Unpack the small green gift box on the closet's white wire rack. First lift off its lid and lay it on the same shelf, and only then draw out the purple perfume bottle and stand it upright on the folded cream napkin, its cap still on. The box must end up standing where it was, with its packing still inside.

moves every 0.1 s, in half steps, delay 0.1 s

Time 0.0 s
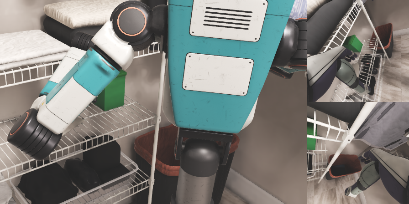C527 R543631599500600500508500600093t515490622i521603619m504605623r487605619l472601598e611598531 L466640537500600500492500400093t515510622i521397619m504395623r487394619l472399598e441624441

hold
L512510506498506504500
L533526515494516508500
L553544530495526514500
L572558543495534520500
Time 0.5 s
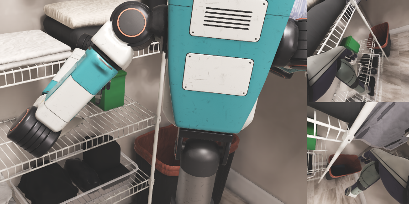C527 R543631599500600500508500600093t515490622i521603619m504605623r487605619l472601598e611598531 L471644539496600497484497401093t515510622i521397619m504395623r487394619l472399598e440624444

L580562555501534530500
L580558565511528538500e541540585
L579550571522522543500e565548572
L577542577530516547500
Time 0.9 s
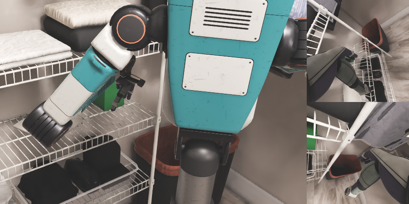C527 R543631599500600500508500600093t515490622i521603619m504605623r487605619l472601598e611598531 L489659555467594507462493408093t515510622i521397619m504395623r487394619l472398598e447632467

R500498498 L573532577538510551500
L571524576542506553500
L569518572542502555500
L567512570540500555500
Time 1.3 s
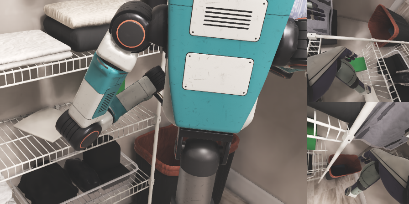C527 R543631599500600500508500600093t515490622i521603619m504605623r487605619l472601598e611598531 L501663570438572530458502409093t515510622i521397619m504395623r487394619l472398598e461639475

L560506558536500549500
L548502542529500539500
L529500525519502525500
L510500510
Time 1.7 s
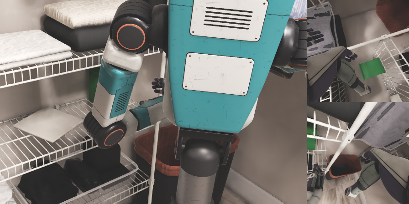C527 R543631599500600500508500600093t515490622i521603619m504605623r487605619l472601598e611598531 L512663583418537544457509410093t515510622i521397619m504395623r487394619l472398598e479643486

hold
hold
hold
hold
L500498500
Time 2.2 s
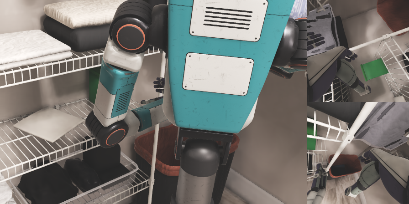C527 R543631599500600500508500600093t515490622i521603619m504605623r487605619l472601598e611598531 L512664583418536544456510411093t515510622i521397619m504395623r487394619l472398598e479643486

R500498500e500504502 Le496506506
Re500508504 Le496512506
Re500510504 Le498516504
R500496498e500510504 Le498516504
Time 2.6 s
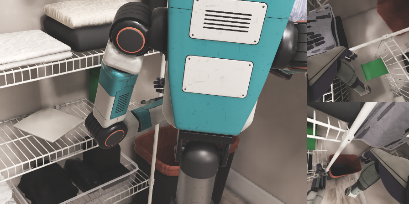C527 R543631599500600500508500600093t515490622i521603619m504605623r487605619l472601598e611600532 L512664583418537544456510411093t515510622i521397619m504395623r487394619l472398598e478645487

Re500512506 Le498520504
R500498498e500512506 L500496498e500524504
Re500514508 Le500526504
R498498500e498516508 Le498528506
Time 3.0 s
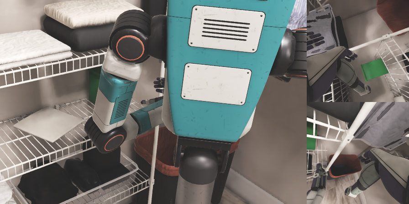C527 R544631599500600500508500600093t515490622i521603619m504605623r487605619l472601598e612602533 L512663583418537544456510411093t515510622i521397619m504395623r487394619l472398598e478648487

Re498518508 Le498530506
Re498518510 Le500534506
Re498520510 Le500536508
R500498500e498522510 Le500538510
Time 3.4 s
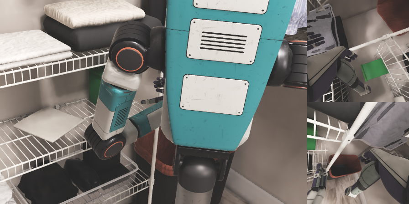C527 R543631599500600500508500600093t515490622i521603619m504605623r487605619l472601598e611606535 L512663583418537544456510411093t515510622i521397619m504395623r487394619l472398598e478655489

R500496500e498520512 Le502538512
Re498520512 Le502538512
Re496520512 Le504538512
Re496520512 Le504538514
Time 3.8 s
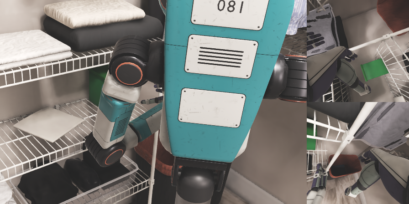C527 R543631599500600500508500600093t515490622i521603619m504605623r487605619l472601598e611610537 L512663583418537544456510411093t515510622i521397619m504395623r487394619l472398598e478663491

R500498500e496520512 Le504538514
Re496520512 Le506538514
Re496520512 Le507538516
Re496520512 Le507538518
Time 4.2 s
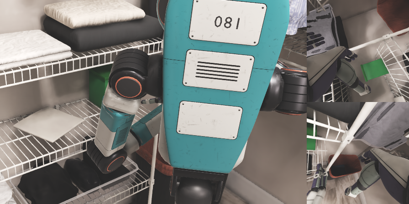C527 R543631599500600500508500600093t515490622i521603619m504605623r487605619l472601598e610616540 L512663583418537544456510411093t515510622i521397619m504395623r487394619l472398598e479674495

R500498498e494520512 L498498498e509538518
Re494520512 Le509538518
Re494518512 Le511536520
R500500502e494518512 L502498502e511536522
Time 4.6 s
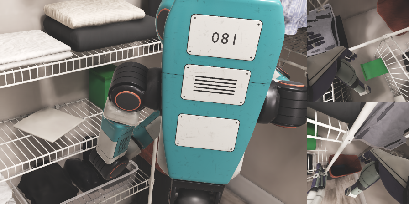C527 R543631598500600500508500600093t515490622i521603619m504605623r487605619l472601598e609619542 L512663583418537544456510411093t515510622i521397619m504395623r487394619l472398598e480680497

R500500500e494518512 L502498500e511536524
Re494518512 Le513536524
Re494518512 L500500500e513536524
Re492518512 Le513536526
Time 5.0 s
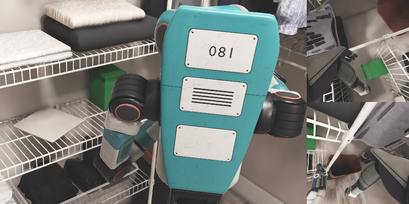C527 R543631599500600500508500600093t515490622i521603619m504605623r487605619l472601598e608623545 L512663583418537544456510411093t515510622i521397619m504395623r487394619l472398598e483688502

Re492518512 L498500498e513536526
Re492518512 Le515532525
R500500500e494514510 Le513526524
Re496512508 Le511520520
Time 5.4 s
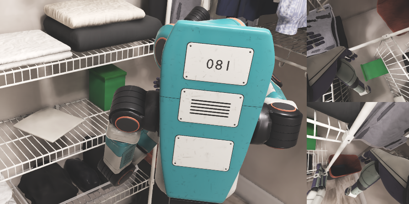C527 R543631599500600500508500600093t515490622i521603619m504605623r487605619l472601598e606628548 L512663583418537544456510411093t515510622i521397619m504395623r487394619l472398598e487697509

Re496510506 Le511518516
Re496508506 Le508516514
L500502500
Re498506504 Le504510508
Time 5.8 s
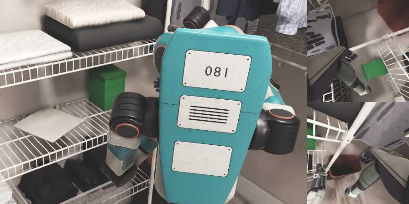C527 R543631599500600500508500600093t515490622i521603619m504605623r487605619l472601598e605629549 L512663583418537544456510411093t515510622i521397619m504395623r487394619l472398598e488700512

hold
R500504500
hold
hold
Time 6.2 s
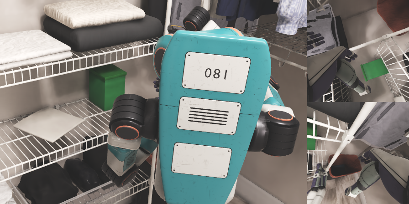C527 R543631599500600500508500600093t515490622i521603619m504605623r487605619l472601598e605630550 L512663583418537544456510411093t515510622i521397619m504395623r487394619l472398598e489701513

hold
R500500500
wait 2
Lt500504500i500494498m500497499r500499500
Lt500513496i500488494m500489494r500494497l500497498
Lt500521489i500476484m500480487r500482489l499491494
Lt501521486i500480485m500480485r500481487l498484487
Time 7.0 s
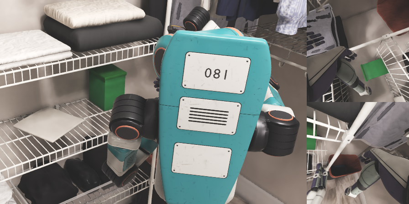C527 R543631599500600500508500600093t515490622i521603619m504605623r487605619l472601598e605630550 L512663583418537544456510411093t515515621i521391617m504391621r487392619l472398598e489701513

Lt499515487i500487486m500484486r500483486l498484485
Lt500508492i500499496m500493493l498487485
Lt500502496i500498496m500496496
Lr500497496l499496495
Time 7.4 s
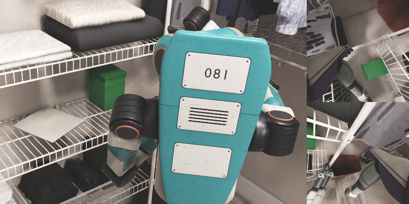C527 R543631599500600500508500600093t515490622i521603619m504605623r487605619l472601598e605630550 L512663583418537544456510411093t515537606i521371601m504369604r487371604l469380582e489701513

L496500500500498500500t500499500i500503502m500503502r500506505l501503504
L478500505500496500500t500495503i500508507m500507506r500507506l502506508
L457498516498494500500t500492506i500511510m500510509l503508510
L443500540498494500500t500491508i500504504m500505504r500506504l501504504
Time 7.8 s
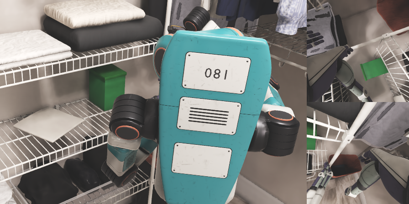C527 R543631599500600500508500600093t515490622i521603619m504605623r487605619l472601598e605630550 L510664584417537543457510410093t515536606i521374603m504372606r487374606l469380582e488701513

L440500560t500495504i500504503m500505504l501503503
L441500572t500498503m500504503r500503502
L443500576502502500500t500497503i500501501m500499500
L447498576502504500500t500490506i500505503m500502500
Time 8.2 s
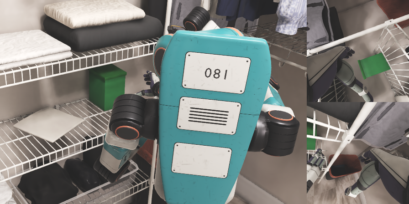C527 R543631599500600500508500600093t515490622i521603619m504605623r487605619l472601598e605630550 L497664596416537540460508409093t515528613i521381609m504379613r487379610l471385588e481699516

L451498572502506500500t500501500i500501501m500501501
R500500500 L460500561t500498501i500501501m500501501
R498500500 L470500545502502500500t500489505i500506503m500504502
L485498523t500501499i500499500m500500501
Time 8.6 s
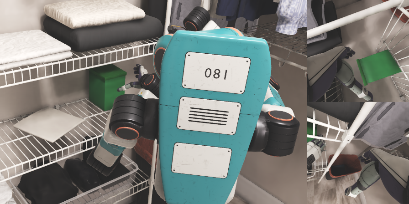C527 R543631599500600500508500600093t515490622i521603619m504605623r487605619l472601598e605630549 L487664611417537542458509410093t515524616i521383610m504380613r487380610l471385588e474695519

Li500498499
L500500498
hold
L502498500
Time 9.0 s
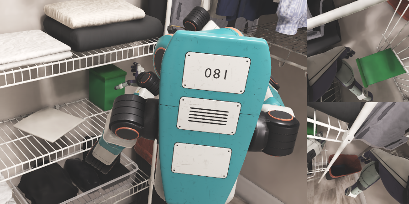C527 R543631599500600500508500600093t515490622i521603619m504605623r487605619l472601598e605630550 L484664614417536543457510410093t515524616i521382610m504380614r487380610l471385588e473694520

L502498500
L496500504
L484500513500502500500
L473498523
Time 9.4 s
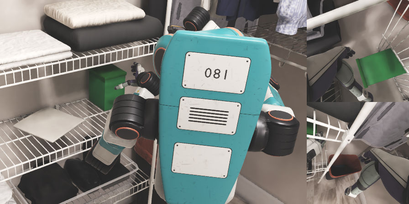C527 R543631599500600500508500600093t515490622i521603619m504605623r487605619l472601598e605630550 L484664615417536543457510410093t515525615i521382610m504380614r487380610l471385588e473694520

L465498531498500498500
L461500535
L461500533498502498500
L467500529
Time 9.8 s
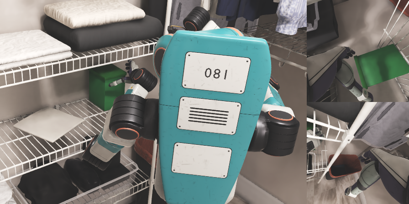C527 R543631599500600500508500600093t515490622i521603619m504605623r487605619l472601598e605630550 L477664621418537543457509410093t515525615i521382610m504380614r487380610l471385588e470691522

L471498521
R500498498 L479498517
L487500514498500500500
L494500510
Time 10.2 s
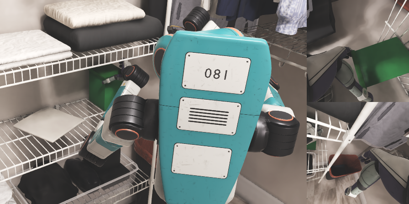C527 R543631598500600500508500600093t515490622i521603619m504605623r487605619l472601598e605630549 L470664626418538543456509410093t515525615i521382610m504380614r487380610l471385588e467689523

hold
hold
hold
L498498496
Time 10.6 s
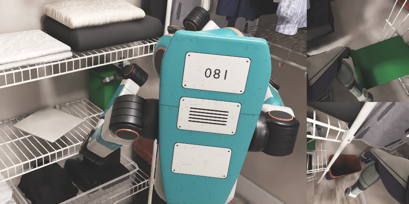C527 R543631599500600500508500600093t515490622i521603619m504605623r487605619l472601598e605630549 L470664628418539543457508410093t515525615i521382610m504380614r487380610l471385588e467688524

hold
hold
L498500498t500496501i500505503m500505503r500503502l500502502
L498500496500500498500t500492503i500508505m500509505r500507505l500505505
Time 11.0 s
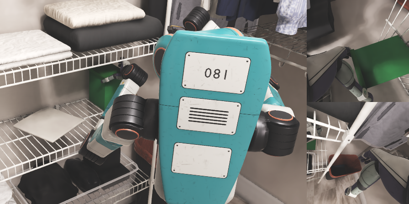C527 R543631599500600500508500600093t515490622i521603619m504605623r487605619l472601598e605630550 L470664628418539543457508410093t515525615i521382610m504380614r487380610l471385588e467688524

Lt500490505i500504503m500511507r500510506l500508507
L498500498t500495503i500502501m500501500r500507505
R500498500 Lt500495502i500504502
Lt501490503i499507503m500498498
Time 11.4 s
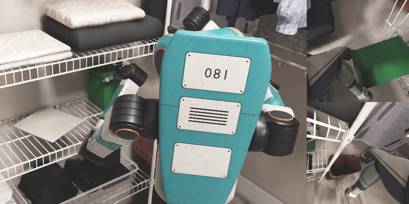C527 R543631599500600500508500600093t515490622i521603619m504605623r487605619l472601598e605630550 L469664627419540543457509410093t515521617i521384612m504389620r488389616l471393595e467688524

Lt501489503i499508503m500502500
Lt501489503i499510504m500504501
L498498500t501488504i500511505m500505502r500503501l500503502
L498492500502500502500
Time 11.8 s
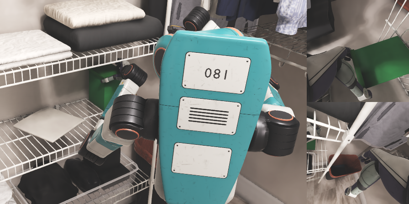C527 R543631599500600500508500600093t515490622i521603619m504605623r487605619l472601598e605630550 L469664627419540543456508410093t515519617i521385612m504389618r488390617l471394595e466688524

L498484500m500501501
L500474498506500506500
L502468498512500510500
L502468498516500511500i497509503m500501500
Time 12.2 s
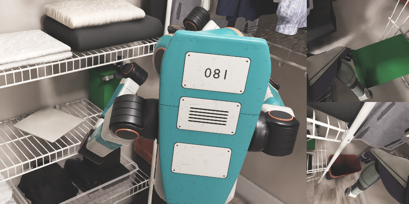C527 R543631599500600500508500600093t515490622i521603619m504605623r487605619l472601598e605630549 L469660627418535545456510411093t516519618i523386613m504391620r488392618l471397597e466688524

L500472498516500511500
L500484498510500510500t499490502i500506502m500503501r500501501l500501501
Lt499493501r500502501l500502501
L500498500500500500500t500494501r500502501
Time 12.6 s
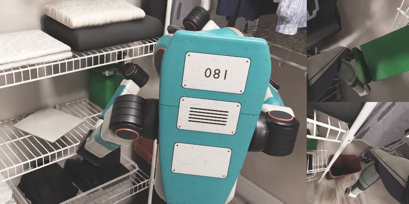C527 R543631599500600500508500600093t515490622i521603619m504605623r487605619l472601598e605630549 L469655627416525547455515412093t515507621i521396617m504393620r488393619l471397598e465688523

Lt500495500i500502501m500502501r500503501
Lt500506500i500501502m500500502r500499500l500499500
Lt500508500r500499500l501500500
L500502500t500509499l500499500
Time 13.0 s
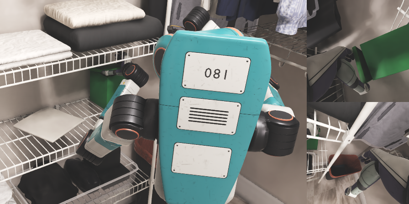C527 R543631599500600500508500600093t515490622i521603619m504605623r487605619l472601598e605630550 L469655627416525547455515412093t515506622i521398619m504394622r488394619l471398598e465688523

L500506498t500503500i500498500
L500510498t500503498i500494497m500497498r500497498l500496498
R498498500 L500510500t500501499i500496498m500499499r500499499l500499499
L502506502t500503498i500496497m500497498r500496498l500497497
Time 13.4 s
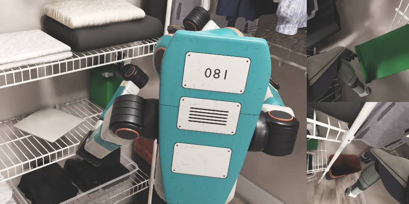C527 R543631599500600500508500600093t515490622i521603619m504605623r487605619l472601598e605630550 L469657627416525547455515412093t515513621i521394618m504392621r488392618l471396597e465688523

L504502502t500506497i500494496m500494497r500494496l500494496
L504500502t500509496i500491494m500491494r500490494l500491493
Lt498509496i500491494m500491494r500491494l500492493
R500500498 Lr500494496
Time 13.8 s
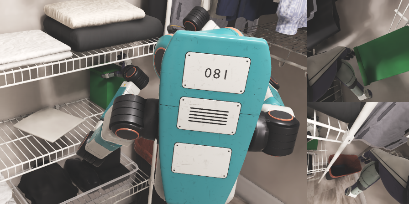C527 R543631599500600500508500600093t515490622i521603619m504605623r487605619l472601598e605630550 L470658628416525547455515412093t515520617i521386613m503385617r488384613l471389591e465689523

Lt500503498
hold
R500498498
L500500500
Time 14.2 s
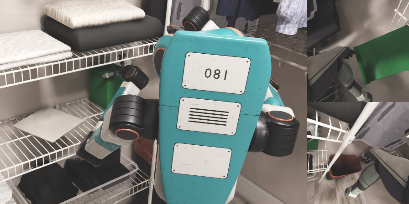C527 R543631598500600500508500600093t515490622i521603619m504605623r487605619l472601598e605630549 L469658627416525547455515412093t514524615i521382610m503381614r488380611l471385588e465689522

L506500500496502500500
R502498500 L512502502492504502500
L518506503488506502500
L520510503484506503500
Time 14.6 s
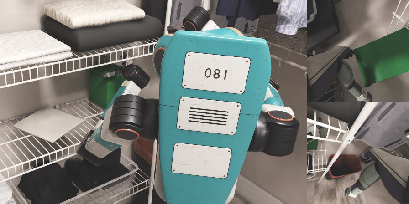C527 R543631599500600500508500600093t515490622i521603619m504605623r487605619l472601598e605630550 L471658628416526548453511412093t513524615i521382610m503381614r488380611l471385588e465688523

R498498496 L514512500482508503500
L506514498482508501500
L498512500486506500500
R500500500 L494512502490504500500
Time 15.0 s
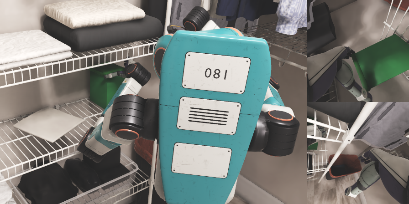C527 R543631599500600500508500600093t515490622i521603619m504605623r487605619l472601598e605630550 L474662629419532549448498415093t513524615i521382610m503381614r488380611l471385588e465686526

L492508504494502500500
L492502504
L494500502
hold
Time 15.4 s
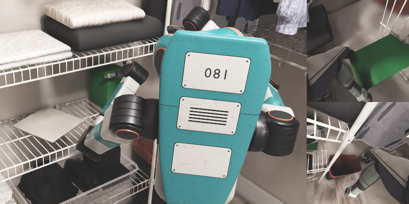C527 R543631599500600500508500600093t515490622i521603619m504605623r487605619l472601598e605630550 L472663629419533549447496415093t513524615i521382610m503381614r488380611l471385588e464685526

hold
Lt501500500m501501500r500501501l500501501
Lt502496502i500504503m501504503r500505503l500504504
Lt501492503i500507505m500507505r500506504l500505504
Lt501494502i500508505m500504503r500506504l500505504
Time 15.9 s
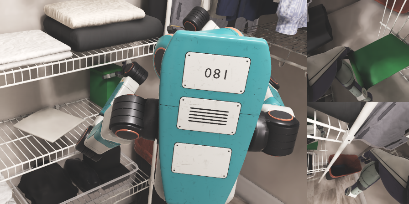C527 R543631599500600500508500600093t515490622i521603619m504605623r487605619l472601598e605630550 L472663629419533549447496415093t515522616i521386613m504385617r488384613l471389591e464685526

Lt500502499m500505503r500505503l500505504
Lt500501500i500501500m500501500r500506503l500505504
Lt500492503i500503501m500502500
Lt501484506i500505502m500503501
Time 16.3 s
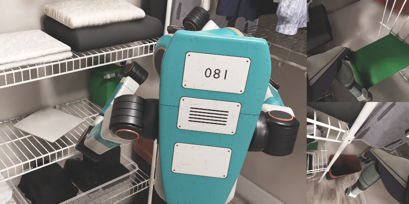C527 R543631599500600500508500600093t515490622i521603619m504605623r487605619l472601598e605630550 L472663629419533549447496415093t515521617i521389614m504388618r488391617l471395596e464685526

Lt501482505i500506502m500504501
Li500508503m500507502
Lt501483504i500508503m500508502r500503502l500503502
R500498500 L502498500500502500500
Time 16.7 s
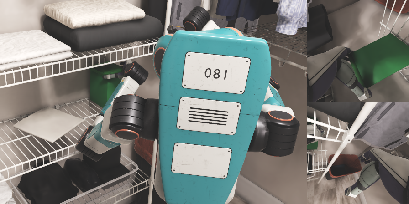C527 R543631599500600500508500600093t515490622i521603619m504605623r487605619l472601598e605630549 L472663629419533549447496415093t515517618i522391615m504388619r488392618l471396597e464685526

R498498500 L500498500i499507503
L498498498500500500500
hold
hold
hold
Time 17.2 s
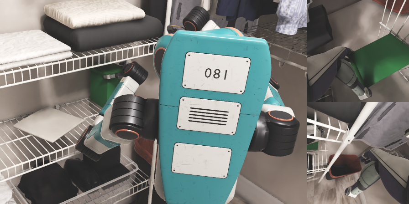C527 R543631599500600500508500600093t515490622i521603619m504605623r487605619l472601598e605630549 L472663629419533549447495415093t515516619i522390615m504388619r488395619l471398598e464685526

L498500498t500486503m501509503
L496500496
L494500494
L494500494
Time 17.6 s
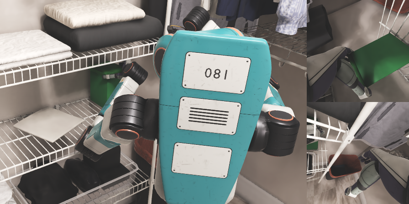C527 R543631599500600500508500600093t515490622i521603619m504605623r487605619l472601598e605630550 L472663629419533549447495416093t515515619i522390615m503387619r488395619l471398598e463685525

L496498496502500500500i498508503m503511502
L498494498504500502500
L498488500506500506500
L500484500508500508500
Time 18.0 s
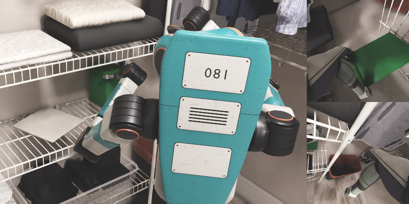C527 R543631599500600500508500600093t515490622i521603619m504605623r487605619l472601598e605630550 L471662628419531550447496416093t516515619i522390615m504388619r488395619l471398598e462686524

L502480500508500508500t498488502i497508503
L502480500508500508500
L500482498508500506500
L500486498506500504500
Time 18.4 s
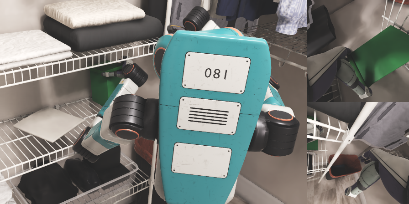C527 R543631599500600500508500600093t515490622i521603619m504605623r487605619l472601598e605630550 L471659629417523551447498415093t517515620i521390615m506388619r488395619l471398598e462686524

Lt496488502i500508503
hold
hold
R500498496
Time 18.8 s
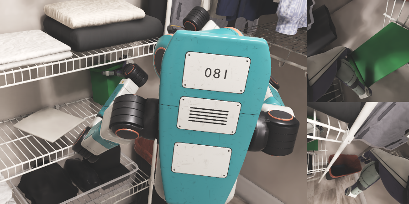C527 R543631599500600500508500600093t515490622i521603619m504605623r487605619l472601598e605630550 L471658629417521552447499415093t516515620i521390616m506388619r488395619l471398598e461686524

hold
Lt497489502m499511503
hold
L504496504
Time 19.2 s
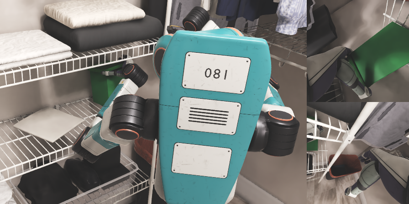C527 R543631599500600500508500600093t515490622i521603619m504605623r487605619l472601598e605630549 L471658628417521552447499415093t515515620i522391616m505388619r488395619l471398598e461686524

hold
L504498500
L500498496
hold
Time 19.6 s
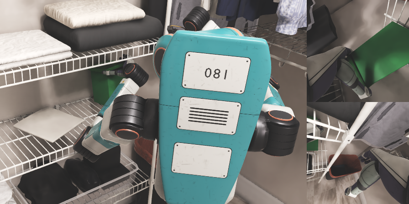C527 R543631599500600500508500600093t515490622i521603619m504605623r487605619l472601598e605630550 L472658629417521552447499415093t515515620i522391616m505388620r488395619l471398598e462685524

Lt498490501i499506502
hold
L500500498498500502500
L498504496498500504500
L498508496498500504500t497490502i499508503m500513503
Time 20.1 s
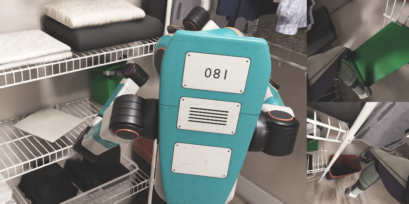C527 R543631599500600500508500600093t515490622i521603619m504605623r487605619l472601598e605630550 L471658629417521552447498415093t516515619i522390615m505387620r488395619l471398598e462685524

L498510494498502502500
L498510494
L498512494498502500500
L498512494
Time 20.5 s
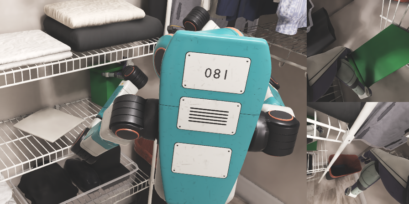C527 R543631599500600500508500600093t515490622i521603619m504605623r487605619l472601598e605630550 L471660628417520553446496416093t515515619i521391616m504388620r488395619l471398598e461686523

L496510496500502500500t497490501i501506502
L496508498
L498506498t496492501i501505502
L500504498498500502500t496491501i501506502
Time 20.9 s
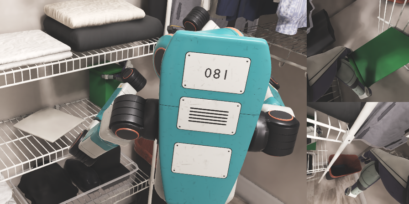C527 R543631599500600500508500600093t515490622i521603619m504605623r487605619l472601598e605630550 L471662627418520554444496417093t515515619i521391616m504387620r488395619l471398598e459687521

hold
L498500500t496490501i500507502
hold
Lm501514502
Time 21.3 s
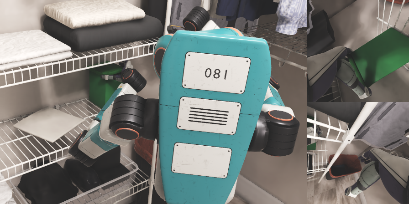C527 R543631599500600500508500600093t515490622i521603619m504605623r487605619l472601598e605630550 L471662627418520554444496417093t515515619i521391615m504387620r488395619l471398598e459687520

L500498498500500500500
hold
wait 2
L500498498500500500500
hold
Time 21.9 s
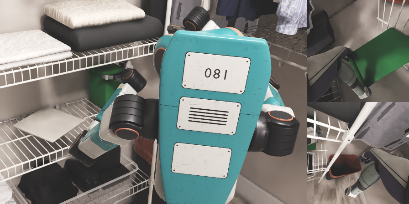C527 R543631599500600500508500600093t515490622i521603619m504605623r487605619l472601598e605630549 L471662627418520554444496417093t515515619i521391615m504388619r488395619l471398598e459687520

hold
hold
L502498500t496492502i500506503m501512503
Lt499497501i500502501m500505501
Lt501500500i500500499m500499500
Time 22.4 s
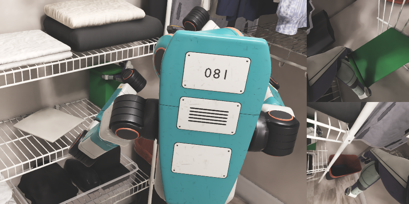C527 R543631599500600500508500600093t515490622i521603619m504605623r487605619l472601598e605630550 L471662627418520554444496417093t514516619i522391616m504388619r488395619l471398598e459687520

Lt500500499i500499499m500499499r500499500l500499499
Lm500499499r500498499
Lt499500499i500499499m500499499l500498499
Lt500502499i500498498m500498498r500497498l500497498
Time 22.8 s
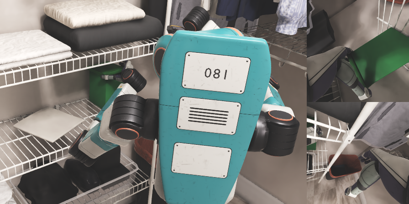C527 R543631599500600500508500600093t515490622i521603619m504605623r487605619l472601598e605630550 L471662627418520554444496417093t515517618i522389614m504386618r488393619l471398598e459687521

Lt499506497i500493495m500495496r500493496l500493495
Lt500510495i500492495m500495496r500493496l501492494
Lt497506497r500490494
Lt500503499i499498499m500499499r500493495l500494495
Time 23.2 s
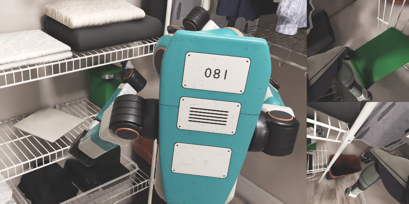C527 R543631599500600500508500600093t515490622i521603619m504605623r487605619l472601598e605630550 L471662627418520554444496417093t515522616i522382609m504381614r488386615l472390592e459687521

L500496502500498498500t501502499i499500501
L500492506500494494500i500501501
L500488508500490490500i500501501
R500498498 L502486506502490490500
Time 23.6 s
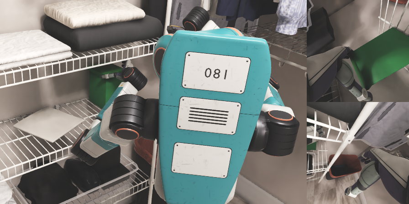C527 R543631599500600500508500600093t515490622i521603619m504605623r487605619l472601598e605630550 L471661628417522551447497415093t515523616i521382610m504380614r488380610l471386588e461687522

hold
R502500502 L502498502
R502498500
hold
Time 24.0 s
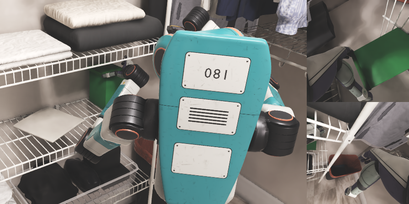C527 R543631599500600500508500600093t515490622i521603619m504605623r487605619l472601598e605630549 L471660629416525549450500414093t515523616i521382610m504380614r488380610l471386588e464686524

hold
Lt499503499
L498498496t499504499
L496498494
L494498494t500501500
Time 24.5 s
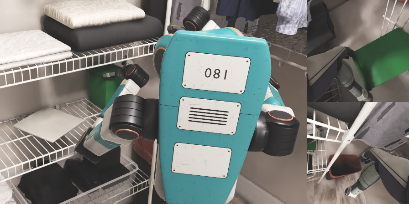C527 R543631599500600500508500600093t515490622i521603619m504605623r487605619l472601598e605630550 L471660628416525549450500414093t515526615i521382610m504380614r488380610l471386588e463687524

Lt500499500
hold
Lt500499500
hold
L498500500500498498500
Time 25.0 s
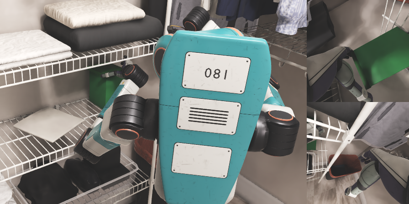C527 R543631599500600500508500600093t515490622i521603619m504605623r487605619l472601598e605630550 L470660628416525549450500414093t515525615i521382610m504380614r488380610l471386588e463687524

L496504504502498496500
L494504506502498496500
L494502504
L496498502
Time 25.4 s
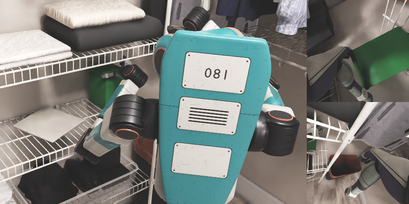C527 R543631599500600500508500600093t515490622i521603619m504605623r487605619l472601598e605630550 L469661629416527548451501413093t515525615i521382610m504380614r488380610l471386588e463687524

hold
hold
Lt500498500i500502501m500502501r500502501l500502502
Lt500494502i500505504m500505504r500505504l500505504
Lt501494503m500509506r500508506l500505504
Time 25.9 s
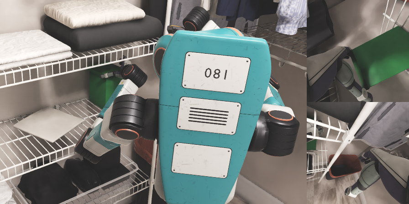C527 R543631599500600500508500600093t515490622i521603619m504605623r487605619l472601598e605630550 L469661629416526548451501413093t514524615i521383610m504381614r488381611l471386589e463687524

Li500500499m500505503r500505503l500505504
Lt501501500i500499499m500506504r500506503l500505504
L500500500t501497501i500505503m500500499r500505502l500505504
L498500500t500492503i500508505m500501500
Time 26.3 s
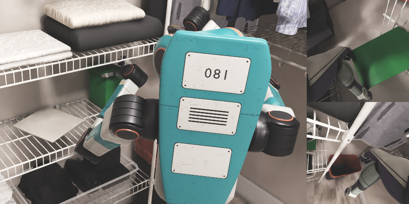C527 R543631599500600500508500600093t515490622i521603619m504605623r487605619l472601598e605630549 L469661629416526548451502413093t515521617i521384612m504389620r488389616l471394595e463687524

Lt501488504i500509504m500501499
Lt501487504
Lt501484504i499509504m500504502r500503502l500502502
hold
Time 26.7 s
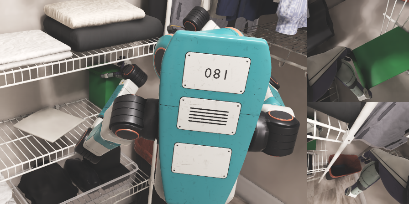C527 R543631599500600500508500600093t515490622i521603619m504605623r487605619l472601598e605630550 L469661629416526548451502413093t515518618i522388614m504390619r488392618l471396597e463687524

Lt501487503i499510504
hold
hold
hold
L506498498500502500500
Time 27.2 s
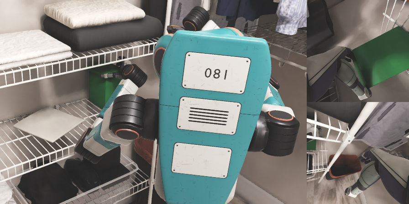C527 R543631599500600500508500600093t515490622i521603619m504605623r487605619l472601598e605630550 L469661629416526547451501413093t515516619i521387614m504393621r488395619l471398598e463687524

L510496494
L512496490500504500500
L510496488
L508498488502502500500
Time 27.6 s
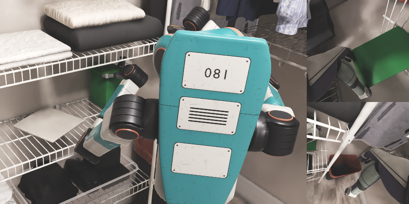C527 R543631599500600500508500600093t515490622i521603619m504605623r487605619l472601598e605630550 L470661628417526549450501414093t515515619i522386613m504393621r488395619l471398598e463687524

L508500490
L506504494504500504500
L504508496506500506500
L502510498506500504500t501491502i499512505
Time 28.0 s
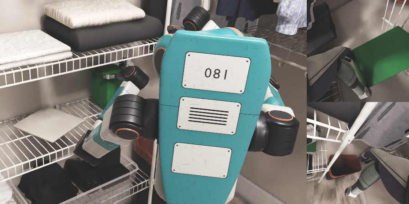C527 R543631599500600500508500600093t515490622i521603619m504605623r487605619l472601598e605630550 L472661626417524550449502414093t515515619i521386613m504393621r488395619l471398598e463688522

L502512498504500504500t500493502i500509504
L502510498t502498501i501503502
Lt502500500i501500500
R500500502 L498506500500500500500t502501499m500499499r500499500l500499499
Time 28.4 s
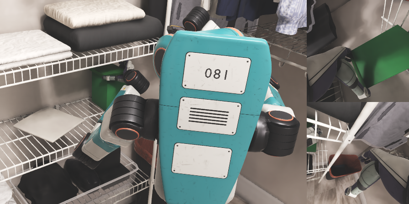C527 R543631598500600500508500600093t515490622i521603619m504605623r487605619l472601598e605630549 L472662626416520551449504414093t512515620i520385613m504393621r488395619l471398598e463689520

L500504500t502501499i501500499m500498499r500498499
R502498500 Li501499499r500498499l500498499
L500502502t502503498i501497498m501495498r500497498l500497498
Lt502508496i501494496m501489494r500493496l500492494
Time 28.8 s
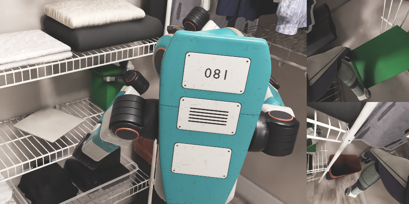C527 R543631599500600500508500600093t515490622i521603619m504605623r487605619l472601598e605630550 L472662626416520551449504414093t513517618i521384612m503392620r488393619l471397598e463690520

Lt503510495i500496497m501487492r500488493l500489491
R498500500 L498500498t500506496i500499499m501488492r500490493
L498500496498500500500t500501499i500502501m500496497
L504502492492504494500t502499500i500503501m500501501
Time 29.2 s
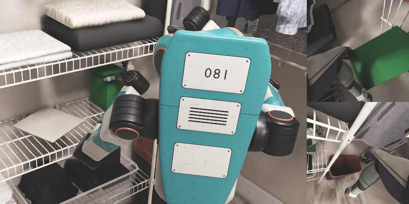C527 R543631599500600500508500600093t515490622i521603619m504605623r487605619l472601598e605630550 L472663626416520551449504414093t512526614i521379608m504379612r488382612l471387589e463690520

R500498498 L510504490484510489500i500502501
L508506490479512485500m500502502
L504506490481510485500t503501500
L502504494488506490500
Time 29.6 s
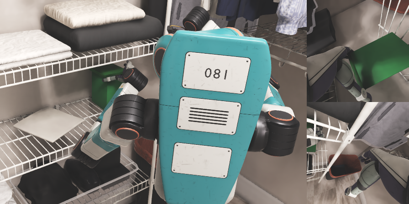C527 R543631599500600500508500600093t515490622i521603619m504605623r487605619l472601598e605630550 L473665624421532553444498417093t512524615i521382610m504380613r488380610l471385588e461688521

hold
hold
hold
L500492502500504504500
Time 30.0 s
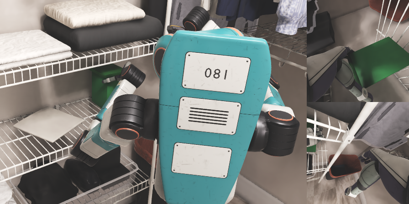C527 R543631599500600500508500600093t515490622i521603619m504605623r487605619l472601598e605630550 L474665624424538553441496419093t515525615i521382610m504381614r488380610l471385588e461687521

L500484504500508508500
L498482506500508508500
L498486506500506506500
hold
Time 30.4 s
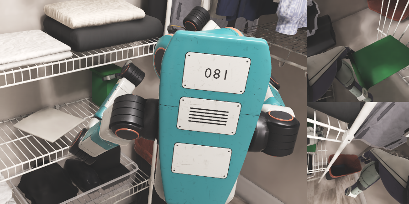C527 R543631599500600500508500600093t515490622i521603619m504605623r487605619l472601598e605630549 L474663625425535557438494422093t515525615i521382610m504381614r488380610l471385588e459686522

hold
hold
hold
L500498498
L502498500t500496501i500504503m500504503r500502502l500504503
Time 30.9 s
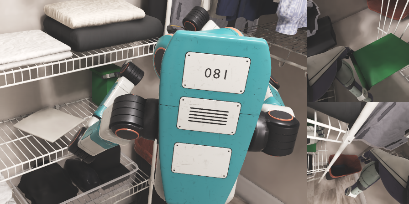C527 R543631599500600500508500600093t515490622i521603619m504605623r487605619l472601598e605629550 L474662625425534557437493422093t515525615i521382610m504381614r488380610l471385588e458685522

Lt500493503i500507505m500507505r500506504l500505504
Lt500490505i500505504m500505504r500509506l500504504
L500498498t500496501i500506503m500505503r500505503l500503503
Lt500501499i500501500m500501500r500504503l500505504
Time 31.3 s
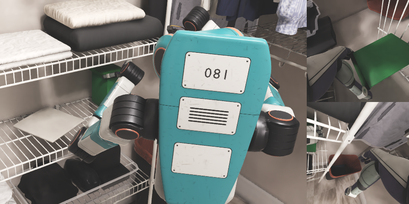C527 R543631599500600500508500600093t515490622i521603619m504605623r487605619l472601598e605630550 L474662625425534557437493422093t515520618i521388614m504386618r488387615l471390592e458685522

Lt500497501i500503501m500501500r500504503l500506504
Lt500491504i500504502m500502500
Lt500489504i500505502r500502501
Lt500488503i500508503m500505502r500501500
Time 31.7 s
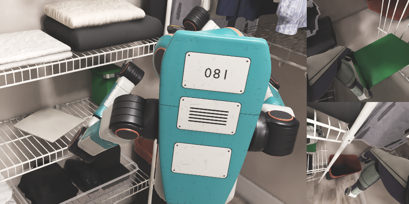C527 R543631599500600500508500600093t515490622i521603619m504605623r487605619l472601598e605630550 L474662625425534557437493422093t515519618i521390615m504389619r488391618l471396597e458685522

Lt500488503i500508503r500503501l500502502
R500498498 L500498500500502500500t500489502m500504502r500504501
Lt500494501i500504502m500503501l501503502
Lt500495501i500504502m500503501r500503501
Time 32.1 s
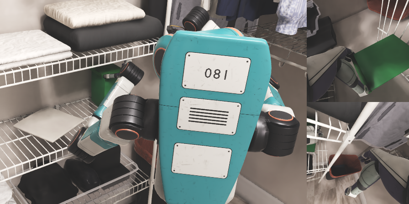C527 R543631599500600500508500600093t515490622i521603619m504605623r487605619l472601598e605630550 L474662625426534558437493423093t515506621i521397618m504394621r488395619l471398598e458685522

Lt500495501m500503501l500502501
Lt500492503i500508503m500507502r500504500l500503502
R502500500 Lt500494502m500508502r500507500l500505503
Lt500498501i500505502m500506501r500509500l500506503
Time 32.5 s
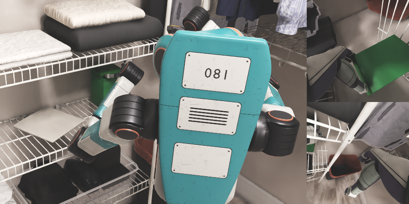C527 R543631599500600500508500600093t515490622i521603619m504605623r487605619l472601598e605630550 L474662625426534558437493423086t515501623i521402620m504399623r488399620l472401600e458685522

R500498498
R498498498 L500498496t500498500i500502500m500502500
L506498490502500502500t500499500
L511498484504504504500m500503500r500502500l500502501
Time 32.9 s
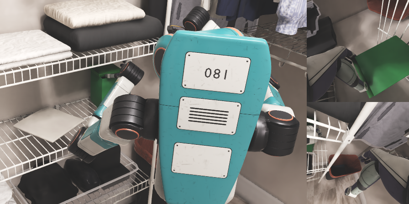C527 R543631599500600500508500600093t515490622i521603619m504605623r487605619l472601598e605629550 L474662625426533558437493423080t515499623i521406621m504402623r488407620l472406603e458685522

L519500473504510502500t500503499i500498500m499500500r500496500l500497499
L521504463504516500500t500507499i500497500m500497500r500494500l500495498
L515510465504518500500t500507498i500496499
L505508482t500503499i500497499r500496500
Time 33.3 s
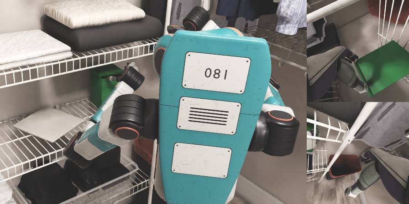C527 R543631599500600500508500600093t515490622i521603619m504605623r487605619l472601598e605629550 L478663618432530567429495430087t515504622i521403621m504401623r488402620l472403601e453688515

hold
hold
L500498498
hold
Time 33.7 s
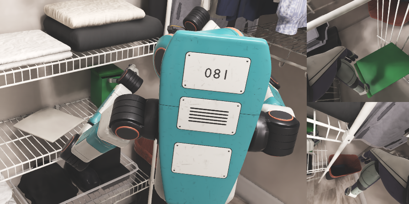C527 R543631599500600500508500600093t515490622i521603619m504605623r487605619l472601598e605630549 L479663618433530567428495431089t515505622i521401621m504401623r488399620l472402601e453688514

Lt500499500i500501500
L500504490500506500500t500498501r500503500l500501501
L499512478500514498500t500493501i500503501m500501500r500506500l501504502
L495524472500522496500t500498500i500495499r500500499l500501501
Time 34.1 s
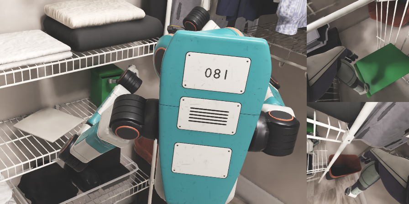C527 R543631599500600500508500600093t515490622i521603619m504605623r487605619l472601598e605629549 L479665616436531571425495434086t515502622i521403621m504401623r488403620l472404601e450688511

L493538472500528494500t500497500i500498500m500504500r500501500l500503501
L489546478502530494500t500497500i500502501m500504500r500504500l500504502
L482548489502528494500i500507502m500504500l500502501
L478542503500518496500t500497500i500504501m500504500r500504500
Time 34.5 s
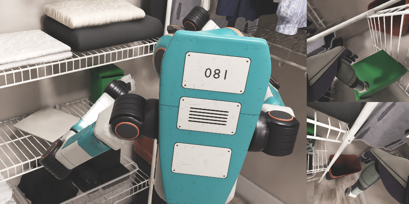C527 R543631599500600500508500600093t515490622i521603619m504605623r487605619l472601598e605629550 L477673612452532581414499449080t515499622i521402621m504404623r488405620l472407603e441686500

L482528513500510498500t500497500i500505501m500504500r500503500l500501501
L489516514t500501500i500501500m500499500
L491506514t500496500i500503501m500501500
L491500514t500489500i500507501m500504500
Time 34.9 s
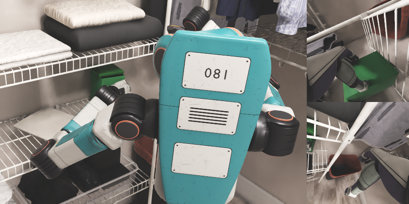C527 R543631599500600500508500600093t515490622i521603619m504605623r487605619l472601598e605629550 L474678615458533585410500456075t515497622i521408622m504407623r488409620l472409603e435682496

L491500516t500485499i499509501m500506499
L493498516t500487499m500505500
L493498514t500495500
L492498512t500502500i500499500m499500500
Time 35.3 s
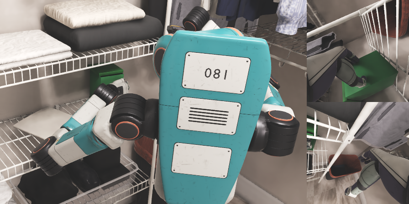C527 R543631599500600500508500600093t515490622i521603619m504605623r487605619l472601598e605629550 L472678618458533584410500455054t516483622i520416623m504413623r488409620l472409604e435681498

L492500510t499506500i500497500m500499500
Lt500507500m500498500
Lt500506500i500498500
Lt500505500i500498500
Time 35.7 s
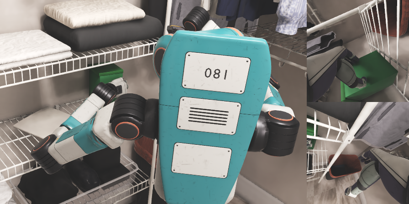C527 R543631599500600500508500600093t515490622i521603619m504605623r487605619l472601598e605629550 L471679620458533585410500455060t515488622i521413623m504412623r488409620l472409604e434680499

Lm500499500
Lt499503500
L498498502
L496498506t500502500
L496500508
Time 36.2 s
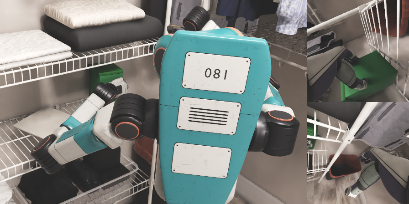C527 R543631599500600500508500600093t515490622i521603619m504605623r487605619l472601598e605629550 L471678620458533584410500455065t515492622i521412623m504411623r488409620l472409604e434680500

L496500506i500499500
L498500504
Lt500501500
hold
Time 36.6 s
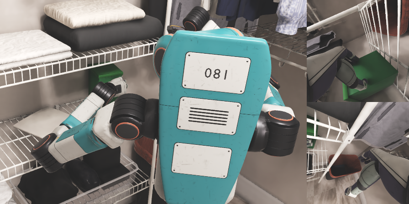C527 R543631599500600500508500600093t515490622i521603619m504605623r487605619l472601598e605629550 L470679621458533585410500455066t515492622i521411623m504411623r488409620l472409604e434680500

hold
L502494496t500502501i500499500m500499500r499499500
L506488492498496500500t499510501i500491498m500491499r499491499l500493497
L510482488498494500500t499521498i501480493m500479496r500481496l500484491
L512478488498492500500t497525494i501478491m500476494r500478494l500481488
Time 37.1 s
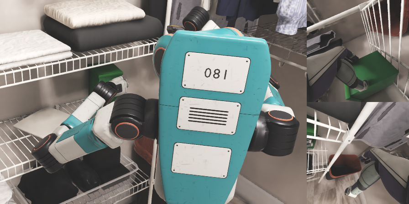C527 R543631599500600500508500600093t515490622i521603619m504605623r487605619l472601598e605629550 L471677620456534583411499454079t515499623i521406622m504405622r487404619l472405602e435680500

L510476490496490500500t500519494i500484492m500482494r500483494
L508474494496488500500i500492494l500493495
L506474496498488502500t502503498
L504474498498488502500
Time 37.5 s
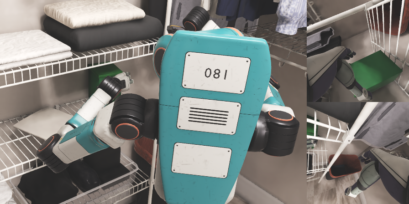C527 R543631599500600500508500600093t515490622i521603619m504605623r487605619l472601598e605629550 L473671618449535578416498446093t515521617i521385613m504383616r487383613l472388591e439682504

L504476498496488500500
L506476498498488500500
L506480498498492500500
L504484498498494500500t500503499i500498499m500499499r500498498l500498498
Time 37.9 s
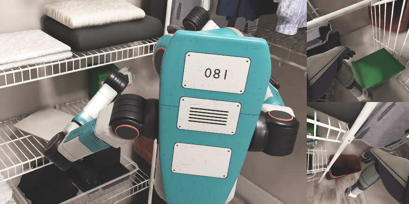C527 R543631599500600500508500600093t515490622i521603619m504605623r487605619l472601598e605629550 L474667618443536574420497440093t515521616i521385612m504383616r487383613l472388590e441683508

Lt500504499i500497498m500497498r500497498
L500496498m500498498
hold
L498498498l500499499
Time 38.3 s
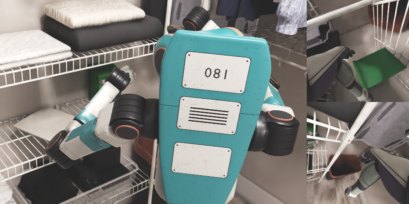C527 R543631599500600500508500600093t515490622i521603619m504605623r487605619l472601598e605629550 L474666617442537572421496438093t515525615i521382610m504381614r487380611l471386589e442682510

L496498508500498500500e510504506
L491498518500496500500
L489496526500496500500
L483496531498496500500
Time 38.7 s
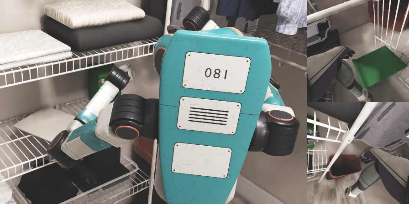C527 R543631599500600500508500600093t515490622i521603619m504605623r487605619l472601598e605629549 L472665620440537571423496437093t515525615i521382610m504381614r487380611l471385588e444683511

L481496531
L483498527498498498500
L485500519
L489498514
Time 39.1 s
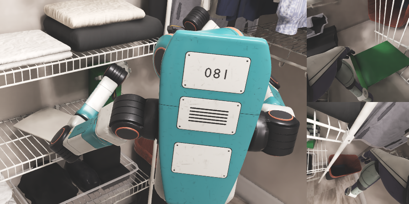C527 R543631599500600500508500600093t515490622i521603619m504605623r487605619l472601598e605629549 L468665627439539569424496435093t515525615i521382610m504381614r487380611l471385588e445680516

hold
hold
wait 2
Lt500498500i500502501m500501501r500503502l500502502
Lt500494502i500505504m500505504r500506504l500505504
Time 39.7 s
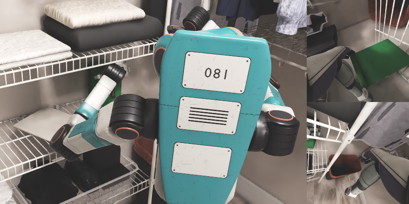C527 R543631599500600500508500600093t515490622i521603619m504605623r487605619l472601598e605629550 L467665628439539569424496435093t515525615i521382610m504381614r487380611l471385588e445680516

Lt500491504i500508506m500508506r500506504l500505504
Lt500495502i500504503m500505503r500506504l500505504
Lt500501499i500500499m500505503r500505503l500505504
Lt499500500i500505502m500501500r500506503l500506504
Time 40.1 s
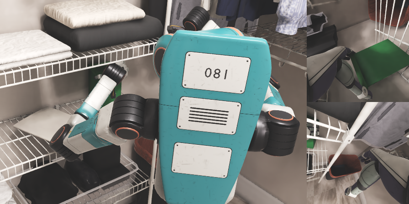C527 R543631599500600500508500600093t515490622i521603619m504605623r487605619l472601598e605629550 L467665628439539569424496435093t515520617i521386613m504387619r487387615l471391593e445680516

Lt500494502i500508503m500502500
Lt500488504i500509504m500503500
Lm500504501
Lt500487504i499509504m500506502r500502501l500501502
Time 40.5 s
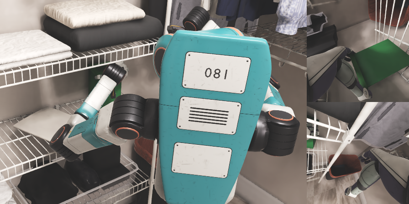C527 R543631599500600500508500600093t515490622i521603619m504605623r487605619l472601598e605629550 L467665628439539569424496435093t515518618i522389614m504389619r487392618l471397597e445680516

Ll500502502
Lt500489503
hold
hold
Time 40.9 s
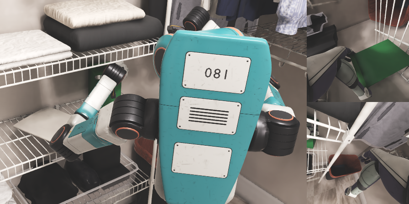C527 R543631599500600500508500600093t515490622i521603619m504605623r487605619l472601598e605629549 L467665628439539569424496435093t515517619i521388615m504389619r487394619l471399599e445680516

L500500500
L504500498500498500500
L510500496498492500500
L514498494500488500500
L518498493500486500500
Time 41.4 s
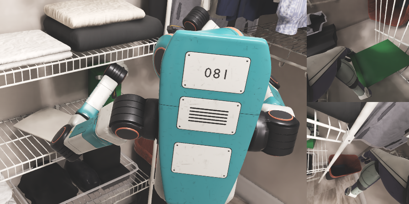C527 R543631599500600500508500600093t515490622i521603619m504605623r487605619l472601598e605629549 L468665627436539566426495432093t515517619i521388615m504389619r487394619l471399599e448681517

L518498493500484500500
L516498495500484500500
L514498496500486500500
L510498496500490500500t499491502i500510504m500506502
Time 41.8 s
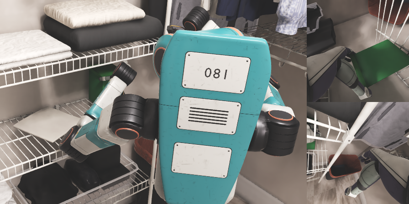C527 R543631599500600500508500600093t515490622i521603619m504605623r487605619l472601598e605629549 L471665626430539560434495425093t515517619i521388615m504389619r487394619l471399599e452683520

L506498498
L502494500502498502500
L502488500504498504500
L500482498508500506500
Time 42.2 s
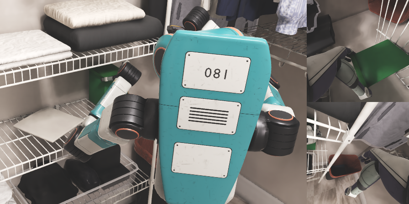C527 R543631599500600500508500600093t515490622i521603619m504605623r487605619l472601598e605629550 L472665625427539556437495422093t515517619i522388615m504390620r487394619l471399599e455684521

L500480496508500506500
R500498498 L500486498504500504500
R500500500 L500494500502500502500
hold
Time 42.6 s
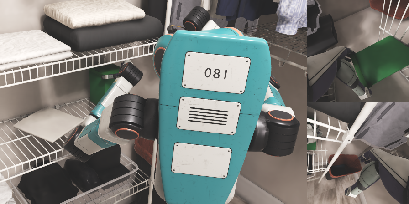C527 R543631599500600500508500600093t515490622i521603619m504605623r487605619l472601598e605629549 L473662625426534558438496422093t516517619i522388615m505390620r487394619l471399599e455683521

R498498498 L498498498
hold
hold
Lt497491502
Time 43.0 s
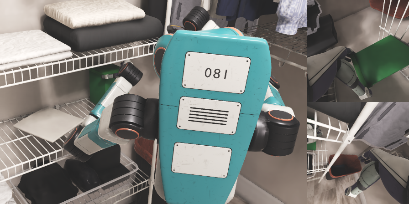C527 R543631599500600500508500600093t515490622i521603619m504605623r487605619l472601598e605629550 L472661625426533558438496422093t516517619i522388615m505390620r487394619l471399599e455683521

hold
L502502500
L502504500
R502500500 L502506498
L500506498
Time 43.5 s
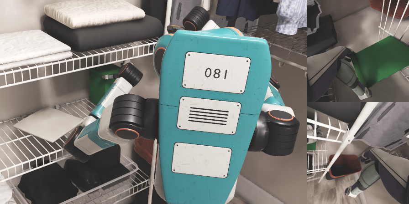C527 R543631599500600500508500600093t515490622i521603619m504605623r487605619l472601598e605629550 L473662625426533558438496422093t515517619i521389615m504390620r487394619l471399599e455684521

L500504500
L500502500
L500502500
hold
hold
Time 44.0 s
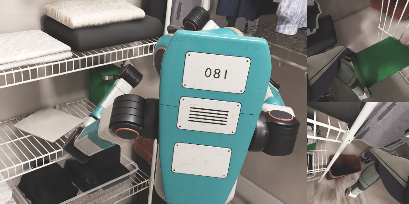C527 R543631599500600500508500600093t515490622i521603619m504605623r487605619l472601598e605629549 L473663625426533558438497422093t514517619i521389615m504390620r487394619l471399599e455684520

Lt500491501m500506501
hold
R500498498
L498500498t500490502i500511504m500507501
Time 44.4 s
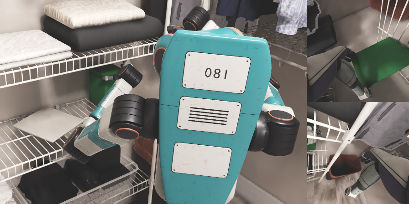C527 R543631599500600500508500600093t515490622i521603619m504605623r487605619l472601598e605629549 L472663625426533558438496422093t515516619i521388615m504390620r487394619l471399599e455684520

R500498500 L500502500t499489502
R502500500 L502504502i500512504
Lm500507502
L502502500502500502500
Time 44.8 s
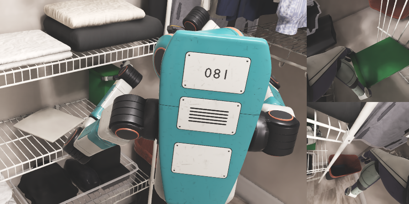C527 R543631599500600500508500600093t515490622i521603619m504605623r487605619l472601598e605629549 L472664625426533558438497422093t515516619i522389615m504390620r487394619l471399599e455684520

L500502500504500504500
L500500500508500506500
R498498498 L500500498508500508500
L500500498508500508500t501489503m500508502
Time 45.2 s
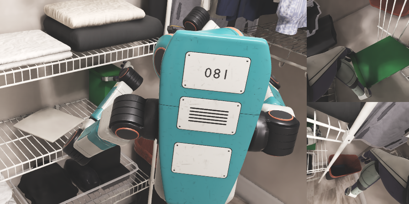C527 R543631599500600500508500600093t515490622i521603619m504605623r487605619l472601598e605629549 L473664625424528559438498422093t514516619i522389615m504390620r487394619l471399599e455685519

L500498498508500508500
L500498498506500506500
hold
L500498500
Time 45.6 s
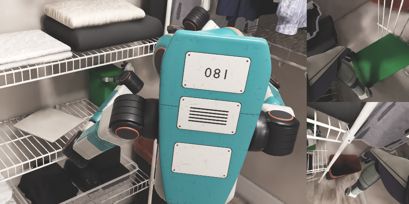C527 R543631599500600500508500600093t515490622i521603619m504605623r487605619l472601598e605629550 L473664625423522560438498422093t515517619i521390615m505390620r487394619l471399599e454686517

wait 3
L500498500502500500500
hold
hold
L500496500
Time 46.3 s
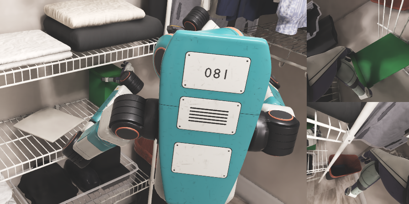C527 R543631599500600500508500600093t515490622i521603619m504605623r487605619l472601598e605629550 L473664625423522560438499421093t516517619i522390615m505390620r487394619l471399599e455686517

L500494500500500498500
L500492500498500498500
R502498500 L500490500498500498500
R500500500 L498490500498500496500
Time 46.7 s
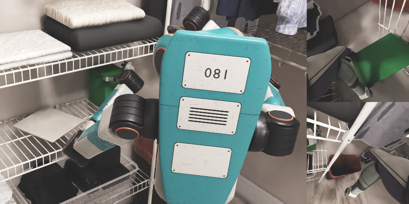C527 R543631599500600500508500600093t515490622i521603619m504605623r487605619l472601598e605629549 L473663626424523560438498422093t516517619i522390615m505390620r487394619l471399599e455686518

L496488498496500496500
L498488498t498488502i500510504m498507501
R500498500 L500490500498500498500
L500494500498500498500
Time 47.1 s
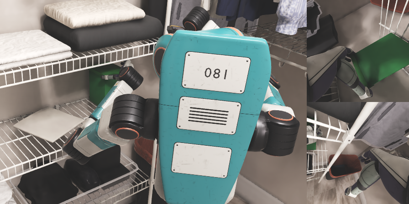C527 R543631599500600500508500600093t515490622i521603619m504605623r487605619l472601598e605629549 L472661626424526559438498422093t517517619i522389615m505390620r487394619l471399599e454685520

R502498498 L502496500t496489502
hold
hold
L500500498
Li498512504m502505501
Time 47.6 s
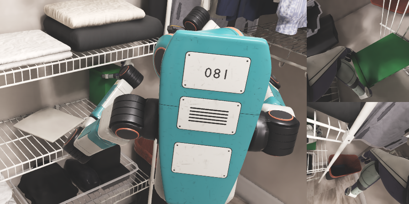C527 R543631599500600500508500600093t515490622i521603619m504605623r487605619l472601598e605629549 L472661626424527559438498422093t516516619i523388615m502392620r487394619l471399599e455684520

hold
L500498500
L500496500498500498500
L500494498
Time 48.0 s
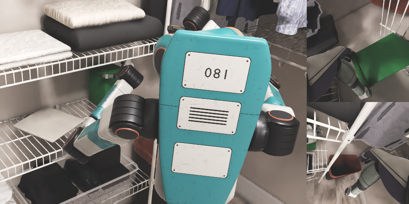C527 R543631599500600500508500600093t515490622i521603619m504605623r487605619l472601598e605629549 L472661626424527559438498422093t515516619i522389615m503392620r487394619l471399599e455684520

L500494498498500498500
Lt498490502i498511504m503505502
L500498500
hold
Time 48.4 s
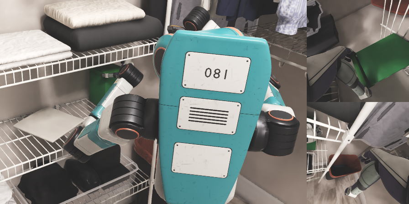C527 R543631599500600500508500600093t515490622i521603619m504605623r487605619l472601598e605629549 L473660626425529559438498422093t515516619i522389615m503392621r487394619l471399599e455684521

hold
R498498498 L498500500t498491502m503505501
L496502504t499492501i497510504
L498506504t500493501m502504501
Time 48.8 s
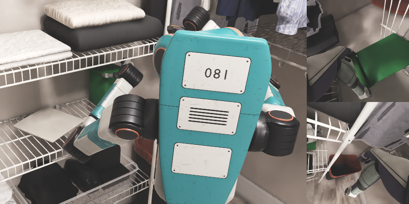C527 R543631599500600500508500600093t515490622i521603619m504605623r487605619l472601598e605629549 L472660625425529559438498422093t514516619i522389615m504392621r487394619l471399599e455684520

L500506502t500494501
L500506500i498510504m502503500
L500504500t501495501i498508503m502502500
Lt500498501i499502501m501501500
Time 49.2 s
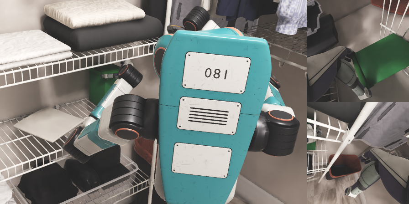C527 R543631599500600500508500600093t515490622i521603619m504605623r487605619l472601598e605629549 L472661626425529559438498422093t514517619i522388615m503392621r487394619l471399599e455684520

L498500498t500499500i500499500m501500500
Lt499500500i500499500m500499500r500499500l500499499
Li500501500m501499500r500498500l500498499
L500500500t499501499i499501500m501498499r500498499
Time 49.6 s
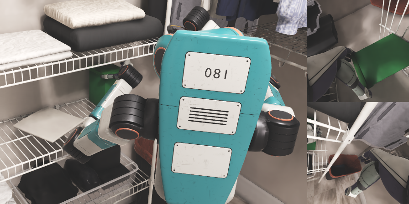C527 R543631599500600500508500600093t515490622i521603619m504605623r487605619l472601598e605629550 L472661626425529559438498422093t515519618i523384613m502390620r487394619l471398598e454684520

Lt501502498i499499498m501497498r500497498l500497498
Lt500506496i499496496m501492494r500492495l501494495
Lt499508495i499495495m501491493r500489492l500489491
Lt500504498i500498498m501494496r500491493
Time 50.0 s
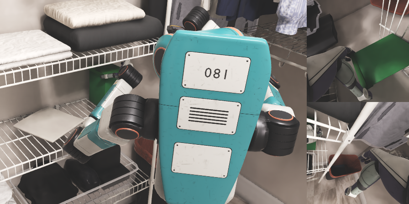C527 R543631599500600500508500600093t515490622i521603619m504605623r487605619l472601598e605629550 L472662626425529559438498422093t515523615i522382610m503384616r487387616l472393594e455684520

Li500501501
L498498502500494496500t503499500i500502501
L496496504500488490500t502500500
L496496506502484488500t502500500
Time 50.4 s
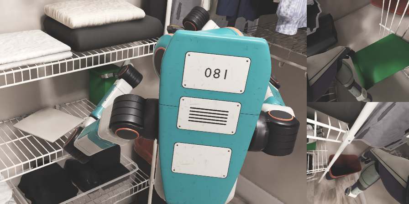C527 R543631599500600500508500600093t515490622i521603619m504605623r487605619l472601598e605629550 L472662626424530558439498421093t513525615i521381610m504380614r487380610l471386588e455684521

L494498508502482488500
L492500506502482490500
L492498506502482492500
L492498504500484496500
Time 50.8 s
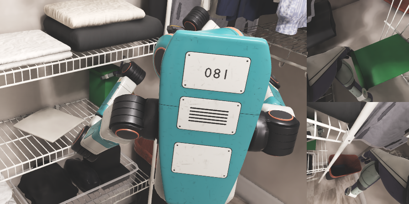C527 R543631599500600500508500600093t515490622i521603619m504605623r487605619l472601598e605629550 L470662628420537548450504414093t515525615i521382610m504380614r487380610l471386588e461685524

L494498502500490500500
L496498500500494500500
hold
hold
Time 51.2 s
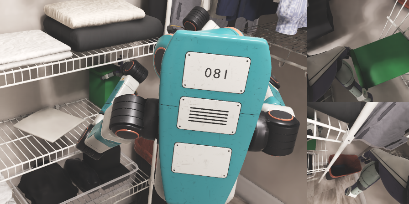C527 R543631599500600500508500600093t515490622i521603619m504605623r487605619l472601598e605629550 L469662628417538540458505409093t515525615i521382609m504380614r487380610l471386588e465684527

hold
L502498498
L500500500
L498500500
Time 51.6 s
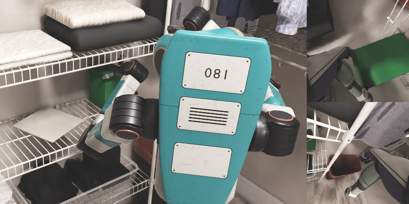C527 R543631599500600500508500600093t515490622i521603619m504605623r487605619l472601598e605629549 L469662628417538541458505409093t515525615i521382609m504380614r487380610l471386588e465685527

L494498502
hold
L498500500
Lt500498501i500500501m500502502r500502502l500502502
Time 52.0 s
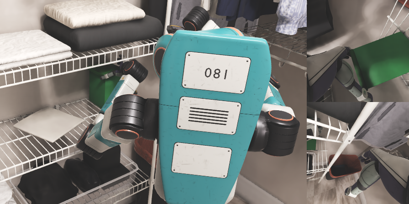C527 R543631599500600500508500600093t515490622i521603619m504605623r487605619l472601598e605629549 L468662629417538540458505409093t515525615i521382609m504380614r487380610l471386588e465684527

R502500498 L502498500t500494502i500499500m500505504r500505504l501505504
Lm500506504r500506504l500505504
Lt500499500m500506503r500507504l500505504
L500500498t500499501i500504502m500501500
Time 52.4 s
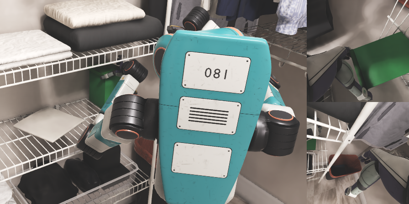C527 R543631599500600500508500600093t515490622i521603619m504605623r487605619l472601598e605629549 L468662629417538540458505409093t515521616i521381609m504385617r487384614l472390592e465684527

Lt500493503i500507504m500501500
Lt501488505i500508504m500502500
R500498500 Lt501490503i500504502m500502500
Lt501488503i500506503m500503501r500501501l500502501
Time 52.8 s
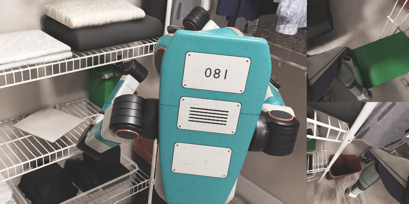C527 R543631599500600500508500600093t515490622i521603619m504605623r487605619l472601598e605629549 L468662629417538540458505409093t515519618i521384611m504388618r487389616l471393594e465684527

Lt501488503i500507503m500503501
Lt501487504i500509504r500502501l500502501
Lt501486504i500510504m500502501l500501501
Lt501484504m500502501
hold
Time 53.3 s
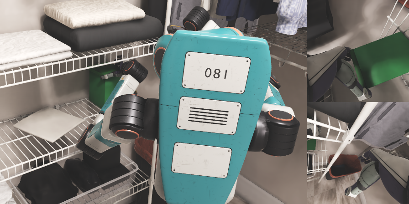C527 R543631599500600500508500600093t515490622i521603619m504605623r487605619l472601598e605629549 L468662629417538541458505409093t514517618i521384611m504392620r487391617l471395596e464684527

Li499510505
hold
L500498500502500504500
L500498500504500508500
L502498500504500512500
L502498500506500512500
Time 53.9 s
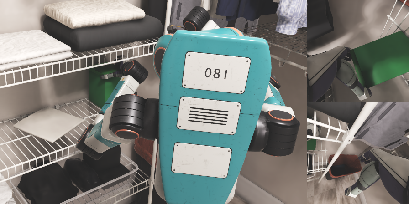C527 R543631599500600500508500600093t515490622i521603619m504605623r487605619l472601598e605629549 L468661629416536541458505409093t515516618i521383611m504393620r487391618l471395596e464685527

L500498500508500512500
L500496498508500512500
L498494498508500510500
L500494500508500510500
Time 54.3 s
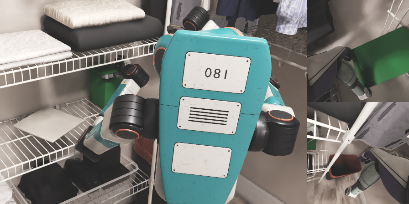C527 R543631599500600500508500600093t515490622i521603619m504605623r487605619l472601598e605629549 L468660628414527543458507410093t516516618i522383611m504393620r487391618l471395596e463685525

L502496500506500506500t498487503i499512505m500501500
Lt500487503i501509504m500503502r500502501l500502502
hold
L500500502t501490502r500503502l500503502
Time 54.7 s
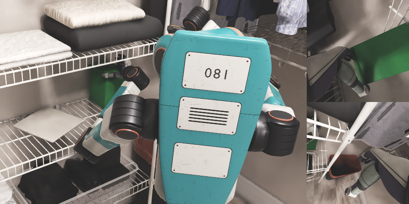C527 R543631599500600500508500600093t515490622i521603619m504605623r487605619l472601598e605629549 L468659628413522544457509410093t514505621i519394616m504395621r487392618l471396597e463686524

Lt501494501i501504501m500502501r500503501l500503502
L500502500t501487502i501510505m500509502r500505501l500503502
L498502498t501490502r500507500l501505503
L496502498500500500500t501494501i502507503r500508500l501506503
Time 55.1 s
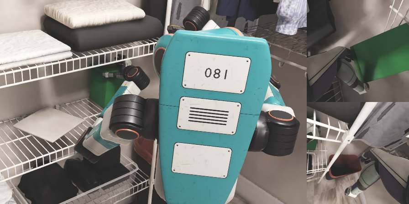C527 R543631599500600500508500600093t515490622i521603619m504605623r487605619l472601598e605629549 L469659629413522544457510410089t514502622i519397618m504398623r487396620l471399599e463686524

L494506498502500498500t501498500i502503501m500501500r500506500
L494506496502500498500t501499500
L492506494502500498500t501500500i502501500m500498499
L494506496502500498500t500501500i502500500
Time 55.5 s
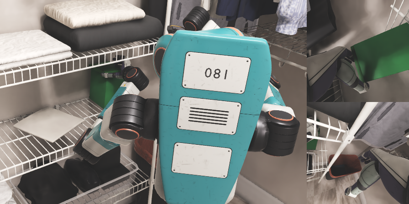C527 R543631599500600500508500600093t515490622i521603619m504605623r487605619l472601598e605629550 L468659628413522544457512410085t515502623i519401620m504404623r488404620l472405602e462687523

L496506496500500498500
L496504498500500498500t500504500i502496499m500496499r500496499l499496498
L498502500t498512498i502488495m500487496r500486495l499489494
L500500500t500520493i502485492m500481492r500479492l499482488
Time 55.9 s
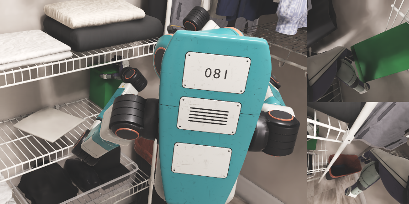C527 R543631599500600500508500600093t515490622i521603619m504605623r487605619l472601598e605629550 L467660627414524545457515411091t515505623i519399620m504400622r488402619l472403601e461687522

Lt500517493i502485491m500483492r500482493
Lt499510495i501489491r500489495
Lt500504497i501493493l500496497
Li500498498
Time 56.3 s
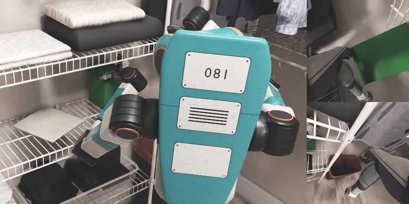C527 R543631599500600500508500600093t515490622i521603619m504605623r487605619l472601598e605629550 L467660627414524545457514411093t514524616i521383610m504381614r487382611l471387590e462687522

Li500501501
Li500502502
L500498500i500502502
R498500500 L500498500498502500500
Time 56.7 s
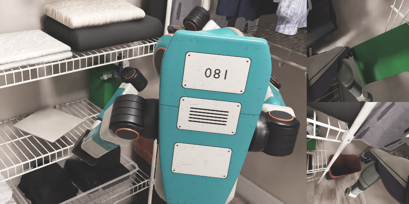C527 R543631599500600500508500600093t515490622i521603619m504605623r487605619l472601598e606629549 L467660627414523545457514411093t514525615i521381609m504380614r487380610l471386588e462687522

L502498502498510500500
L506498504496518498500
L508502506488524496500
L508504504482526497500
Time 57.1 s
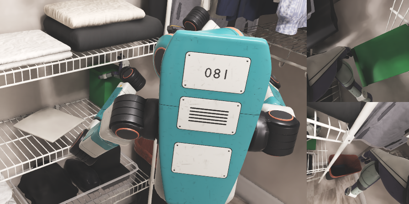C527 R543631599500600500508500600093t515490622i521603619m504605623r487605619l472601598e605629549 L468660628418526552449511415093t514525615i521382610m504380614r487380610l471386588e457685521

L506506502480524499500
L504510502480518499500
L502510500484510499500
L500506500490504498500
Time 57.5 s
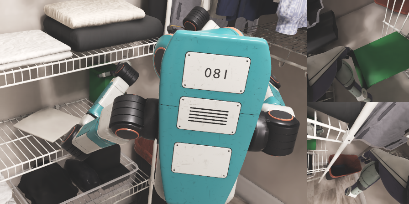C527 R543631599500600500508500600093t515490622i521603619m504605623r487605619l472601598e605629549 L469662629427535559437500423093t514525615i521382610m504380614r487380610l471386588e452681522

L500500500494502500500
hold
hold
L500500498t501499501i500501501m500501501r500501501l500501501
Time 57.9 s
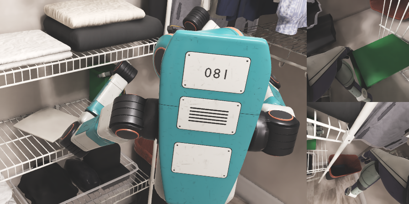C527 R543631599500600500508500600093t515490622i521603619m504605623r487605619l472601598e605629549 L469663629428537559436497424093t514525615i521382610m504380614r487380610l471386588e452680522

Lt501495502i500505503m500504503r500505503l501505504
Lt501491504i500505504m500507506r500505504
R500498498 Lt501490504i500505503m500505503r500505503l500504504
L500498500t500500501i500500499m500505503r500505503l500505504
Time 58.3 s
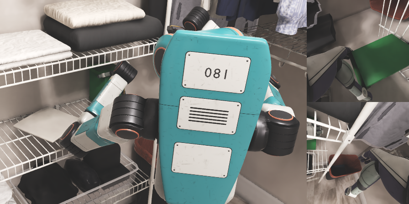C527 R543631599500600500508500600093t515490622i521603619m504605623r487605619l472601598e605629549 L469663629428537559436497423093t515521617i521385612m504384617r487384613l472390592e451680522

Lt500501499i500504502m500502500r500507504l500506504
Lt500493502i500507503m500503501
R500498498 L502498500t501483505i499510504m500504501
Lt501481506i499509504m500505502
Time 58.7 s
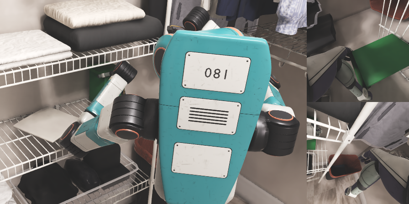C527 R543631599500600500508500600093t515490622i521603619m504605623r487605619l472601598e605629549 L469663629428537559436497424093t515520617i522387614m504388619r488391617l472396596e451680522

Lt501481505i499510504m500507502
Lt501480504i500510504m500508502r500503501l500502502
L498500498
hold
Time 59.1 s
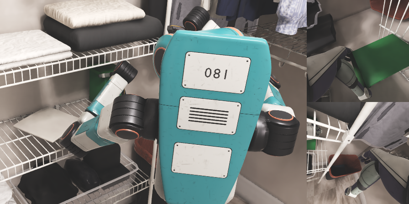C527 R543631599500600500508500600093t515490622i521603619m504605623r487605619l472601598e606629549 L469663629428537559436497424093t515517618i521390615m504390620r488393618l472397597e452680522

hold
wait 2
L500500500
L502498502502500498500t500484503m500509502
hold
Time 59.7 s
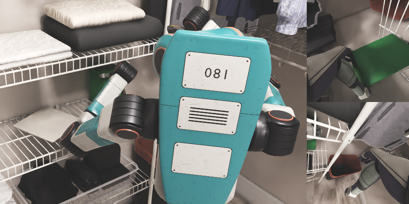C527 R543631599500600500508500600093t515490622i521603619m504605623r487605619l472601598e605629550 L469663629428537559436497424093t515515619i522388614m504389619r488395619l472398598e451680522

L500498500502500498500i499513504
L500498498502500498500
L502498498502500498500
R500498500 L500498498
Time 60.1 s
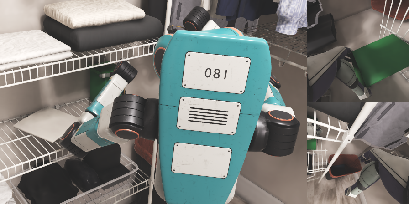C527 R543631599500600500508500600093t515490622i521603619m504605623r487605619l472601598e606629549 L470663629429538559436498424093t514515619i522389614m505389619r488395619l472398598e452681522

R500498500 L496498496502500500500
L494498496500500502500
L496498498498500504500
L498500500498500506500
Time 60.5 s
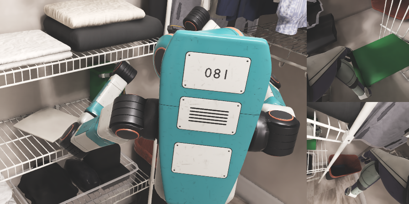C527 R543631599500600500508500600093t515490622i521603619m504605623r487605619l472601598e605629549 L469662629429537560436499424093t515515619i521388614m504388619r488395619l472398598e451681522

R500500498 L500500500498500506500
L504498500
L506498502502500500500
L504498502504500498500
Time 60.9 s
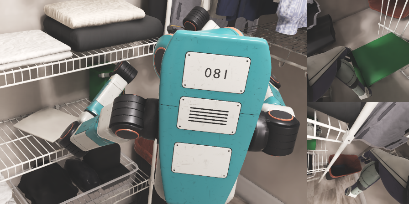C527 R543631599500600500508500600093t515490622i521603619m504605623r487605619l472601598e605629549 L469662629427535559436495424093t516516619i521388614m504388619r488395619l472398598e451680522

L502498500506500498500
L500496500506500496500t498484503i500512505m500511503
L500496500506500496500
hold
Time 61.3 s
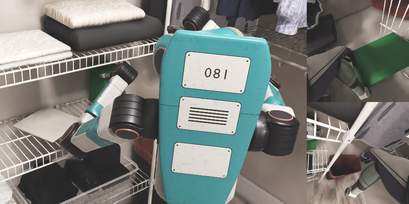C527 R543631599500600500508500600093t515490622i521603619m504605623r487605619l472601598e605629549 L469662630428535560436499423093t516516619i521388614m505388619r488395619l472398598e452681521

hold
L500500498
L498500496500500502500
L498498496498500506500
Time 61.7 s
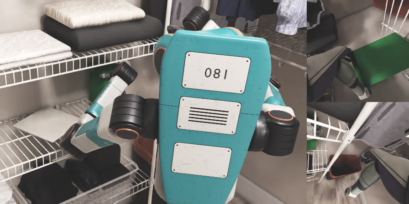C527 R543631599500600500508500600093t515490622i521603619m504605623r487605619l472601598e606629549 L469662629428534561436501424093t515516619i522387614m505388620r488395619l472398598e452681521

L498498498496500508500
L498498500496500508500
L500500500498500508500
L502498500
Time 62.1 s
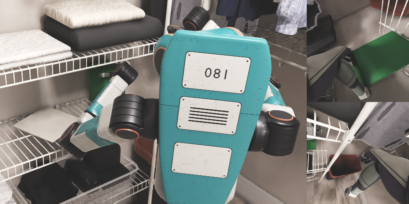C527 R543631599500600500508500600093t515490622i521603619m504605623r487605619l472601598e605629549 L469662629426531560436495424093t515516619i522387614m504388620r488395619l472398598e451680521

L502498502502500500500
L502498500506500498500
L502498498510500496500t498485503i499514505
R500498498 L502496498510500494500
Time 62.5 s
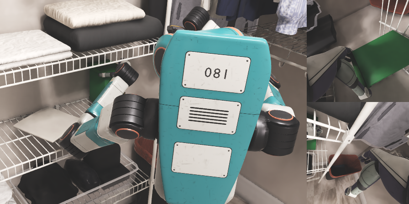C527 R543631599500600500508500600093t515490622i521603619m504605623r487605619l472601598e605629550 L469662630426530561436498423093t515516619i522387614m504388620r488395619l472398598e451681521

L500496498508500496500
R502500502 L500498500504500502500
L500498500502500506500
L500496500500500508500
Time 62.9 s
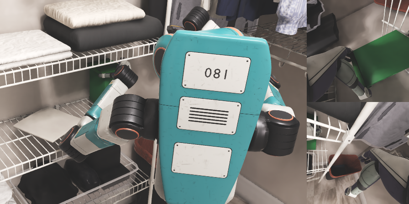C527 R543631599500600500508500600093t515490622i521603619m504605623r487605619l472601598e605629549 L469661629427528562436502423093t515516619i521388614m505389620r488395619l472398598e451683519

R502498498 L500498500500500508500
L500498498
L500498496502500502500
R498498498 L498498496
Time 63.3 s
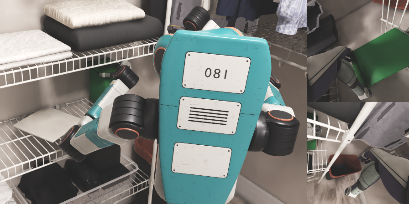C527 R543631599500600500508500600093t515490622i521603619m504605623r487605619l472601598e606629549 L469661630426524562436500423093t515516619i521388614m505389620r488395619l472398598e451682520

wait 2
L500498500
L502498498
L513496484
L527492467
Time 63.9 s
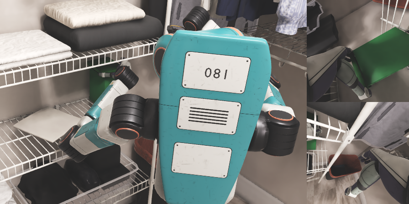C527 R543631599500600500508500600093t515490622i521603619m504605623r487605619l472601598e605629550 L469661629426524563436500423093t515516619i521388614m505389620r488395619l472398598e451682519

L540488451
L548486436
L551490426
R500498498 L549494422498498500500
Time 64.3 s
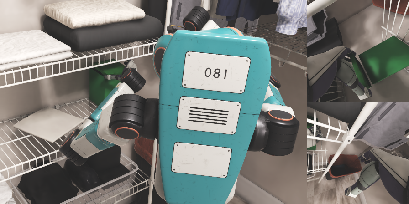C527 R543631599500600500508500600093t515490622i521603619m504605623r487605619l472601598e606629549 L477659619426524563435500424093t515516619i521388614m505389620r488395619l472398598e452685517

L547498422498498498500
L541506422498498498500
L533520425496498496500
L524536433496498496500
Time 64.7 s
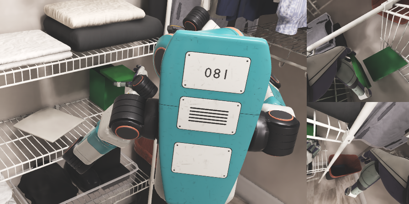C527 R543631599500600500508500600093t515490622i521603619m504605623r487605619l472601598e605629549 L488659602426525562436500423093t515516619i521388614m505389620r488395619l472398598e456690513

R500500498 L508556450496498494500
L497572462494498492500
L487578474494498492500t499485503i500514505
R502498498 L484580487496498494500
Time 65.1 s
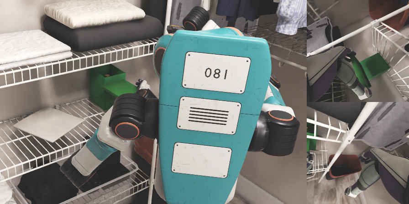C527 R543631599500600500508500600093t515490622i521603619m504605623r487605619l472601598e605629549 L490673590427532560437500423093t515516619i521388614m505389620r488395619l472398598e454697498

L482578493496498494500
L480572497496498494500
L482562499496500496500
R500500500 L488550500496500498500e485498477
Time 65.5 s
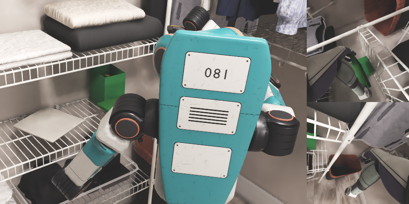C527 R543631599500600500508500600093t515490622i521603619m504605623r487605619l472601598e606629549 L486690588427537558438500422093t515517619i522388614m505389620r488395619l472398598e451698487

L492538500e492498486
L496530502
L498520502
L498514502
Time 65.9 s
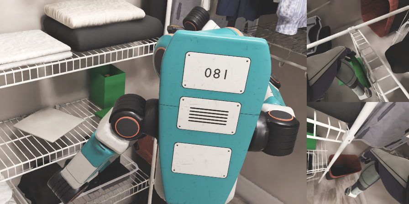C527 R543631599500600500508500600093t515490622i521603619m504605623r487605619l472601598e606629549 L484698589427538557438499422093t515517619i522388614m505389620r488395619l472398598e450698485

hold
hold
L500498498
hold
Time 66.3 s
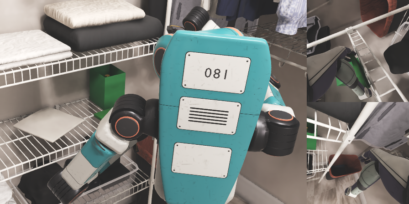C527 R543631599500600500508500600093t515490622i521603619m504605623r487605619l472601598e605629549 L484699589427538557438500422093t515517619i522388614m504389620r488395619l472398598e450698484

hold
hold
hold
L504500502
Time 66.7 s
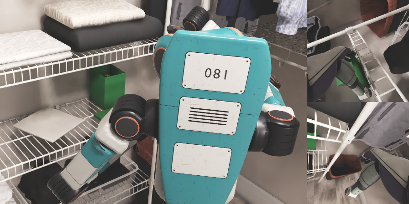C527 R543631599500600500508500600093t515490622i521603619m504605623r487605619l472601598e605629549 L484699589427538557438499422093t515517619i522388614m504389620r488395619l472398598e450698484

hold
L500500498t500486503
L498498498
hold
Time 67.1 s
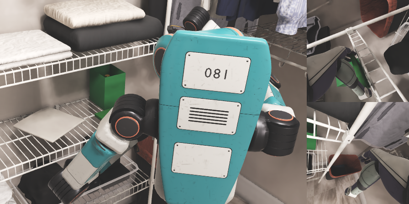C527 R543631599500600500508500600093t515490622i521603619m504605623r487605619l472601598e606629550 L484700589427538557438499422093t515517619i522388614m504389620r488395619l472398598e451698484

Lt497492502i499507503m500505501
Lt499500500i500499500m500499500
Lr500499500l500499500
Lt501500499i500500499m500499499l500499499
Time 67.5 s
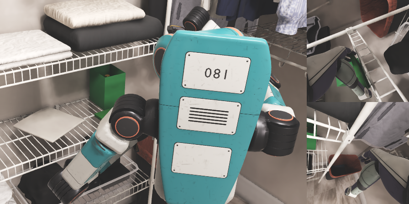C527 R543631599500600500508500600093t515490622i521603619m504605623r487605619l472601598e606629550 L484699589427538557438499422093t514518618i522386613m504387620r488395619l472398598e450698484

Lt499500500i500501500r500498500l500498499
Lt498501499i500500499m500499498r500498499
Lt500504498i500496497m500495497r500495497l500495497
Lt501507496i499494495m500494496r500490494l501494496
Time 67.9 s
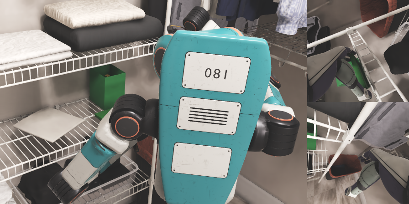C527 R543631599500600500508500600093t515490622i521603619m504605623r487605619l472601598e606629550 L484699589427538557438499422093t513520617i522385612m504386618r488392619l472397597e450698484

Lt500506497r500490493l500491493
L500498498t501502499i499499499r500493495l499492494
L502488498i500502501r500496497
L504466494i500503502
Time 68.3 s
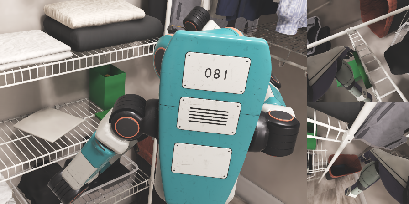C527 R543631599500600500508500600093t515490622i521603619m504605623r487605619l472601598e606629549 L485699589427538557438499422093t515525615i521381608m504381615r487381612l471386589e451698485

R500498498 L508446496i500502502
L512436500r500500499
L512446504
L508474502
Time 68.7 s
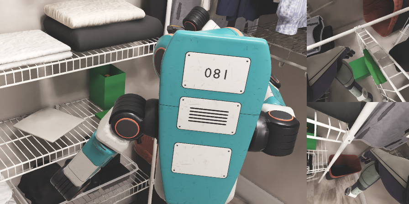C527 R543631599500600500508500600093t515490622i521603619m504605623r487605619l472601598e606629549 L486688589427538557438500422093t515525615i521382610m504380614r487380611l471386589e451698489

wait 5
L500498498
hold
hold
hold
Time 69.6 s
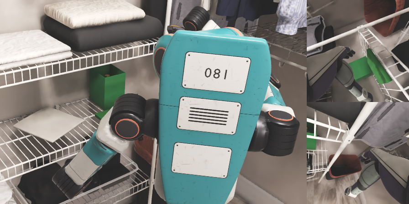C527 R543631599500600500508500600093t515490622i521603619m504605623r487605619l472601598e606629549 L487686589427538557438500422093t515525615i521382610m504380614r487380610l471386589e452698491

Lt500499501i500501501m500501500
Lt500496502i501504503m500503501r500508504l500501501
Lt500492505i502509506m501507504r499532508l501517511
R500498498 Lt500488506i502511507m502511507r501567495l504551513
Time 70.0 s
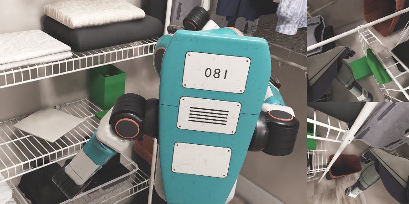C527 R543631599500600500508500600093t515490622i521603619m504605623r487605619l472601598e606629549 L487686589427538557438499422093t515524616i522384612m504382615r487382611l471386589e452698491

L500500500t501489505i501510506m502511507r503575469l508571493
L502500500t503493503r504550466l509559474
Ll507532470
Lt499499500r501504493l503509486
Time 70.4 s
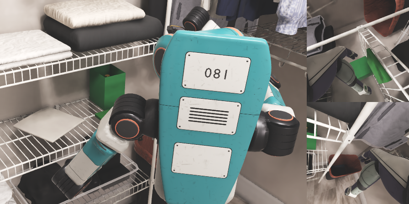C527 R543631599500600500508500600093t515490622i521603619m504605623r487605619l472601598e606629549 L487686589427538557438500422093t517511622i523396619m506394623r490465588l479462583e452698491

Lr500501497
L496492504504502498500t498496499i500503501m500504500r501503493l501501496
L493478514508506494500t499493500i500506502m500507500
L491462528512512490500t500490500i500508503m500510500
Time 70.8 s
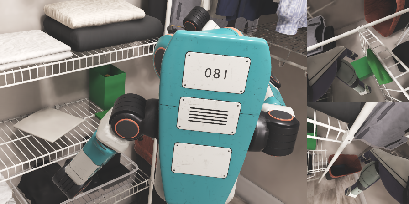C527 R543631599500600500508500600093t515490622i521603619m504605623r487605619l472601598e606629550 L487685589428538558437501422093t515509622i523397619m506396623r491467582l481467574e452697491

L488448542518516487500t500490500i500510502m500511500
L486442549519518485500t500489500i500510502m500511500
R500498500 L484442549519520485500t500489500i500510501m500511500
L482440549519520483500t500490500i500509501m500511500
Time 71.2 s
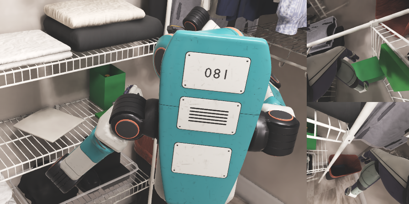C527 R543631599500600500508500600093t515490622i521603619m504605623r487605619l472601598e606629550 L485675598438536570430515430073t515497622i523409622m506409623r492469578l482468570e446693494

L482440549519520483500t500493500i500510500m500511500
L480442549517520481500t500494500i500510500m500505500
L478444549513518478500t500495500i500503500m500505500
R500500500 L474450555509518476500t500494500i500503500m500504500
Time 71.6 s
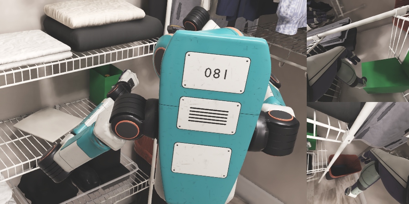C527 R543631599500600500508500600093t515490622i521603619m504605623r487605619l472601598e606629549 L481662610455533583424534445050t515486622i523421623m506421623r492469578l482468570e439686497

L470460559505516472500t500502500i500502500
L466470555499512468500t500495499i500508500m500506499r500501497l501500498
L470484547491508470500t500501500i500501500m500500499r500500499l500500501
L473496541485504473500t500497500m500499500l500500501
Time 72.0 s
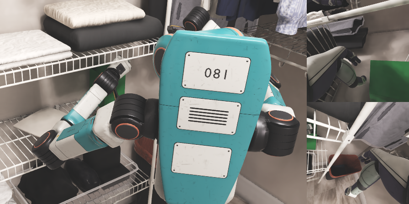C527 R543631599500600500508500600093t515490622i521603619m504605623r487605619l472601598e606629549 L475653624474540588429553455039t515481622i523427623m506427623r492469577l482468569e433675505

R500498498e496508500 L475502537481502475500
L477504533477500475500
L477508533475498475500
L477512533475496475500
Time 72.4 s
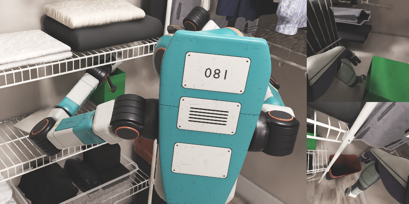C527 R543631599500600500508500600093t515490622i521603619m504605623r487605619l472601598e605630550 L470654631483555582438559448040t515480622i523425623m506425623r492469578l482468570e431669509

L475514531473496475500
L477512525475496477500
L481508521479496481500
L488508512486498489500
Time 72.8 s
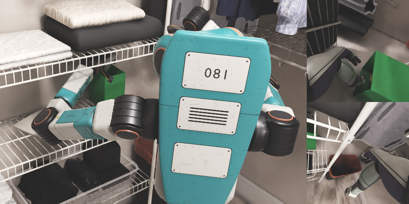C527 R543631599500600500508500600093t515490622i521603619m504605623r487605619l472601598e605630550 L465658638494573568452557433040t515480622i523425623m506425623r492469578l482468570e432663517

hold
hold
R500498498 L500496498
L500498500
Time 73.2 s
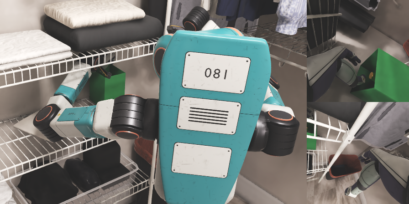C527 R543631599500600500508500600093t515490622i521603619m504605623r487605619l472601598e605630550 L463659638496577564455556431040t515480622i523425623m506425623r492469578l482468570e432663518

R502500502 L504500502
L506502498498498502500
L508502496496494508500
L510508492495492516500
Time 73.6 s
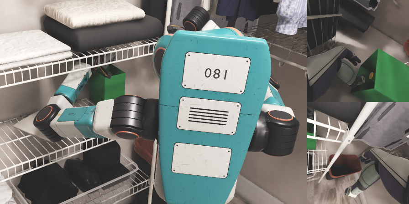C527 R543631599500600500508500600093t515490622i521603619m504605623r487605619l472601598e605630550 L464659639495577564455555430040t515480622i523425623m506425623r492469578l482468570e433663518

L512512490493490522500
L510516490491488524500
L508520490487486522500
L506522494485490519500
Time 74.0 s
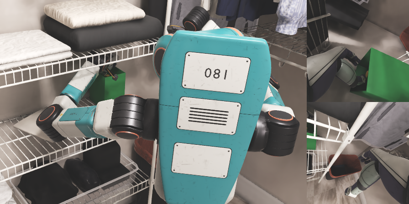C527 R543631599500600500508500600093t515490622i521603619m504605623r487605619l472601598e605629550 L465663636476578557453542423040t515480622i523425623m506425623r492469578l482468570e435664521

L502520500484494513500
L500520502482496509500
L498520500482498507500
L500518500482500505500
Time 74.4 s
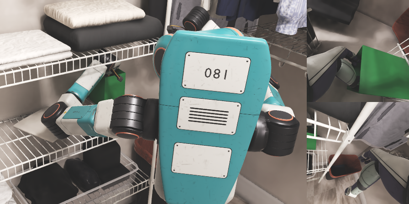C527 R543631599500600500508500600093t515490622i521603619m504605623r487605619l472601598e605629550 L465668636467582547453529417040t515480622i523425623m506425623r492469578l482468570e438663524

L498514498484500503500
L500508498490500500500
hold
hold
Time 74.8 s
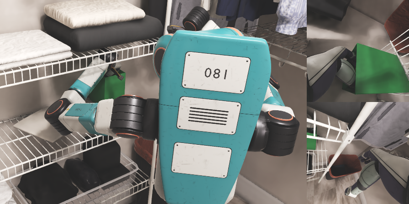C527 R543631599500600500508500600093t515490622i521603619m504605623r487605619l472601598e605630549 L465671636465586538453519414040t515480622i523425623m506425623r492469578l482468570e439661527

R500500500 L500498500t500498500i500502500m500502500
R498500500 L498498500t500495500i500506500m500505500
Lm500505500
Lt499495500i500506500m500505500
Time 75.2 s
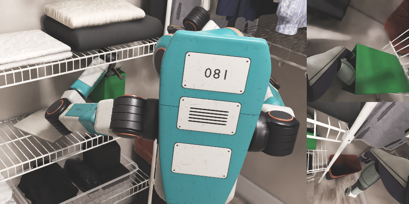C527 R543631599500600500508500600093t515490622i521603619m504605623r487605619l472601598e605630549 L465671636465586537453519414036t516478622i523427623m506427623r492469578l482468570e439661527

Lt499495500i500506500m500505500
R502498498 Lt500495500i500506500m500505500
Lt500495500i500506499m500505500
Lt500495500i500506499m500505500
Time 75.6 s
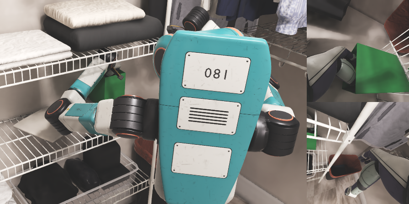C527 R543631599500600500508500600093t515490622i521603619m504605623r487605619l472601598e605630550 L465671636465586537453519414023t515473622i523435623m506434623r492469578l482468570e439661527

Lt500500499m500505500
Lt500497499i500498501m500501500
Lt501488496i500501500m500503498r500500498l501500499
Lt502479493i499506498m500506496r500501496l501501496
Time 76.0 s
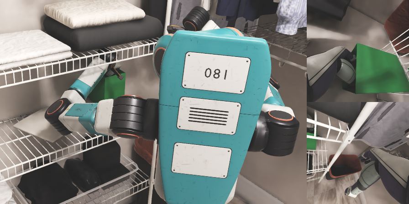C527 R543631599500600500508500600093t515490622i521603619m504605623r487605619l472601598e605629550 L465671636465586537453519414020t515473622i523439623m506437623r492469578l482468570e439661527

Lt502480493i499508498m499509496l502501496
Lt502483494m499510496r500501496l502501496
Li498509498m499511496r500501496l502500496
Lt501483494r500501496l501501496
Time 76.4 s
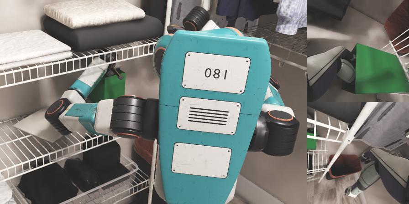C527 R543631599500600500508500600093t515490622i521603619m504605623r487605619l472601598e605629550 L465671636465586537453518414016t515468622i524438623m506437623r492470574l483469565e439661527

Lt501482494r500501496l501501496
Lt501481493r500501496l500501496
Lr500501496
Lt502476490i499510497m500512495r500501496l500499498
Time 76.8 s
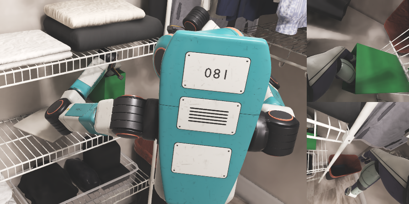C527 R543631599500600500508500600093t515490622i521603619m504605623r487605619l472601598e605629550 L465671636465586537453518414016t515469622i523439623m506437623r492471570l484470561e439661527

L500494502506500504500t503473488i499512496m500514494r500500496
L500490504514502509500t503472488i498514496m500516494r500500496l501499499
L500482502520504511500l500499499
L500476500524504511500m499515493r500500497
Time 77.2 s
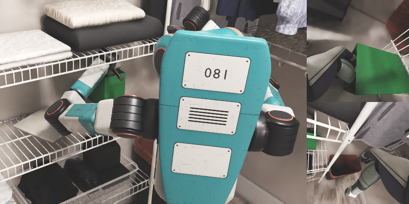C527 R543631599500600500508500600093t515490622i521603619m504605623r487605619l472601598e605630550 L465670636463583542452521415015t515468622i524439622m507437623r492471566l483469558e439662526

L500468492526506509500
L497464482526508505500
L493460476526510497500
R500498498 L489458474526512491500
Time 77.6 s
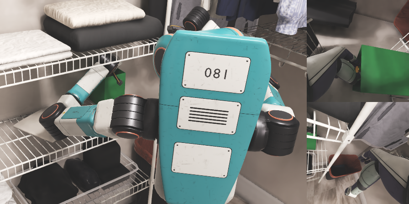C527 R543631599500600500508500600093t515490622i521603619m504605623r487605619l472601598e605630550 L465664636460571558446533422015t514469622i523440622m507438623r492471564l483469557e435663521

L489460476526510489500t504471487
L493462480526508491500
R502498498 L495468484522506493500
L496476486516504493500
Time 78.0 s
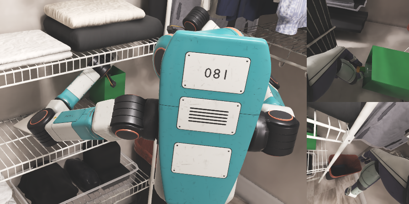C527 R543631599500600500508500600093t515490622i521603619m504605623r487605619l472601598e605630550 L463655631469560574444551435015t514469622i523440622m507438623r492471564l483469557e429664511

L498486492
L498494496
L498496498502498500500
L498498498
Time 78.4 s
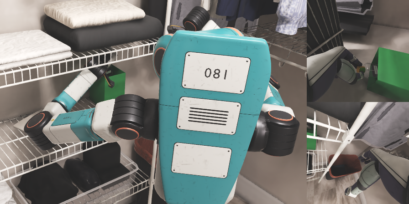C527 R543631599500600500508500600093t515490622i521603619m504605623r487605619l472601598e605629550 L463652630472556578444557440015t514469622i523440622m507438623r492471564l483469557e428664508

hold
Lt506471487m498515493
L500496496504500500500
L500488492510500500500
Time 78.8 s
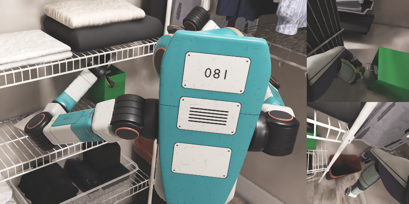C527 R543631599500600500508500600093t515490622i521603619m504605623r487605619l472601598e605629550 L462651629472555578445558440015t514469622i523440622m506438623r492471564l483469557e428665508

L500480490520498499500
L500476488528494497500
L498476488532490497500
L496478490534486499500
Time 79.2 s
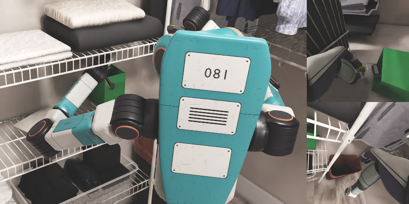C527 R543631599500600500508500600093t515490622i521603619m504605623r487605619l472601598e605629550 L462647628470542586447568448015t515469622i523440622m505439623r492471564l483469557e434676505

L494482492534482501500
L492484492530480501500
L490484490528478501500
R500498498 L490482486528474499500
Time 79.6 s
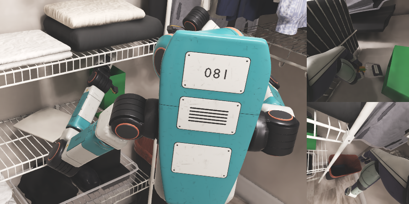C527 R543631599500600500508500600093t515490622i521603619m504605623r487605619l472601598e605629550 L460643627460524589453577458015t515469622i523440622m505439623r492471564l483469557e447689505

L485486485524472499500
L479490483516470497500t503471487e610540510
R498498498 L473494477510466496500e602526510
L473498473502466494500e584516509
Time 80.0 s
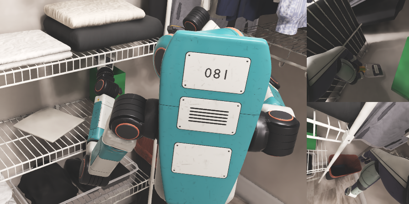C527 R543631599500600500508500600093t515490622i521603619m504605623r487605619l472601598e605629549 L456640623443510582461584462015t515469622i523440622m505439623r492471564l483469557e471701507

L471506473494470490500e552508508
L469512475488472486500e518502505
R502498498 L469516477481474485500e496496506
R502498498 L471522477479476485500e484494507
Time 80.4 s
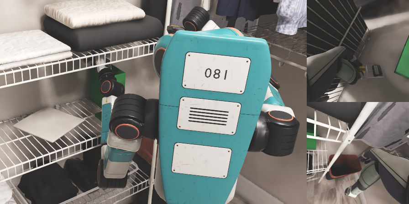C527 R543631599500600500508500600093t515490622i521603619m504605623r487605619l472601598e605629550 L449642617427518566478585452015t514469622i523440622m505438623r492471564l483469557e482703508

L469528479479478483500e474492505
L467532481477480481500e480492509
L465534481477480481500e497492514
L465536481477480481500
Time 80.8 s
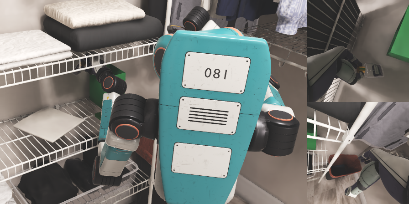C527 R543631599500600500508500600093t515490622i521603619m504605623r487605619l472601598e605629550 L441649612421538548498577436015t514469622i523440622m505439623r492471564l483469557e478701510

L465538481477480481500e503492516
L463538481477480481500e495490516
L461538479479478481500e489488516
L461538477479478481500e489488516
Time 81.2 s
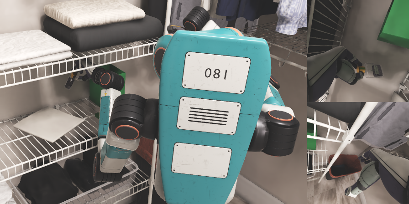C527 R543631599500600500508500600093t515490622i521603619m504605623r487605619l472601598e605629550 L433658607422556528519564425015t514469622i523440622m505439623r492471564l483469557e478700513

L461536475481478481500e497488520
L461532475481478479500e503486522
L465528473483478479500
L469522471483478479500
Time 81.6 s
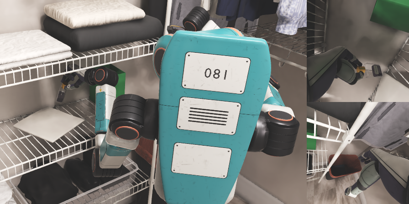C527 R543631599500600500508500600093t515490622i521603619m504605623r487605619l472601598e605629550 L425667601429570506541547422015t514469622i523440622m505439623r492471564l483469557e477697517

L471518467485478477500
L475512465485478475500
L481508465487480476500
L485502471489484482500
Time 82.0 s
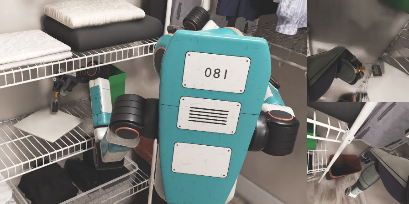C527 R543631599500600500508500600093t515490622i521603619m504605623r487605619l472601598e605629550 L419673593444582486561529426015t514469622i523440622m505439623r492471564l483469557e478693523

L491502480494490488500
L498500492498494494500
L502498498498498498500
hold
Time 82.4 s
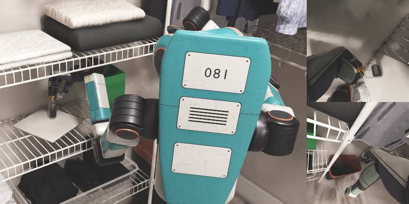C527 R543631599500600500508500600093t515490622i521603619m504605623r487605619l472601598e605629549 L417674588454586477569519431015t514469622i523440622m505439623r492471564l483469557e478691526

L500496500
hold
R498498498 L498496498
Lt505472488
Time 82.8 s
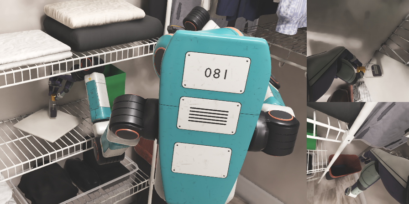C527 R543631599500600500508500600093t515490622i521603619m504605623r487605619l472601598e605629550 L417674589454586476569518430015t514469622i523440622m505439623r492471564l483469557e478690526

hold
hold
hold
hold
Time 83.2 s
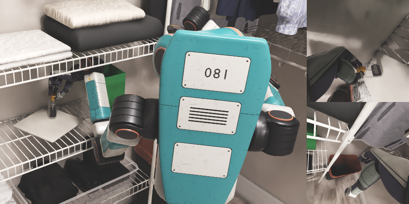C527 R543631599500600500508500600093t515490622i521603619m504605623r487605619l472601598e605629550 L417673589454586476569518430015t515469622i523440622m505439623r492471564l483469557e477690526

hold
hold
L500506492496500496500
L498514486492500492500
L498514488492500494500
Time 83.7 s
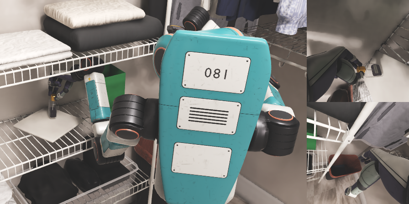C527 R543631599500600500508500600093t515490622i521603619m504605623r487605619l472601598e605629550 L417674588455586475570517430015t515469622i523440622m505439623r492471564l483469557e477690526

L500512494
hold
hold
L496510502496500494500
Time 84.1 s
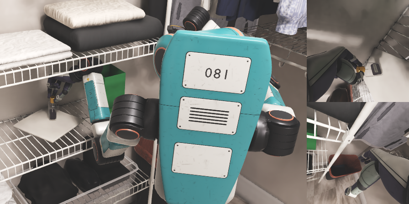C527 R543631599500600500508500600093t515490622i521603619m504605623r487605619l472601598e605629550 L417675586457586473570513430015t515469622i523439622m505439623r492471564l483469557e477690526

L490508504496500490500
L486506504496500488500
L486504502496500490500
L492502500496500494500
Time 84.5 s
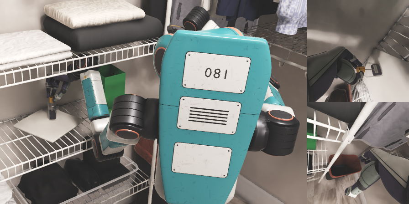C527 R543631599500600500508500600093t515490622i521603619m504605623r487605619l472601598e605629550 L415675588461588471571508430015t515469622i523440622m505439623r492471564l483469557e476688528

hold
hold
R498500500 L498502498t503472488
L500498500
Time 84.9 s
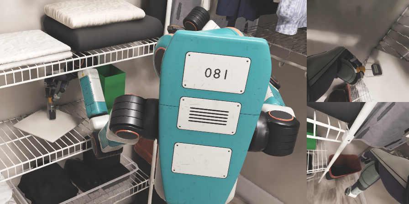C527 R543631599500600500508500600093t515490622i521603619m504605623r487605619l472601598e605629549 L414675588463588470571505429015t515469622i523440622m505439623r492471564l483469557e475686530

hold
hold
hold
R502498498 Lt502475490i499512496m500512494
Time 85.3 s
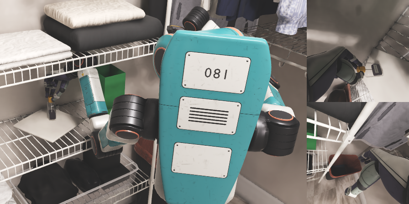C527 R543631599500600500508500600093t515490622i521603619m504605623r487605619l472601598e605629550 L414675588464588469571505430015t515469622i523440622m505439623r492471564l483469557e475686530

Lt501489497i500505499m500505498
Lt500501500i499500500m500499500r500500499
Li499499500r500500499
Li499499500m500499500r499500500
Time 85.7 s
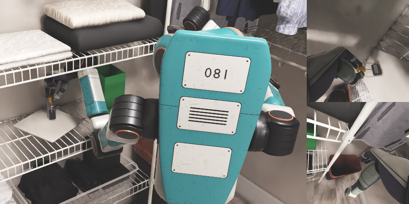C527 R543631599500600500508500600093t515490622i521603619m504605623r487605619l472601598e605629550 L414675588464588470571505429019t515471623i523438623m505437623r492471564l483469557e475686530

Lt500500499i500499500r499500500
Lt500501500i500498500m500498500r501500500
Lt500505500i500494500m500494500r500500503l500500502
Lt501508499i500491500m500491500r500501505l500501506
R500498498 Lt501510499i501489500m501489500r499498509l500500505
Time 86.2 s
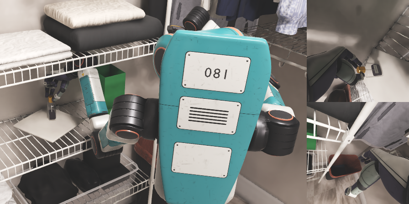C527 R543631599500600500508500600093t515490622i521603619m504605623r487605619l472601598e605629550 L414675588464588469571505430026t514474622i523434623m505433623r492472566l483469558e475686530

L500500498t500509500i501489500m501489500r499498507l500499508
R502500500 L502500502i501492500m501492500r499499504l500499504
Li500495500r500499505l500499506
Lr500499503l500500505
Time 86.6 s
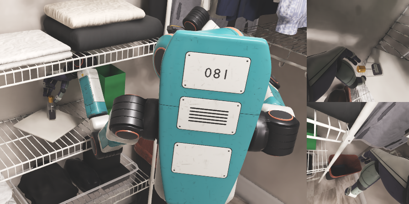C527 R543631599500600500508500600093t515490622i521603619m504605623r487605619l472601598e605629549 L414675588464588469571505429047t515484622i524422623m506422623r491470574l482469565e475686529

Lt501500500i499500500m500501500
R500500500 L502498498500500506500t500501500i500499500m500499500r500499501l500499502
L504496498502500514500l500499502
L506492498503498524500t500503500i500497500m500497500
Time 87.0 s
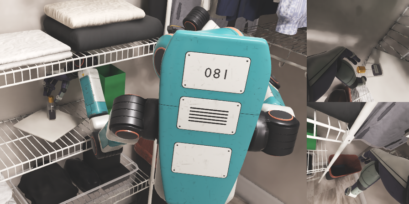C527 R543631599500600500508500600093t515490622i521603619m504605623r487605619l472601598e605629550 L414675588462587470570506429050t515485622i523420623m506420623r492469578l482468569e475687529

L508488498501496532500t500502500i500498500
L514484496501496534500
L518482493501496534500
L527482485501496534500
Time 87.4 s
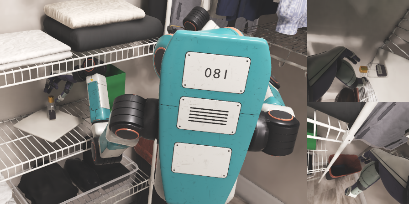C527 R543631599500600500508500600093t515490622i521603619m504605623r487605619l472601598e605629550 L416672588445578470569522431054t515487622i523418623m506418623r492468578l482468570e476691524

L535482479499494532500
L547482468497492526500
L557480460495490520500
L562480456495490514500
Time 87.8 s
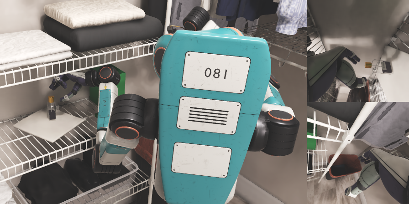C527 R543631599500600500508500600093t515490622i521603619m504605623r487605619l472601598e605629549 L423668583429563467565538434054t515487622i523418623m506418623r492468578l482468570e477696518

L562482456494490510500
L553486460494490506500
R500498498 L541488469496492502500
L525494483
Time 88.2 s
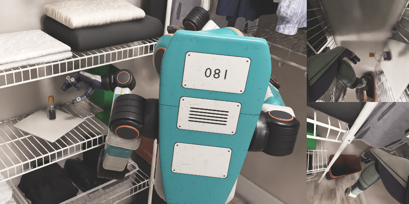C527 R543631599500600500508500600093t515490622i521603619m504605623r487605619l472601598e605629549 L437664573427555459566541437054t515487622i523418623m506418623r492468578l482468570e483699515

hold
hold
R502498498 L500498500
hold
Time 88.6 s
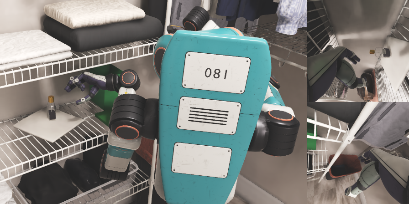C527 R543631599500600500508500600093t515490622i521603619m504605623r487605619l472601598e605629550 L439663572427555458567541437054t515487622i523418623m506418623r492468578l482468570e484699515

hold
hold
hold
hold
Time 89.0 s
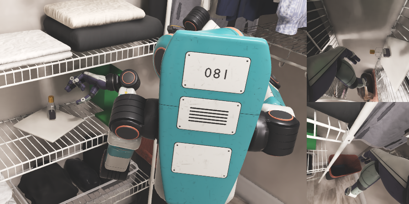C527 R543631599500600500508500600093t515490622i521603619m504605623r487605619l472601598e605629549 L439663572427555458567541437054t515487622i523418623m506418623r492468578l482468570e484699515

hold
R500498498 L500498498
hold
hold
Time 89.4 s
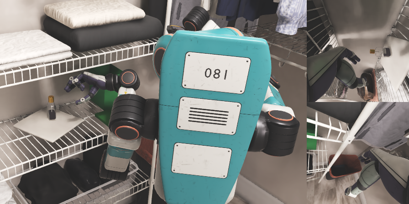C527 R543631599500600500508500600093t515490622i521603619m504605623r487605619l472601598e605629549 L439663571427555458567541438054t515487622i523418623m506418623r492468578l482468570e484699515

hold
hold
hold
hold
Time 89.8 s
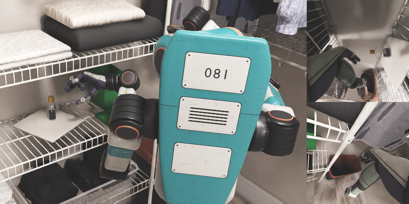C527 R543631599500600500508500600093t515490622i521603619m504605623r487605619l472601598e605629550 L439663572427555458567541437054t515487622i523418623m506418623r492468578l482468570e484699515

hold
hold
hold
hold
hold
hold
hold
hold
L500500500
L498500498e492498500
hold
hold
hold
hold
L502498500
hold
hold
hold
hold
hold
hold
hold
hold
hold
L500500500
R502500500 L502500502
hold
R500498498
hold
hold
hold
hold
L498500498
hold
hold
hold
R500500500
hold
hold
hold
hold
hold
hold
R498498498
hold
hold
hold
L502498500
hold
hold
hold
hold
hold
hold
hold
hold
R500498498
hold
hold
hold
hold
R502498500
hold
L500498498
hold
hold
hold
hold
hold
hold
hold
hold
hold
hold
hold
hold
R498500500 L498500498
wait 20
L502498502500500500500
hold
hold
hold
R498498498
hold
hold
hold
hold
hold
hold
hold
hold
hold
hold
hold
hold
L500500498
hold
hold
hold
hold
hold
R502500498
hold
L500498500
hold
hold
hold
hold
hold
hold
hold
hold
hold
L500498498
R500498500 L500500500
L502500502
done
